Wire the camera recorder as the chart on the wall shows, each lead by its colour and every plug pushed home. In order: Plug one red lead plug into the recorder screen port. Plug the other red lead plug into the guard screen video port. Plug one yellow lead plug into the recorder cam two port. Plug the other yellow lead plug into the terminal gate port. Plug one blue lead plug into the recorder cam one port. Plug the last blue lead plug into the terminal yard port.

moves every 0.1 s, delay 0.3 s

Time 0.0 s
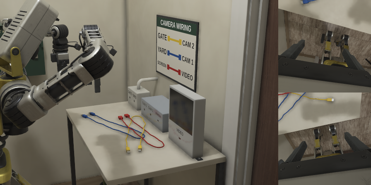C517 R454603590500600500538500408110e467562521 L413609644500600500538500408110e351554681

hold
B500500496
B500500484
B500500468
L501500499 B501500454
R501500499 B501500443
B501500435
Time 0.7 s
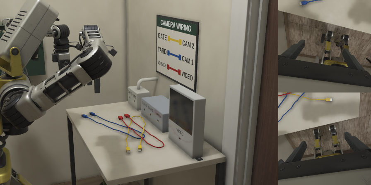C517 R454603588500600500535500406110e466562519 L415609643500600500535500406110e353554681

R500500499 B501500431
B501500431
B500500435
B500500443
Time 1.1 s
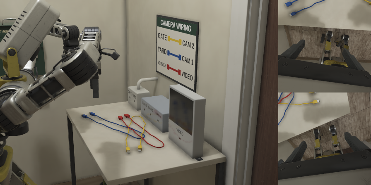C517 R457603572500600500518500402110e456562504 L428609633500600500518500402110e372554683

B500500454
B501500467
R500500501 B501500482
hold
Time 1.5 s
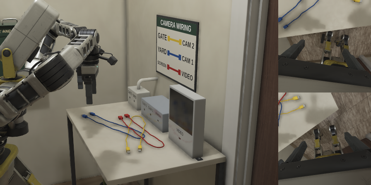C517 R456603556500600500499500400110e442562488 L439609621500600500499500400110e395554681

L499500501
hold
hold
hold
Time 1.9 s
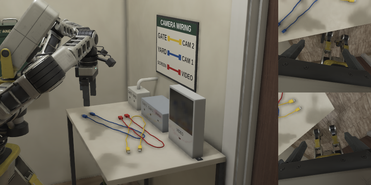C517 R456603552500600500494500400110e437562484 L442609618500600500494500400110e403554679

R495499497
R490498492
R484497487
R480496485
R482497487
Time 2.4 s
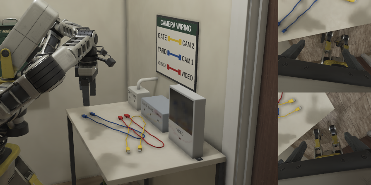C517 R454603551500600500494500400110e436562482 L442609619500600500494500400110e402554679

R487498490
R493499495
hold
hold
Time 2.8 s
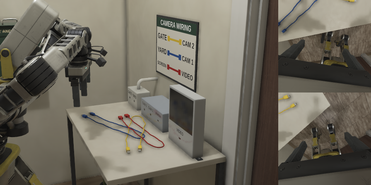C517 R448602546500600500494500400110e432562477 L442609618500600500494500400110e402554679

hold
hold
L500500499499498500500
L499500498497496500500
L499500496495493501500
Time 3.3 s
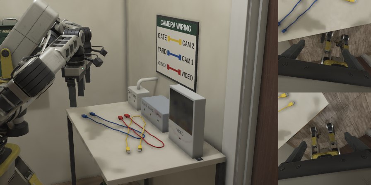C517 R446602545500600500494500400110e432562476 L442609618500600500494500400110e402554679

L499500494494489502500e494500502
L500499492492486502500e491499502
L499498490489484502500e490502504
L500497489487481503500e489504506
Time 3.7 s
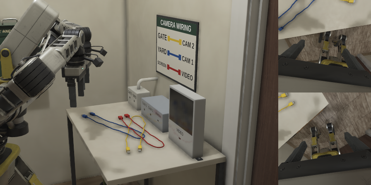C517 R446602545500600500494500400110e432562476 L441609617499600496500496400110e402555680

L501496488485477505500e488505506
L503493486483474506500e487506507
L504490484481472507500e486507507
L506487484479470509500e486509507
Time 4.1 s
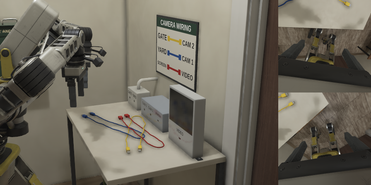C517 R446602545500600500494500400110e432562476 L441608613499598480525481405110e398555681

L509484484477468512500e486511508
L512480486474466515500e485512508
L516475488472465517500e485513509
L519471491470464520500e486515509
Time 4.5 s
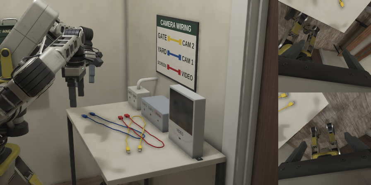C517 R446602545500600500494500400110e432562476 L443604607503588453564462433110e391559684

L522469496467465523500e486516509
L525467501464465526500e486518509
L528465508461466529500
L530466515458468532500
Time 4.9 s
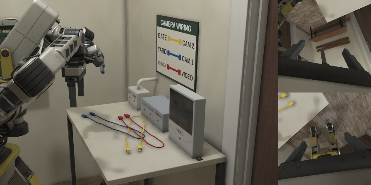C517 R446602545500600500494500400110e432562476 L450593601516564425595468494110e385564688

L532469523456471534500e492522509
L534474529453473536500e494523509
L535481535451475537500e496524508
L535489539450478538500e498523507
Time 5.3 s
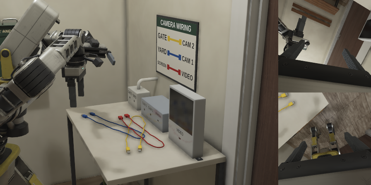C517 R446602545500600500494500400110e431562476 L462578605541526412585524546110e379572691

L534498542448480539500e500523506
L533509543446482539500
L531519542445483539500
L530530540446483538500
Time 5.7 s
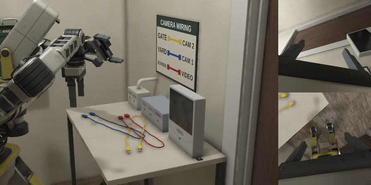C517 R446602545500600500494500400110e432562476 L477570620568494427535591525110e377582695

L527539538448482537500e509520504
L524547535449481536500e510514503
L520553532451479536500e515514502
L516558528455477535500e519514502
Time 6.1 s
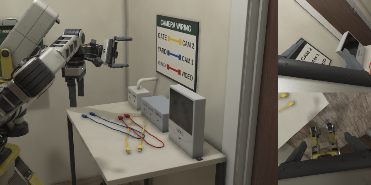C517 R446602545500600500494500400110e431562476 L491578639589491456482583447110e379593697

L509560524460475533500e520511502
L502558520466473531500e520507501
L496554518471472529500e520505499
L491550515476472527500
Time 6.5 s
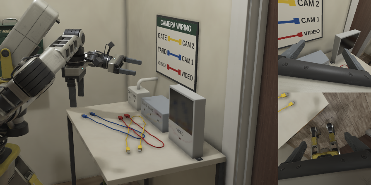C517 R446602545500600500494500400110e432562476 L500601653596520483481510402110e385599698

L485545514481472525500
L480539513485472523500
L477533513489472521500e518499497
Re500498499 L476526512493473520500e517493497
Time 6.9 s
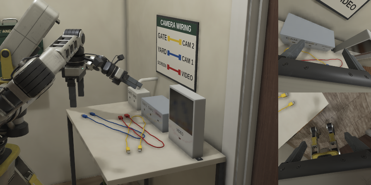C517 R446602545500600500494500400110e431562476 L499625661582557503528465410110e394602698

L475520513496474518500e515492496
Re499500500 L471516515498471518500e514490497
L472511513500475514500e512492496
R500499500 L475506512502478512500e509493497
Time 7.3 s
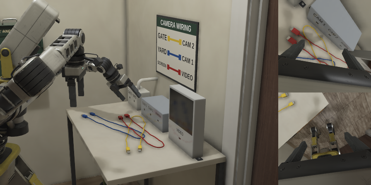C517 R446602545500600500494500400110e432561475 L490639666556581518569466436110e401601697

L477502511504480510500e509492497
L480499510505483508500e508493497
L482498509504485507500e505493498
R500500500 L485497508504487506500e505494498
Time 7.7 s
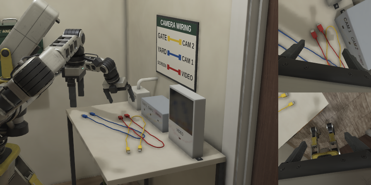C517 R446602545500600500494500400110e431561476 L477644672526591533594484470110e406598696

L488496507504490505500e503495499
L491497505503493504500e503497499
L494498503502495502500e502497499
L497499501502497501500
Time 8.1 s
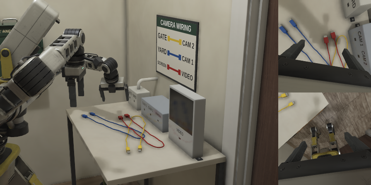C517 R446602545500600500494500400110e431562476 L469644676507590543600496493110e408595695

hold
L499500500
hold
hold
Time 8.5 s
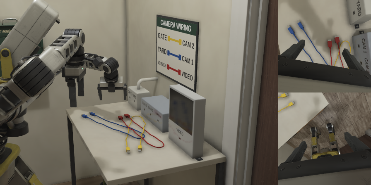C517 R446602545500600500494500400110e431562476 L466642677500588547600500501110e409594695

L505504503500497500490
L511510506499494500463
L520518510499488500500
L527524513500483500472
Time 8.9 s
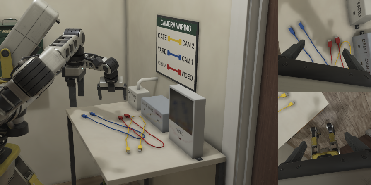C517 R446602545500600500494500400110e431562476 L466643677499588547600500502109e409594695

L530526514500482500500
L529525514500482499490
L522520511500486499500
L515513506500492499500
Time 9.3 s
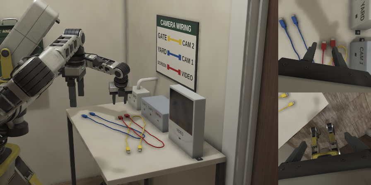C517 R446602545500600500494500400110e431562476 L478653683487588545597501525045e421592690

L507505503500496499500
L502501501
hold
hold
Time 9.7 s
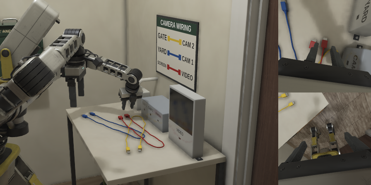C517 R446602545500600500494500400110e431562476 L484659686482588543592500539035e428593686

L499504501
L498509503
L498516505
L497520506e501503500
L498519505e501504500
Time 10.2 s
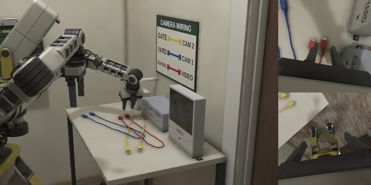C517 R446602545500600500494500400110e431562476 L484659686482589543592500540035e428593686

L499514502e501506500
L499510501e499506501
L500506500e499505501
Le501504500
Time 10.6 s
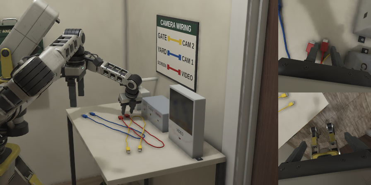C517 R446601545500600500494500400110e431561475 L483667689482588543592500540035e429595686

hold
L500500500
hold
L500500500500501500465
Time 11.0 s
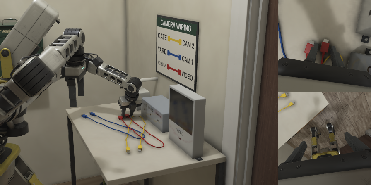C517 R446601545500600500494500400110e431561476 L483670689482589543592500540035e429597686

hold
L500500500500500500500
hold
hold
hold
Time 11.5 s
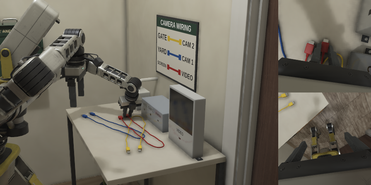C517 R446602545500600500494500400110e431562476 L483670689482588543592500539020e428597686

L500496500
L500490499
L502482496500504500500
L505475491500509500500
L509472482500517500500
L512472473500525500500
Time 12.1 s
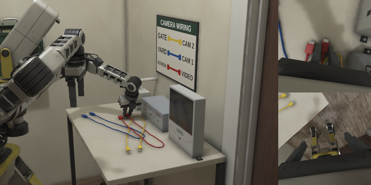C517 R446602545500600500494500400110e431562476 L483668689482589543592500539020e428597686

L515479467501532500500
L517487463501535500500e505490495
L518494462500535500500
L518498461500536500500
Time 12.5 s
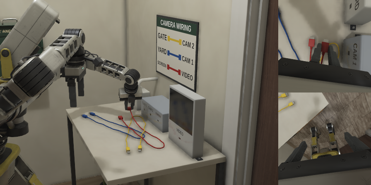C517 R446602545500600500494500400110e431562476 L487656681494589546599500515020e427593687

L517501460500536500500
L518501459500536500500
L517504459500536500500e507497494
L517508460500535500500e508499494
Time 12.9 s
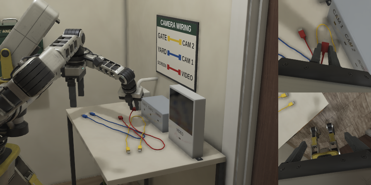C517 R446602545500600500494500400110e431562476 L495653665519588544592500461020e429591685

L517511467500530499500e508502494
L518513475499523499500
L518512488499514500500
L517509497500507500500
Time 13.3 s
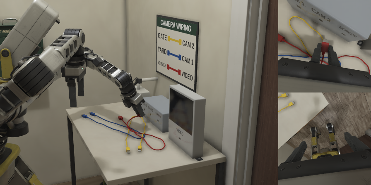C517 R446601545500600500494500400110e431561476 L503655647539588528559500419020e433590682

L513506502500503500500
L508503502
L504501502
hold
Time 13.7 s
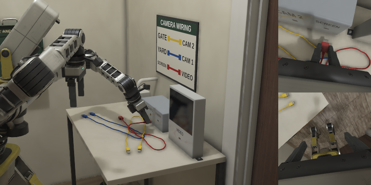C517 R446602545500600500494500400110e431562476 L510660640544588518537500407020e437592679

hold
hold
hold
L501500502
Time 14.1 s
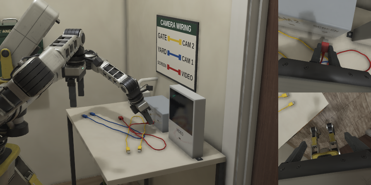C517 R446602545500600500494500400110e431562476 L513661641545588517536500407020e437592679

L502500504
L503500505500500499500
L503500504
L503500504500499499500
L504500504
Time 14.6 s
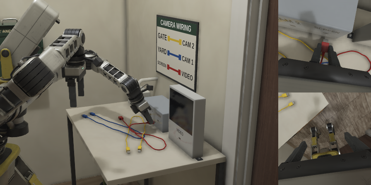C517 R446602545500600500494500400110e431562476 L513661642545588517536500407020e437592679

L505500503
L505500502
L505500502
L505500502
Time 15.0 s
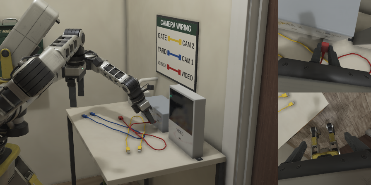C517 R446602545500600500494500400110e431562476 L515661644546587518537499407020e437593679

L505500502
L506501502
L507501503
L508501503
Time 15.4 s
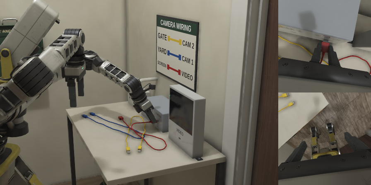C517 R446601545500600500494500400110e431562476 L517660645546587518537499407020e438593679

L509501504501500498500
L511501505
L511501505
L512501505
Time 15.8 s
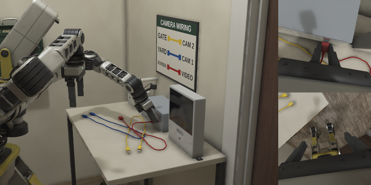C517 R446601545500600500494500400110e431562476 L518660645545588518537500407020e438593678

L514501506
L516501507501500496500
L502502501500500500500
hold
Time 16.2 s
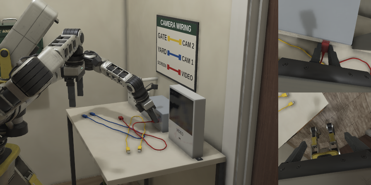C517 R445601544500600500494500400110e431562476 L519660645544588518537500407020e439593677

L502502500
hold
hold
hold
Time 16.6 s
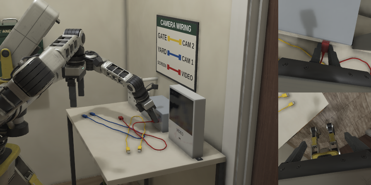C517 R446601545500600500494500400110e431562476 L519660645544588518537500407020e439593678

hold
L500501500
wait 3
L501501500500500501516
hold
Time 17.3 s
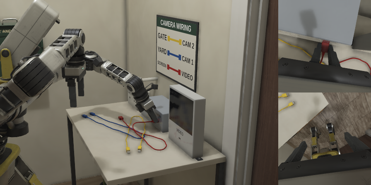C517 R446602545500600500494500400110e431562476 L519660645544588518537500407020e439593678

L500500500
hold
L500499500
L500497500
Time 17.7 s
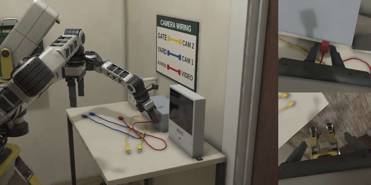C517 R446602545500600500494500400110e431562476 L519661645543588518537501407036e439593677

L498493500500500499500
L494487500500498499500
L491482502499495500500
L486484508499489500500
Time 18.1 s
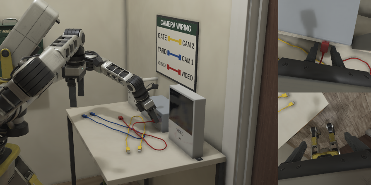C517 R446602545500600500494500400110e431562476 L519660645543588518537501407036e439593677

L480489515500482500500
L475494522500474500500
L472497527500469500500e491498507
L470499529500467500500e491496506
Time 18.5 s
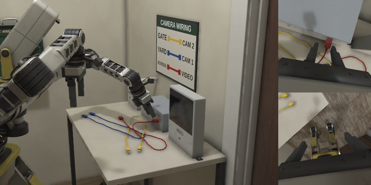C517 R446602545500600500494500400110e431562476 L513653648542588522548500412036e436591680

L469500528500467501500
L469501528500467501500
L469503527500467500500
L469507527500467500500
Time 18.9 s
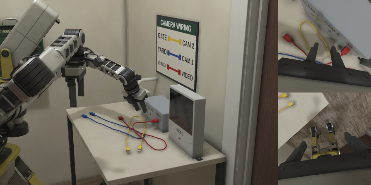C517 R446602545500600500494500400110e431562476 L501652659527588538582499443036e432590683

L470511526500468501500
L472513524500470501500
L475514520500473500500e491505506
L482511514500481500500e492502505
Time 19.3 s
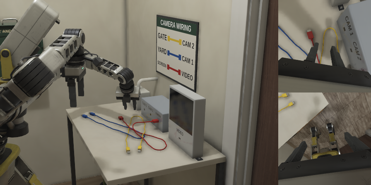C517 R446601545500600500494500400110e431562476 L487654671505588546600499490036e427592687

L489506509500489500500
L495503504500494500500
L499501501
hold
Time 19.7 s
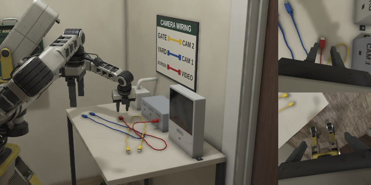C517 R446602545500600500494500400110e431562476 L477659679488589545597500526036e422595690

hold
L500504500
L499510501500499501500
L498516503500498501500
L498519503500498500500
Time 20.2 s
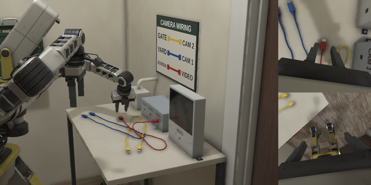C517 R446602545500600500494500400110e431562476 L476659679487588545596499528036e422595690

L499517502
L500513501
L500509500
L500505500
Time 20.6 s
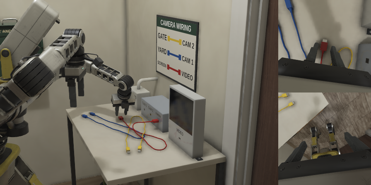C517 R446602545500600500494500400110e431562476 L476666680486588545595500530036e423597689

L500502500
hold
L500501500500500500464
hold
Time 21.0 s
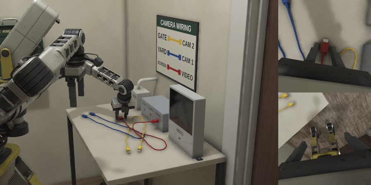C517 R446602545500600500494500400110e431562476 L476670680486588545595500530036e424598689

L500500500
hold
hold
hold
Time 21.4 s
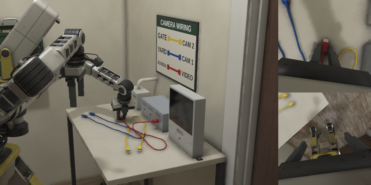C517 R446602545500600500494500400110e431562476 L476670680486588545595500530020e424598689

L500496500
L500491499
L502484495500502500500
L506478490500505500500
L512475479500510500500e510488493
L517476469501514501500
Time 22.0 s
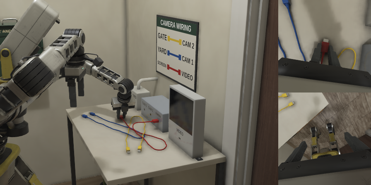C517 R446602545500600500494500400110e431562476 L476668680486588545595500530020e424598689

L521479460501518501500
L524483456500521500500
L526489453500523500500
L527495450500523500500e527489473
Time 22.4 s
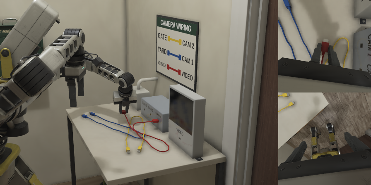C517 R446601545500600500494500400110e431561476 L482657669493588547599500513020e430593684

L528498448500524499500
L529499447500524499500
L528500447500524500500
L528500447500525500500
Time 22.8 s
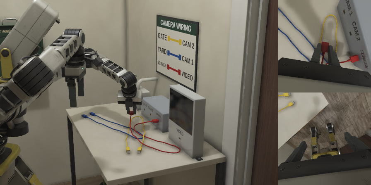C517 R446602545500600500494500400110e431562476 L492653651508588547599501483020e439589676

L528500447499525499500e519498467
L527501447499524499500e516498468
L526501449500523499500e515502467
L525504450500523499500e513504468
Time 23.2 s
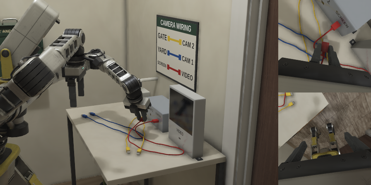C517 R446602545500600500494500400110e431562476 L505653628524588541585501448020e450589662

L524507453500522499500
L523509457500520500500
L522510466500516500500
L521510476499512499500
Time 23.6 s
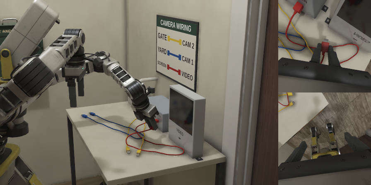C517 R446602545500600500494500400110e431562476 L517654605538588530562500421020e457589647

L520509488499508499500
L519508498
L514507503500501500500
L508504503
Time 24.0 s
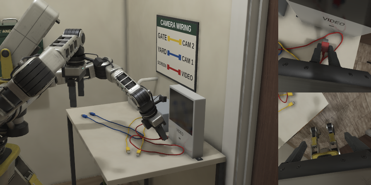C517 R446602545500600500494500400110e431562476 L527658588545587519538500408020e461595634

hold
L501500501
hold
hold
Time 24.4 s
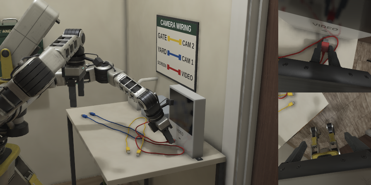C517 R446602545500600500494500400110e431562476 L532661589545587518536500407020e462597633

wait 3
L501500502
L502500503
L502500504
L502499505
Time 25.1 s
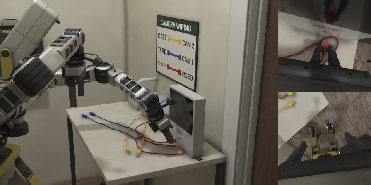C517 R446602545500600500494500400110e431562476 L533661589545587518537500407020e462597633

L502499505
L503499504
L504500503
L504500503
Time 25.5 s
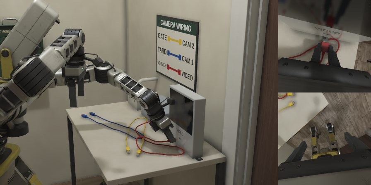C517 R446602545500600500494500400110e431562476 L534661591545587518537500407020e461597634

L505500502499500499500
L505500502
L505500502500500500500
L505500502
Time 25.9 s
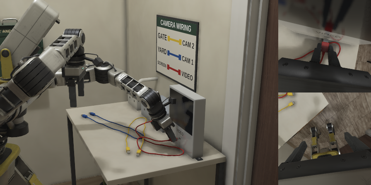C517 R446602545500600500494500400110e431562476 L535660593545587518537500407020e461598634

L506499502
L507499503501500499500
L508500504501500498500
L510500504e499498498
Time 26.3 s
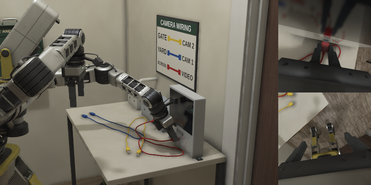C517 R446601545500600500494500400110e431562476 L537661593545588517537499407020e462598633

L511500505
L512500505501500497500
L512500505
L514500506
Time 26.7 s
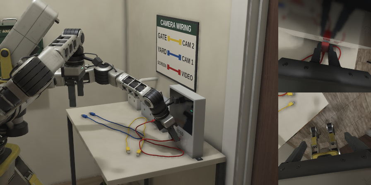C517 R446601545500600500494500400110e431562476 L538661594545588518537500407020e462598632

L501502500500500500500
hold
hold
L502502500
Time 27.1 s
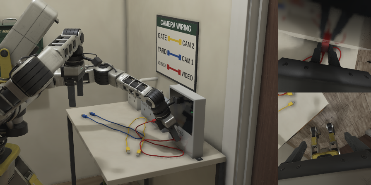C517 R446601545500600500494500400110e431562476 L539661594544588518536501407020e462599631

hold
hold
L500501500
hold
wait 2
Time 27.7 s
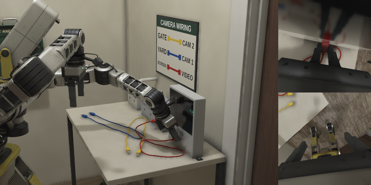C517 R446601545500600500494500400110e431562476 L539661594544588518536501407020e462598632

hold
L500501500500500501516
hold
hold
hold
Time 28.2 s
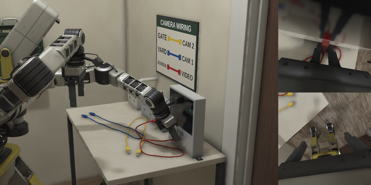C517 R446602545500600500494500400110e431562476 L539661594544588518536501407020e462598632

L500498500
L499495499
L497489498500501499500
L494484498499503500500
L491482497499508500497
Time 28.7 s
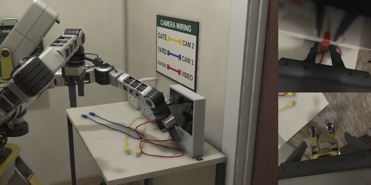C517 R446602545500600500494500400110e431562476 L539661594544588518536501407036e462599632

L488485496500516500500
L485490495500524500497
L483496495500530501500e492494530
L482499494500533501500
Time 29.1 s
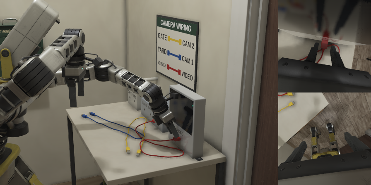C517 R446602545500600500494500400110e431562476 L536655593545588514530500405033e461595636

L481499494500534500500
L480500494499535500500
L480501495500535500500
L479501495500535500500
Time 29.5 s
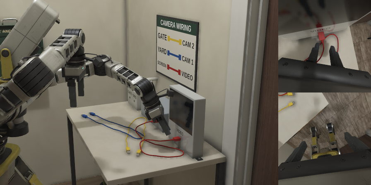C517 R446602545500600500494500400110e431562475 L529652591547588495488500401030e458593648

L479501495500535501500e492506516
L479501496500535501500
L478503496500535500500
L477507497500535500500
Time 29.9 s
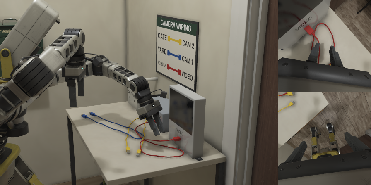C517 R446602545500600500494500400110e431562475 L520652588538588471439500421030e453596659

L478510497500535500500
L479512497500533500500
L480513498500531500500e503509495
L484511499500525499500
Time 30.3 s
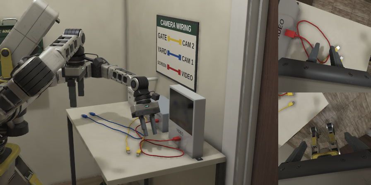C517 R446602545500600500494500400110e431561475 L510653586517588456407500462030e451600663

L489507499500517500500
L494503499500510500500
L497502500
hold
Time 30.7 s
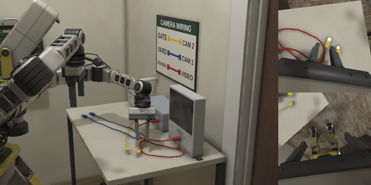C517 R446601545500600500494500400110e431561475 L502658585497588453400500507030e452605662

hold
hold
L500504499501501500500
L500508497
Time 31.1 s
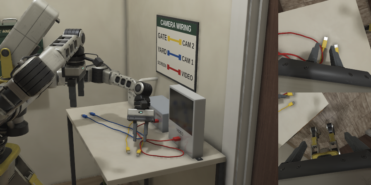C517 R446602545500600500494500400110e431561475 L500659585493588453401500516030e452606661

L499514494500502500500
L498517494500503500500
L498516496
L499512498
L500508499
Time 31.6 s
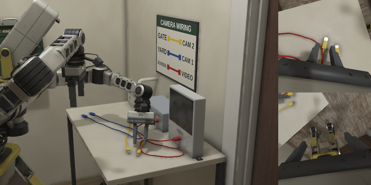C517 R446602545500600500494500400110e431561475 L499664583491588454402500518030e453609659

L500505500
L500502500
L500501500
L500500500500500500470
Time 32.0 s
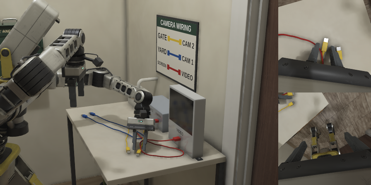C517 R446602545500600500494500400110e431561475 L499668583491588454402500519030e453610658

hold
hold
hold
hold
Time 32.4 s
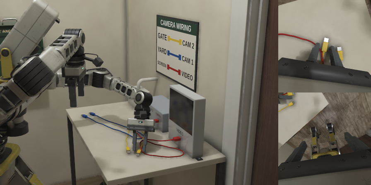C517 R446602545500600500494500400110e431561475 L499669583491588454402500519018e453611658

hold
L500496500
L500491501
L500483505500496500500e497488508
L500478510500491500500
L501475520500483500500
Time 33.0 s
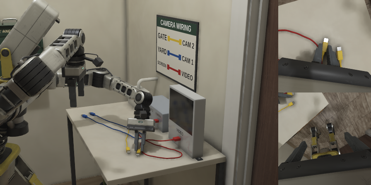C517 R446602545500600500494500400110e431561475 L499668583491588454402500519014e453610658

L501475530500474500500
L501480538500468500500
L501487541500466501500
L500493542499465501500e470489530
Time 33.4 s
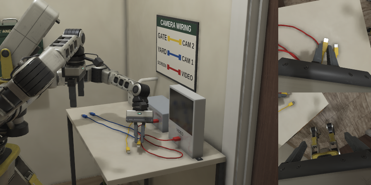C517 R446602545500600500494500400110e431562476 L499659587498589454400500505014e450605665

L500497543500464500500
L500499544500464500500
L500500544500464500500
L500501544500464501500
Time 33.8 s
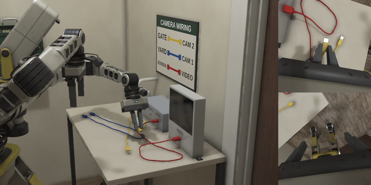C517 R446602545500600500494500400110e431562476 L499653605521588458411500455014e437600680

L499501545500464501500
L498501546500464500500
L498502546500464500500
L497505545500464500500
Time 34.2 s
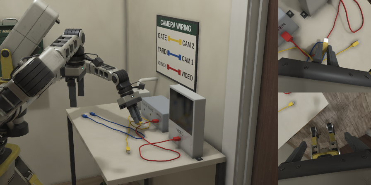C517 R446602545500600500494500400110e431562476 L499653624540588475447500415014e425599688

L498507544500465500500
L501509539500470500500e495500502
L505511533500477501500e502498499
L510510523501486501500
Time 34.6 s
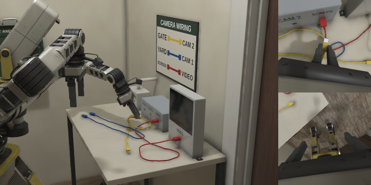C517 R446602545500600500494500400110e431562476 L498654645547588499499499400014e418601692

L513509514501493500500
L511506507
L508503503
L504501501
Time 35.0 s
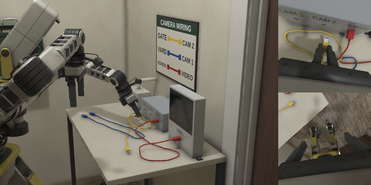C517 R446601545500600500494500400110e431561475 L500658659544589516534500406014e418601692

hold
hold
L500500500
hold
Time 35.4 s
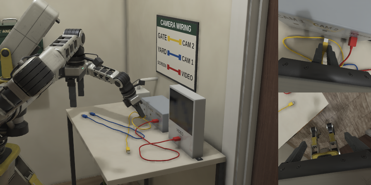C517 R446602545500600500494500400110e431561475 L503660661544588517536500407014e420601691

hold
L501500502
L502499503
L502499504499499500500
L502499505
L502500505500500501500
L503500504
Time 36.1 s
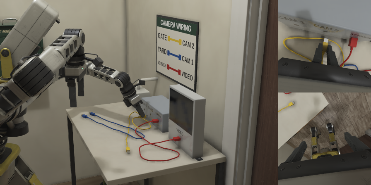C517 R446602545500600500494500400110e431561475 L504660662544588517536500407014e420601691

L504499503
L505499503
L505500503
L505500502
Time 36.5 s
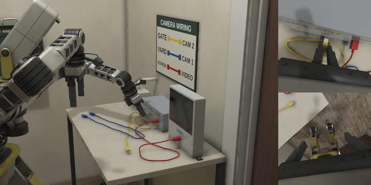C517 R446602545500600500494500400110e431561475 L505660664543589517537500407014e420601691

L505500501
L505500502
L505500502
L506501502
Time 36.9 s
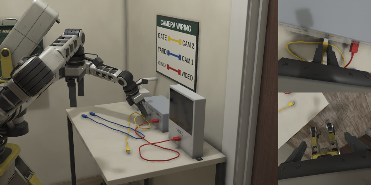C517 R446602545500600500494500400110e431561475 L507659665543589517537500407014e421601691

L507501503500500499500
L507501503
L509501504501500498500
L510501504
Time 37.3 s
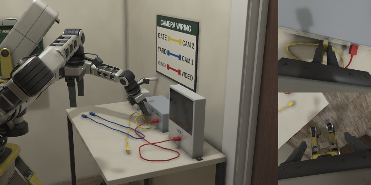C517 R446601545500600500494500400110e431561475 L509659666543589517537500407014e422601690

L511501504
L511501504
L513501505501500497500
L515501506
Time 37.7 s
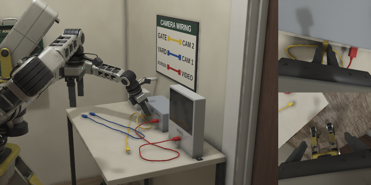C517 R446601545500600500494500400110e431561475 L510659666543589517537500407014e423601690

L502502501500500500500
hold
hold
hold
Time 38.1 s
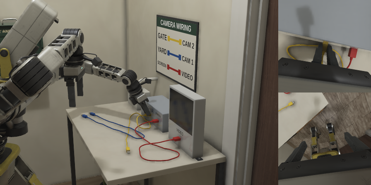C517 R445601544500600500494500400110e431561475 L510659666541590517537500407014e424601689

hold
hold
L501501500500500500500
hold
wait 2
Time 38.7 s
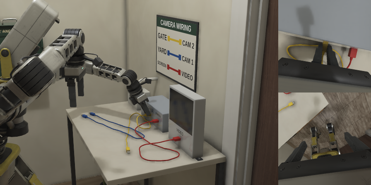C517 R446601545500600500494500400110e431561475 L510659666541590517537500407014e424601689

L500500500
hold
hold
hold
L500500500500500500516
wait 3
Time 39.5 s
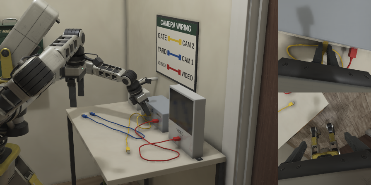C517 R446602545500600500494500400110e431561475 L510659666541590517537500407014e424601689

hold
L500498500
L499495500500500499500
L496488498
L492482496500501499500
L485480491500501498500
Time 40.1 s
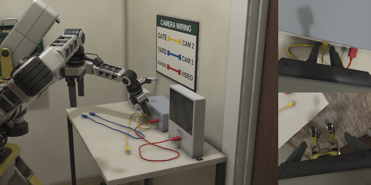C517 R446602545500600500494500400110e431561475 L510659666541590517537500407030e424601689

L478482486
L474485482
L473488481
L478492485
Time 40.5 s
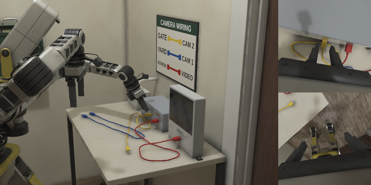C517 R446602545500600500494500400110e431561475 L506652664544589516536499407030e420600691

L485495490
L493498495
hold
hold
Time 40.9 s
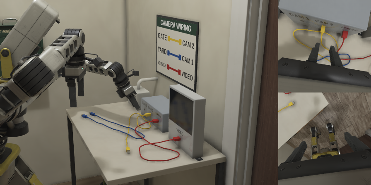C517 R446602545500600500494500400110e431561475 L496647656544588516536499407030e416599693

hold
B500500505
B500500518
B500500536
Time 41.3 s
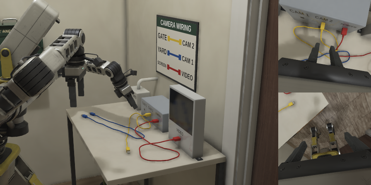C517 R446602545500600500494500400110e431561475 L494646655544588516536499407030e415599693

R500500501 L499500502 B500500550
B500500557
R500500501 B500500557
L500500500 B500500550
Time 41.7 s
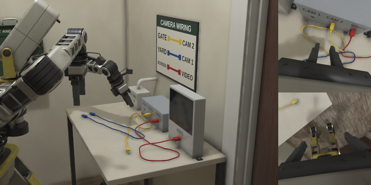C517 R448602550500600500502500400110e436561479 L487646664542588520543499410030e408599695

B500500535
R500500499 L500500499 B500500516
L502500498
hold
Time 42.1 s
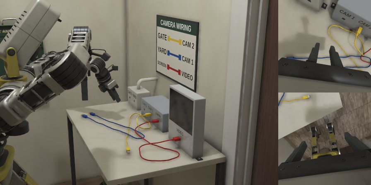C517 R450602563500600500518500402110e451561491 L470646682539588526557499418030e386599700

hold
hold
L502501493500505500500
L504501483500511500500
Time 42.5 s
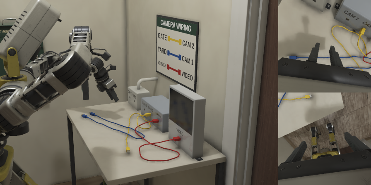C517 R450602564500600500519500402110e453561493 L469646683538588527558499419030e383599700

L508502469500519500500
L511504458500527500500
L512504449500533500500
L513504444500536500500
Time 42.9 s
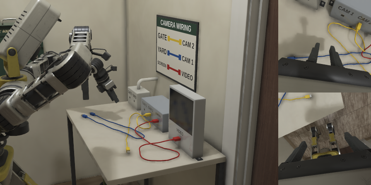C517 R450602564500600500519500402110e453561493 L470646678541588522548499412030e384599700

L512505442500537500500e525496493
L512505443500537500500
L512504443500537500500
L511504443499538500500
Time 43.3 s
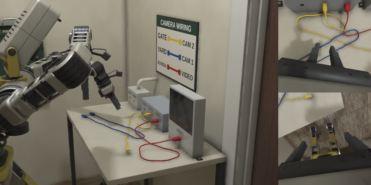C517 R450602564500600500519500402110e453561493 L476648655546589500499500400030e391600699

L510506443499538500500
L509507444500537499500
L509510444500537499500
L509512445500537500500e541506469
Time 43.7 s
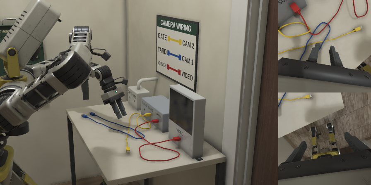C517 R450602564500600500519500402110e453561493 L481650630538589474445499416030e405599694

L508513449500535500500
L506512456500531499500
L504509468499522499500
L503506480500514499500
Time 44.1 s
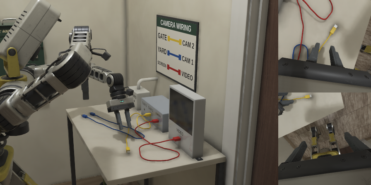C517 R450601564500600500519500402110e453561493 L485655605519589458409499459030e423602682

L502502491
L500500498500502500500
hold
hold
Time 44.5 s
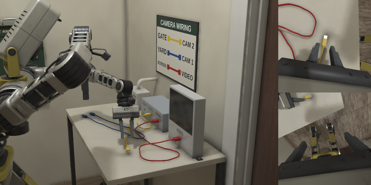C517 R450602564500600500519500402110e453561493 L487659592506588454401500488030e433607670

L501505498
L501510496500499500500
L501516494
L501519493500499499500
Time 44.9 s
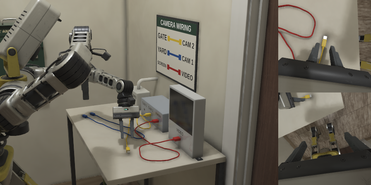C517 R450602564500600500519500402110e453561493 L487659592505588453401500488030e434607670

L501518494
L500515496
L500510499
L500506500
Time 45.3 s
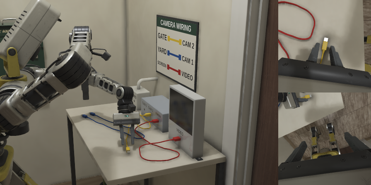C517 R450602564500600500519500402110e453561493 L487666590507588453401500487030e435610668

hold
L500501500
L500500500500500500470
hold
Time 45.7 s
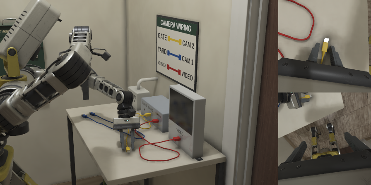C517 R450602564500600500519500402110e453561493 L487670589507588453401501487030e435612667

hold
hold
hold
hold
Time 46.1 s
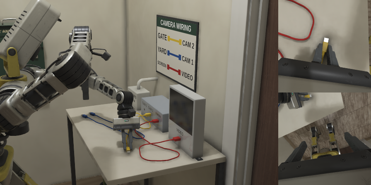C517 R450602564500600500519500402110e453561493 L488670589507588453401501487014e435613667

L500496500e501494500
L500491501
L500484506500498500500
L499480513500495500500
L497478524500491500500
L496479535500487500500
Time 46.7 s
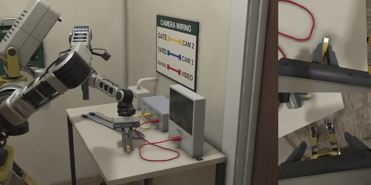C517 R450602564500600500519500402110e453561493 L487667589507588454401501487014e435611667

L495482544499484501500
L495484549499481501500e468488532
L495487551500480500500e465487531
L494491553500480500500
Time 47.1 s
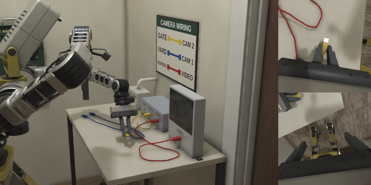C517 R450602564500600500519500402110e453561493 L486658602515588455404501471014e429606676

L494496556500480500500
L494498557500479500500
L494500557500479501500
L493500557500479501500
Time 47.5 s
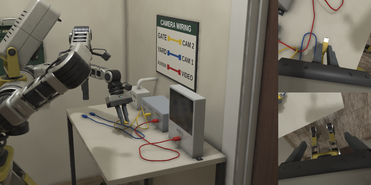C517 R450602564500600500519500402110e453561493 L483653628529588462420500440014e409602692

L493501559501478500500
L493500559501478500500
L493500558500479500500e471497507
L493500558500479500500
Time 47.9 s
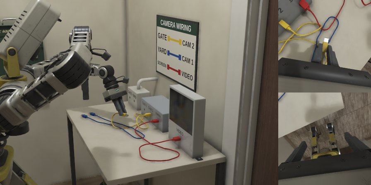C517 R450602564500600500519500402110e453561493 L480653650538588471441500420014e396602697

L493500559500478499500
L492501559500478500500
L492501558500479500500
L492502556501479500500
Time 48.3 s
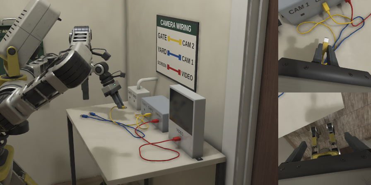C517 R450602564500600500519500402110e453561493 L477653676546588486470500405014e383602700

L493504553501480500500
L493505550500482500500
L493507548500482500500
L494508546501483500500
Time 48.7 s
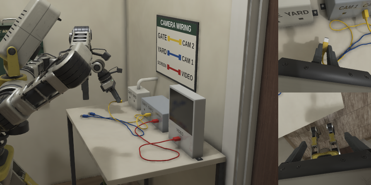C517 R450602564500600500519500402110e453561493 L473654702548588501502500400014e375602701

L498509540501486500500
L503509532500489500500
L509508523500493500500
Re499500500 L513507514e517499499
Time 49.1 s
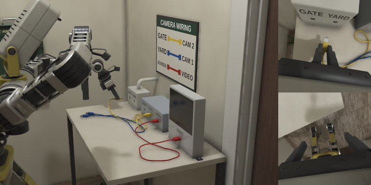C517 R450602564500600500519500402110e453561493 L470657722546588513528500404014e374603701

L512505507501499500500
L508502503
L503502501
hold
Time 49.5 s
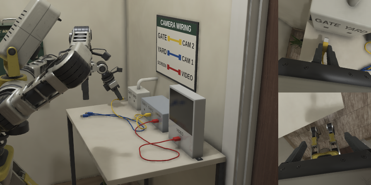C517 R450602564500600500519500402110e453561493 L474660731545588517536500407014e380603700

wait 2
L500500500
hold
L501500501
L502500502
L503499503
L503499504499500499500
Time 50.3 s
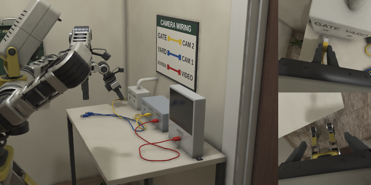C517 R450602564500600500519500402110e453561493 L476661732545588518537500407014e383603700

L503499505
L503500504
L504500503
L505500503
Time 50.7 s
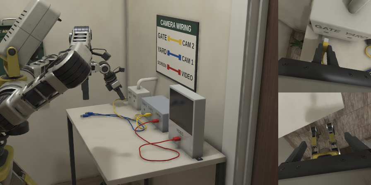C517 R450602564500600500519500402110e453561493 L477661733545587517537499407014e384603700

L505500503
L505500502
L505500502
L505500502
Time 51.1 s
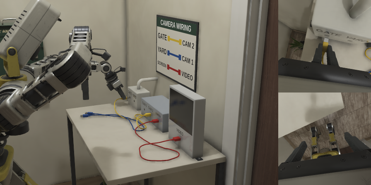C517 R450602564500600500519500402110e453561493 L478661735546587517537499407014e387604700

L505500502
L506500502
L507500503
L507500503501500499500
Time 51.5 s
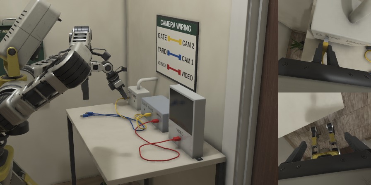C517 R450602564500600500519500402110e453561493 L480661735545588517537499407014e389604699

L508500503
L510500504501500498500
L512501505
L510500504
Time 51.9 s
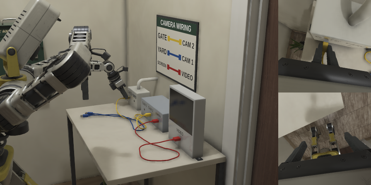C517 R449601564500600500519500402110e453561493 L482661736545588517536499407014e392604698

L512501505501500497500
L515501506502500496500
L501502501500500500500
hold
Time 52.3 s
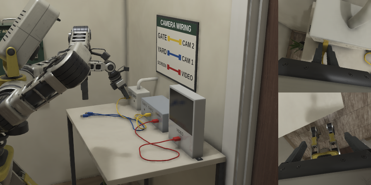C517 R449601564500600500519500402110e453561493 L483660736544588516536499407014e394605698

hold
hold
hold
L502502501
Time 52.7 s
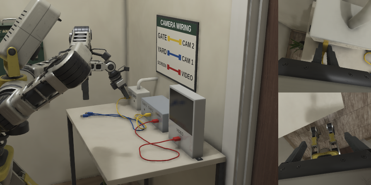C517 R450602564500600500519500402110e453561493 L483660736544589516536499407014e393604698

L500501500500500500500
hold
hold
hold
L500501501500500500516
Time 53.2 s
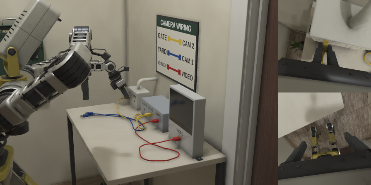C517 R450602564500600500519500402110e453561493 L483660736544588516536499407014e393604698

hold
hold
hold
L500499499
L500496499
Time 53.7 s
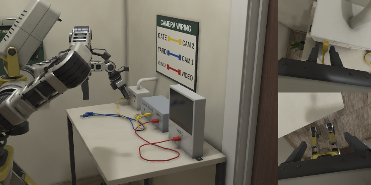C517 R450602564500600500519500402110e453561493 L483661737544588516536499407030e393605698

L498492499501500500500
L494486497
L490481492
L485479483501500500500
L481480476
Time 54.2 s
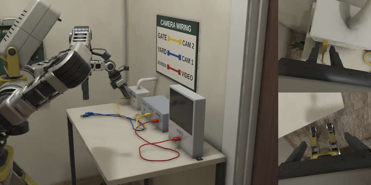C517 R450602564500600500519500402110e453561493 L482659736544588516536499407030e392604698

L479484470
L481488469
L486492477
L491496486
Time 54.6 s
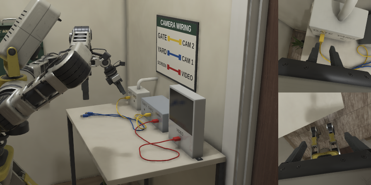C517 R450602564500600500519500402110e453561493 L476650729544588518536501407030e382602700

L496499493
hold
hold
hold
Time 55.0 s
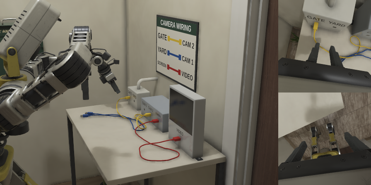C517 R450602564500600500519500402110e453561493 L470646719544588518537501407030e374601701

hold
hold
L501500500
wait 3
B500500506
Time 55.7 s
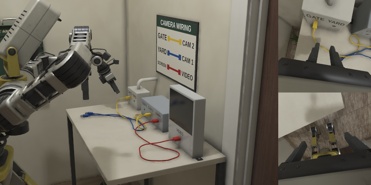C517 R450602564500600500519500402110e453561493 L470646719544588517536500407030e374601701

B500500519
R500500501 L499500501 B500500536
B500500550
L499500501 B500500560
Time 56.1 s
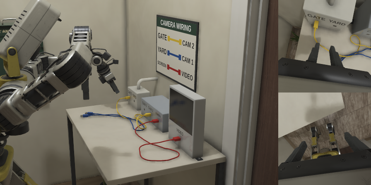C517 R450602565500600500521500402110e453561494 L468646720544588518538500407030e373601701

L499500501 B500500565
L499500500500499500500 B500500564
B500500558
R500500500 B500500548
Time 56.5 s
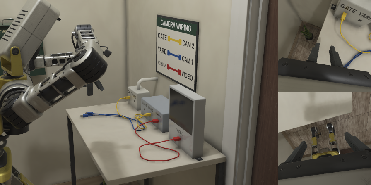C517 R450602578500600500536500407110e463561506 L442646734540588525552500415030e354601700

L501500500 B500500535
B500500518
L502500500
R501500499 L502500499500501501500
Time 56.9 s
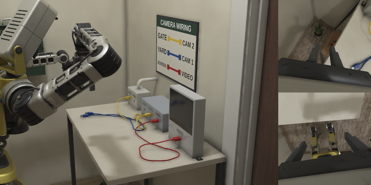C517 R447602591500600500551500414110e473561523 L414646743535588532566500425030e331601694

hold
L500500500500500500500
hold
hold
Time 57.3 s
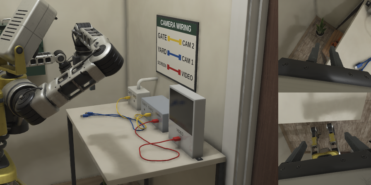C517 R447601592500600500552500415110e474561526 L411646743535588532567501426030e328601693

L502500497500496500500
L504501494500490500500
L508502488500482500500
L510503483500474500500
L512503480500469500500
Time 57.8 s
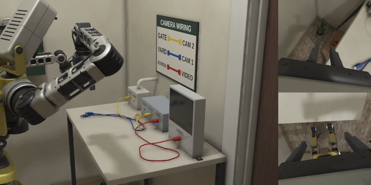C517 R447602592500600500552500415110e474561526 L412646743533588533570501429030e328601693

L513504478500466500500
L513504477500465500500
L513504476500465500500
Re500500500 L513504476500465499500e542497503
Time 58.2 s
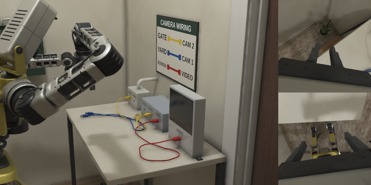C517 R447602592500600500552500415110e474561526 L416648735517588544593501462030e335601695

L513504475500464499500
L513503475500464500500
L513504474499465500500
L513506473500465500500e540502493
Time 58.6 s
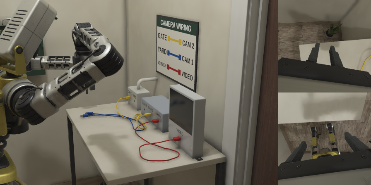C517 R447602592500600500552500415110e474561526 L422650725493588547599500515030e352601698

Re500500500 L513509473500465500500e538496491
Re500500499 L514510473500466500500e536491489
Re500500499 L514511473500466500500e534490487
L514511474500467499500e530491487
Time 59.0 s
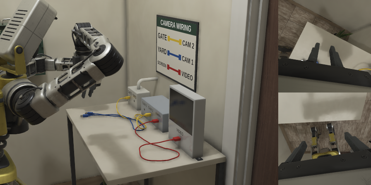C517 R447601592500600500552500415110e474561526 L428652713470588536577501564030e370602696

L513511477501471499500e526491487
L510509483501479500500e517496490
L506505489500487500500e510499494
L502502495499494499500e504498498
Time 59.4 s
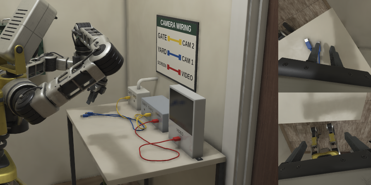C517 R447601592500600500552500415110e474560526 L434657701456588517536500593030e386598690

hold
L500500500500500500500
hold
L500501500
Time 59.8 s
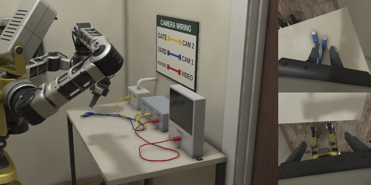C517 R447602592500600500552500415110e474561526 L436659697454588509520500598030e391597687

L498504501
L497509501
L495516501500499500500
L493520501500498500500
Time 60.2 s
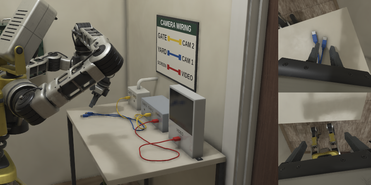C517 R447601592500600500552500415110e474561526 L436659697454588509520500598030e391597687

L495519501
L497515501
L499510500
L500506500
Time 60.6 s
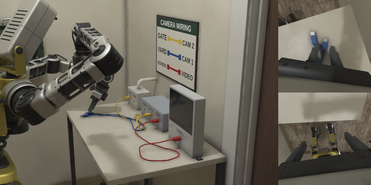C517 R447602592500600500552500415110e474561526 L434666698454588508518500598030e390600688

L500505500
L500505500500500499470
hold
L499505501
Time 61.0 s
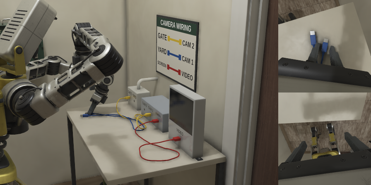C517 R447601592500600500552500415110e474561526 L434669698453588508518500598030e390602688

hold
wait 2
L499500501
L500494501500501500500
L502484500500505500500
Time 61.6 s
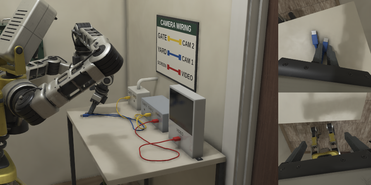C517 R447602591500600500552500415110e474561526 L434669698454589508518500598014e390602688

L507476498500510500500
L514474496500519500500e508483495
L520475495500528501500e509483493
L524479493500534500500e509485493
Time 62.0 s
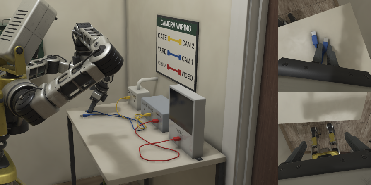C517 R447601592500600500552500415110e474561526 L435663698455589512526500597014e389599688

L527484493500536500500e510487492
L528491492501537500500e508491493
L528496491500538500500e506494495
L528499491500538500500e503495497
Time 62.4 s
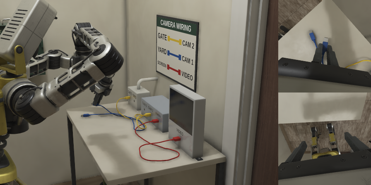C517 R447602592500600500552500415110e474561526 L444655695464589529563500578014e392594686

L529500491500538499500e503496498
L529500490500538500500e500496499
L529500489500538500500
L529500489499537500500
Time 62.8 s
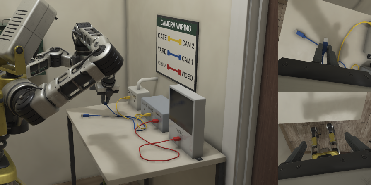C517 R447601592500600500552500415110e474561526 L456653692485588545595500531014e395590684

L529500488499537500500
L529501487500538499500
L528503486500538499500e496502503
L527505487500538500500e500503501
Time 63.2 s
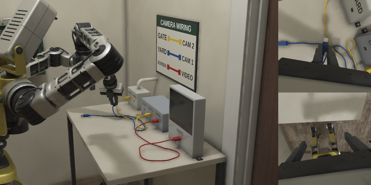C517 R447601592500600500552500415110e474561526 L471653686515589544594500467014e395590684

L527507487500537500500e501509501
L527509489500532500500e505510498
L526510493500526500500
L523509498500517500500
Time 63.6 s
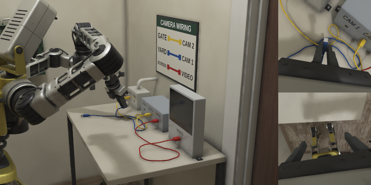C517 R447601592500600500552500415110e474561526 L482655681535588531566500425014e395591684

L519509502500509500500
L514506503
L509503503
L504501502
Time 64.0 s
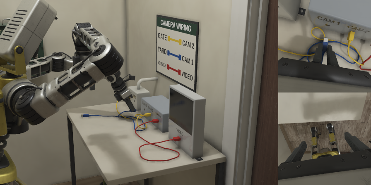C517 R447602592500600500552500415110e474561526 L492659679543589518538500408014e398596682

L501501500
hold
hold
hold
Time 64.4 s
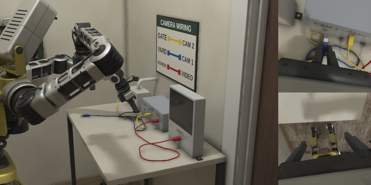C517 R447602592500600500552500415110e474561526 L496660680543588517537500407014e402598680

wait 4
L500500501
L501499502
L502499504500500499500
L502499504
L503499505
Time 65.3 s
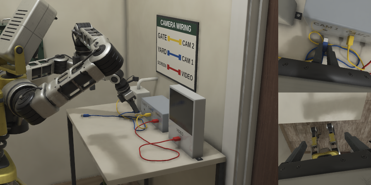C517 R447602592500600500552500415110e474561526 L496660680543588517537500407014e402598680

L503499505
L503500504
L504500503
L505500502
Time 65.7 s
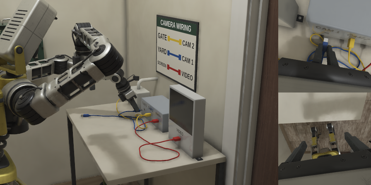C517 R447602592500600500552500415110e474561526 L497660682544588517537500407014e402599680

L505500502
L505500502
L506500502
L506500502
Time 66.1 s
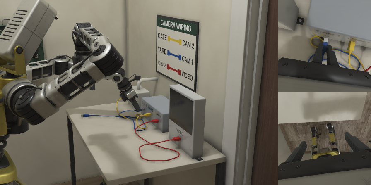C517 R447602592500600500552500415110e474561526 L499660683544588517537500407014e403600679

L505500502
L506500503500500499500
L507500503
L507500503
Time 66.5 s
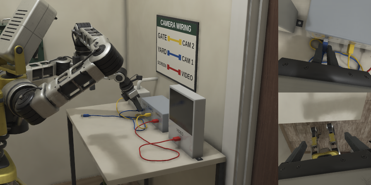C517 R447601592500600500552500415110e474561526 L501660684544588517537500407014e405600677

L509500504501500498500
L510500504
L510500504
L511500504501500497500
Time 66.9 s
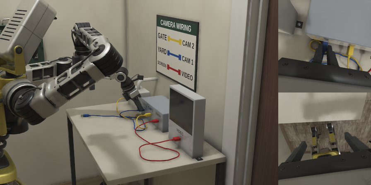C517 R446601592500600500552500415110e474561526 L502660685543589517537500407014e407601675

L513500505
L502502501500500500500
hold
hold
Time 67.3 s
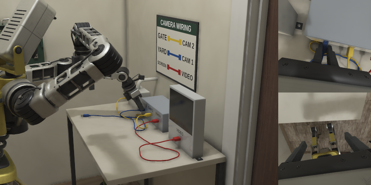C517 R446601591500600500553500415110e474561526 L503659685542589517537500407014e408602673

hold
hold
hold
L501501500500500500500
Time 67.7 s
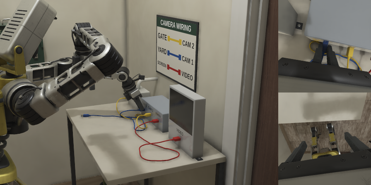C517 R447601592500600500552500415110e474561526 L503659685542589517537500407014e408602674

hold
hold
hold
L500500500
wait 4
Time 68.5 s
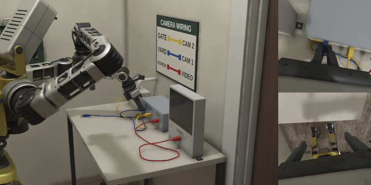C517 R447601592500600500552500415110e474561526 L503659685542589517537500407014e408602674

L500500500500500500516
hold
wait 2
L500499500
L500497500
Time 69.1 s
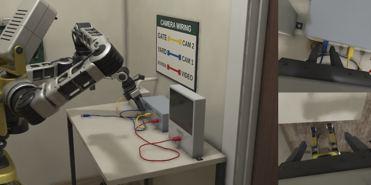C517 R447601592500600500552500415110e474561526 L503659685542589517537500407030e408602674

L498492499500500499500
L494486497
L489481494500500499500
L483480488500500499500
L478482482
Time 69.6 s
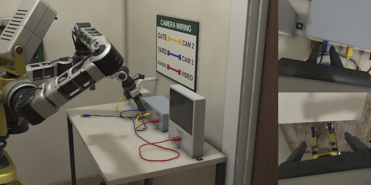C517 R447602592500600500552500415110e474561526 L502657684543589517537500407030e406600676

L474487478
L476491479500500500500e483487511
L483494485
L490496490
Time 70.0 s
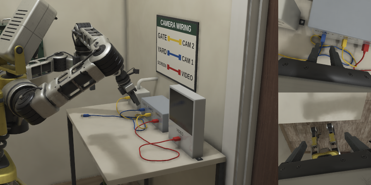C517 R447602592500600500552500415110e474561526 L495649679544588517537500407030e400595681

hold
hold
hold
hold
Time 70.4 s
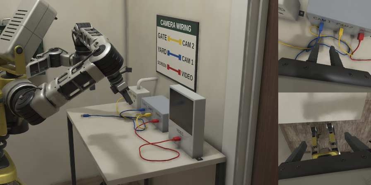C517 R447602592500600500552500415110e474561526 L488646672544588517537500407030e395591684

B500500503
B500500515
B500500532
L499500502 B500500547
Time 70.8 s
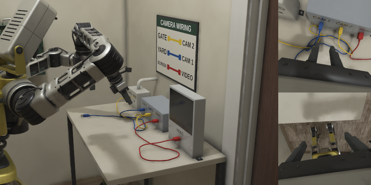C517 R447601592500600500553500415110e474561526 L487646672544588517537500407030e395591684

R499500501 B500500558
L499500500 B500500564
L499500500 B500500565
B500500559
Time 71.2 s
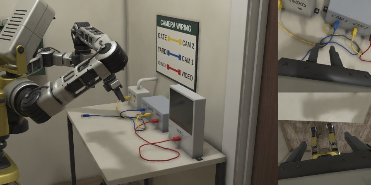C517 R444602600500600500562500421110e478561535 L475646685542588522547500412030e385591686

B500500549
B500500535
L501500499 B500500518
hold
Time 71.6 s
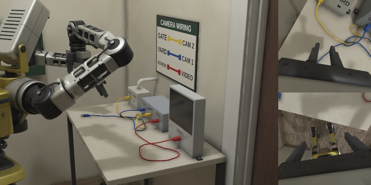C517 R436602613500600500575500434110e482561557 L451646702537588529563500422030e361591686

R501500499 L502500499
hold
hold
L500500500500499500500
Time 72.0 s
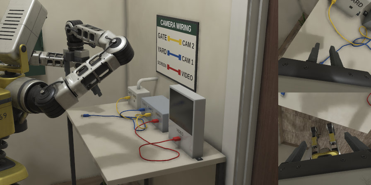C517 R434602616500600500578500438110e483561564 L445646705536588531566500425030e354591685

L499500500500495500500
L498501499500490500500
L497502498500482500500
L495503497500474500500
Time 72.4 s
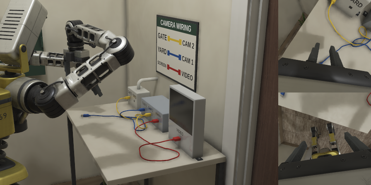C517 R435601616500600500578500438110e483561564 L446646705535588531567500426030e354591685

L493503497500468500500
L492503496500464500500e523496491
L492503495500463500500e525496489
L492503494500464500500e525500489
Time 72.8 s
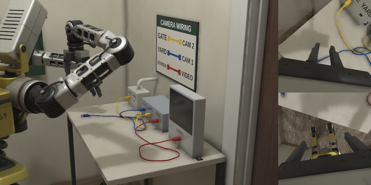C517 R435601616500600500578500438110e483561564 L444647704524588541587500451030e358590684

L492504494500464500500e525502488
L492504493500463500500
L492504493500463500500
L492504492500464500500
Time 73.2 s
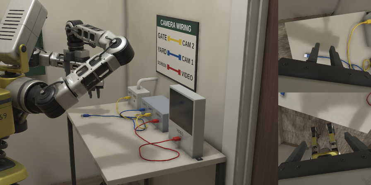C517 R435601616500600500578500438110e483561564 L440649702498588547600499504030e368589680

L492504491500464500500
L492504491500464500500
L493506491500464500500
L494508491500464500500e518511486
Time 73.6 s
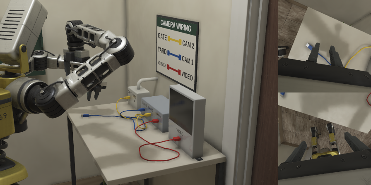C517 R435601616500600500578500438110e483561564 L436650699474588539582500557030e378592674

L494511490500464500500e516512487
L495512490500465500500e514514487
L496512490500467500500e512512489
L497510491500470500500
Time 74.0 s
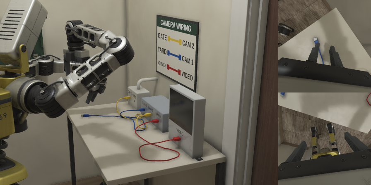C517 R435601616500600500578500438110e483561564 L434653695457588519539500592030e386598669

L497506494500478500500
L498504496500487500500
L500502499500494500500
L500501500
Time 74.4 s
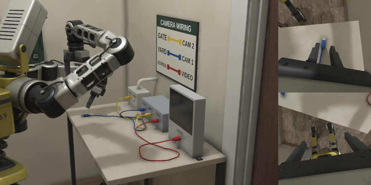C517 R435601616500600500578500438110e483561564 L432658690453588495489500599030e392604663

hold
hold
L499504501500502500500
L497510501500503500500
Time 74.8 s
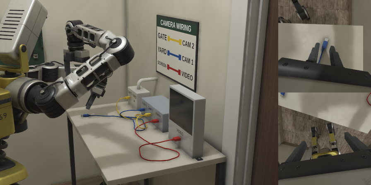C517 R435601616500600500578500438110e483561564 L431659690454588492484500599030e393604662

L496516501500504500500
L495520501500505499500
L496518501500505499500
L498514501
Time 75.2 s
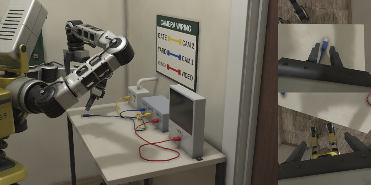C517 R435601616500600500578500438110e483561564 L431662690453588494487500599030e391605664

L500510500
L500506500
hold
hold
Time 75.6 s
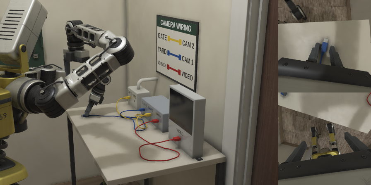C517 R435601616500600500578500438110e483561564 L429669690454589496492500600030e389608666

L500500500500500500470
hold
hold
hold
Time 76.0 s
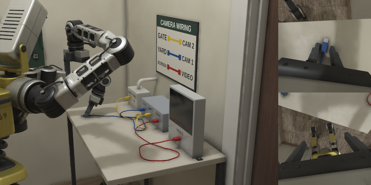C517 R435601616500600500578500438110e483561564 L429670691454589496492500600030e389609666

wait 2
L500496500
L500491500500501500500
L500484500501505500500
L500479501500510500500
L500478502500518500500
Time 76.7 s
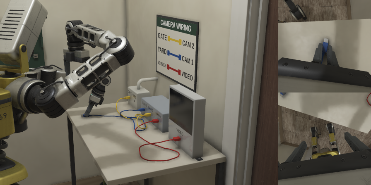C517 R435602616500600500578500438110e483561564 L429669691454589496492500600014e388608667

L500479503500526501500
L501480504500533501500e489479509
L502481504500536500500
L502482504499536500500
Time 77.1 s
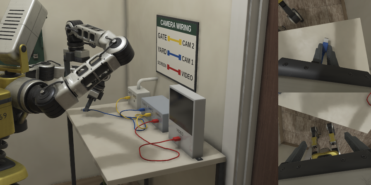C517 R435601616500600500578500438110e483561564 L429661691454589504508500600014e386604669

L502483504499536500500
L503484503500534500500
L503485502500530500500e483484508
L502489502500522500500
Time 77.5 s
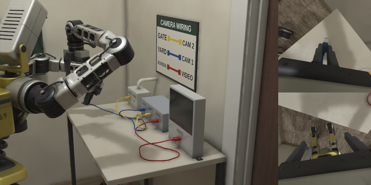C517 R435601616500600500578500438110e483561564 L430653693462588527558500582014e379595674

L501493501500513500500
L501497500500506500500
L501499500500502500500
hold
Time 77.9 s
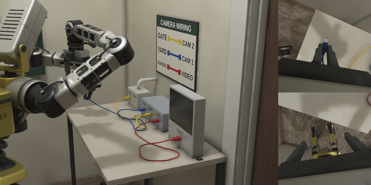C517 R435601616500600500578500438110e483561564 L431647694477588541588500548014e372589678

hold
B500500499
B500500491
B500500477
B500500462
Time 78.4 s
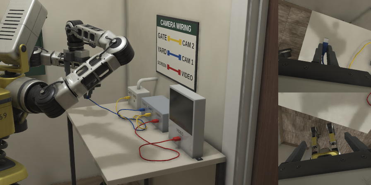C517 R435601616500600500578500438110e483561564 L431646694480588542590500543014e371589678

R501500499 L501500499 B500500449
L501500499500501500500 B500500439
L501500499 B500500433
B500500432
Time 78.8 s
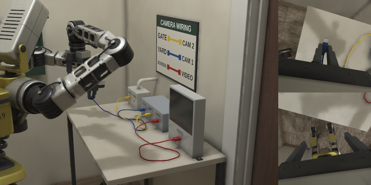C517 R437601612500600500574500433110e482561557 L439646690483588543593500537014e378589678

B500500434
B500500441
B500500451
B500500464
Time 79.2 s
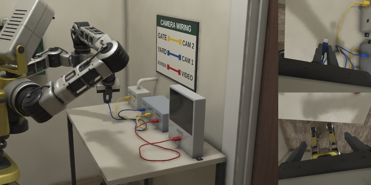C517 R445601598500600500559500420110e478561535 L462646674492588546598500518014e400589674

B500500478
L499500501
R500500501
hold
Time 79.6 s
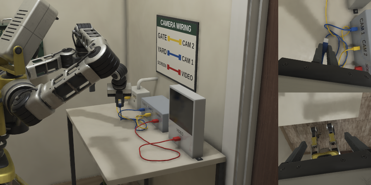C517 R448602586500600500546500411110e471561519 L477646659499588547600500502014e416589669

L500500500
hold
hold
L500504506500504500500
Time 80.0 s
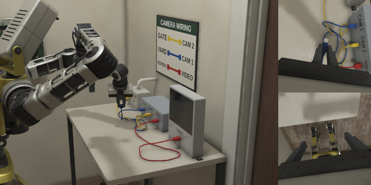C517 R448601585500600500545500411110e470561518 L478646658500588547600500501014e417589669

L500508514500508500500
L499513525500515500500
L499515537500523500500
L499513547500529500500
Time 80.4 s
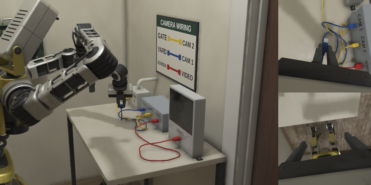C517 R448602585500600500545500411110e470561518 L478647659502588547600500497014e416589670

L498508552500533500500e458502535
L498504554500535500500e455503532
L498501555500535500500e455506527
L498504553500534500500e462507520
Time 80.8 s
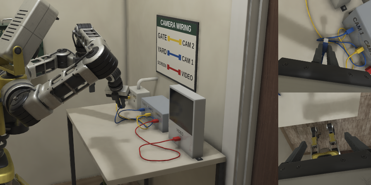C517 R448602585500600500545500411110e470561518 L477653677518588543592500461014e405591681

L498507549500532500500
L501511541501527500500
L506513533501520500500
L511512522501512500500
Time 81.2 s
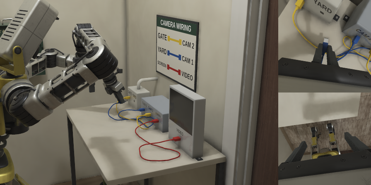C517 R448601585500600500545500411110e470561518 L476654700537589528560500420014e387593693

L514509513500506500500
L512506506
L508504503
L504502502
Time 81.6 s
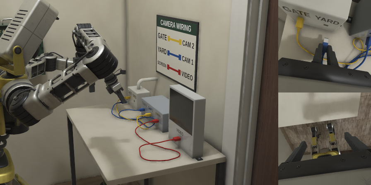C517 R448601585500600500545500411110e470561518 L479659713543588517538500407014e384599694

hold
hold
hold
L500499501
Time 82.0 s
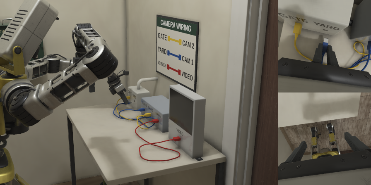C517 R448601585500600500545500411110e470561518 L482661715543589517537500407014e389601693

L501499502
L502499503
L502499504500501499500
L503499505
L503499505
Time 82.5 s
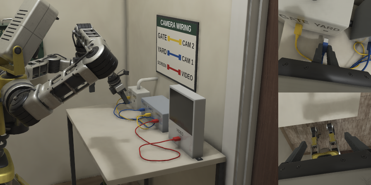C517 R448601585500600500545500411110e470561518 L483661715543589517537500407014e389601692

L504499503
L504500503501500500500
L505500502
L505500502
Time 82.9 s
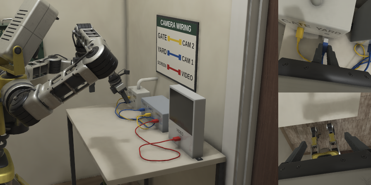C517 R448602585500600500545500411110e470561518 L484660717544588517536499407014e390601692

L505500502
L505500502
L505500502
L505500502
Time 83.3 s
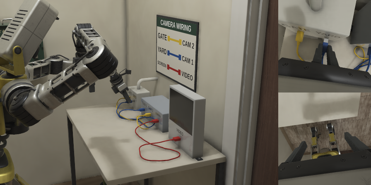C517 R448602585500600500545500411110e470561518 L486660718544588517536500407014e392602691

L506499502
L507499503
L508499503501500498500
L509500503
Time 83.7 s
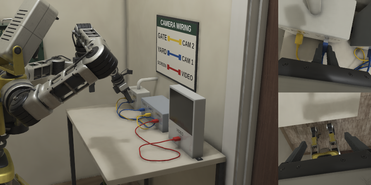C517 R448601585500600500545500411110e470561518 L488660719544588517536500407014e395603689

L510500504
L510500504
L510500504501500497500
L513500505
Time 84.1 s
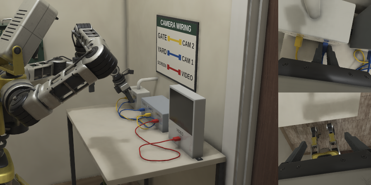C517 R448601585500600500545500411110e470561518 L490660720544588517536500407014e398603687

L514500506
L501502501500500500500
hold
hold
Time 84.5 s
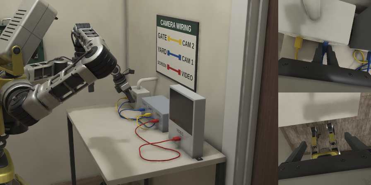C517 R448601585500600500545500411110e470561518 L490660720542589516536500407014e399604686

hold
hold
L502502501
L500501500500500500500
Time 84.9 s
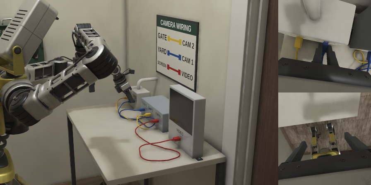C517 R448601585500600500545500411110e470561518 L490660720542589516536500407014e399604687

hold
hold
hold
L500501500500500500516
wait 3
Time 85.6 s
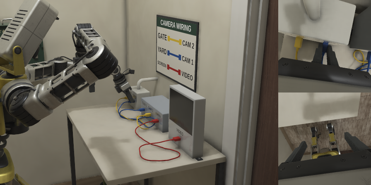C517 R448601585500600500545500411110e470561518 L490660720543589516536500407014e398604687

L500499500
L500497500
L498492500501500499500
L494485498
L489479497501499499500
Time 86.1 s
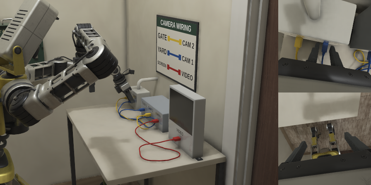C517 R448601585500600500545500411110e470561518 L489661720543589516536500407030e398604687

L483474496
L476471494
L469470493
L464470492
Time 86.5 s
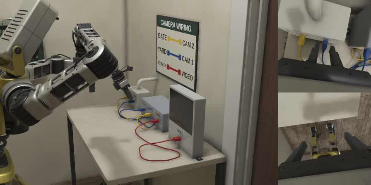C517 R448602585500600500545500411110e470561518 L487655719544588518537501407030e394600690

L462470492e460487510
L462470492e461488507
L465472492e465491504
L470476493
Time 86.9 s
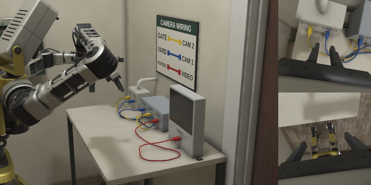C517 R448602585500600500545500411110e470561518 L474641716544588518537501407030e378595696

L479483495
L487490497
hold
L499499500
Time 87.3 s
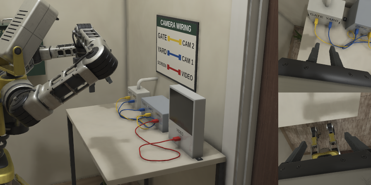C517 R448602585500600500545500411110e470561518 L458628712544588518537501407030e361590698

hold
hold
hold
hold
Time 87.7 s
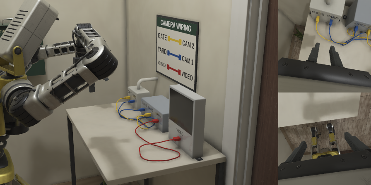C517 R448601585500600500545500411110e470561518 L455627712544588518537501407030e360590698

hold
hold
hold
hold
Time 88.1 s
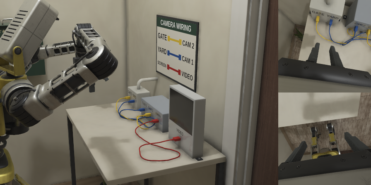C517 R448602585500600500545500411110e470561518 L455627712544588518537501407030e360590698

hold
hold
hold
hold
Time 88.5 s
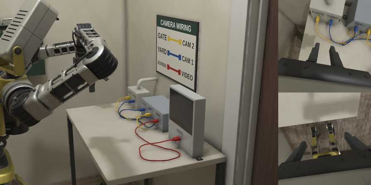C517 R448602585500600500545500411110e470561518 L455627712544588518537501407030e360590698

done
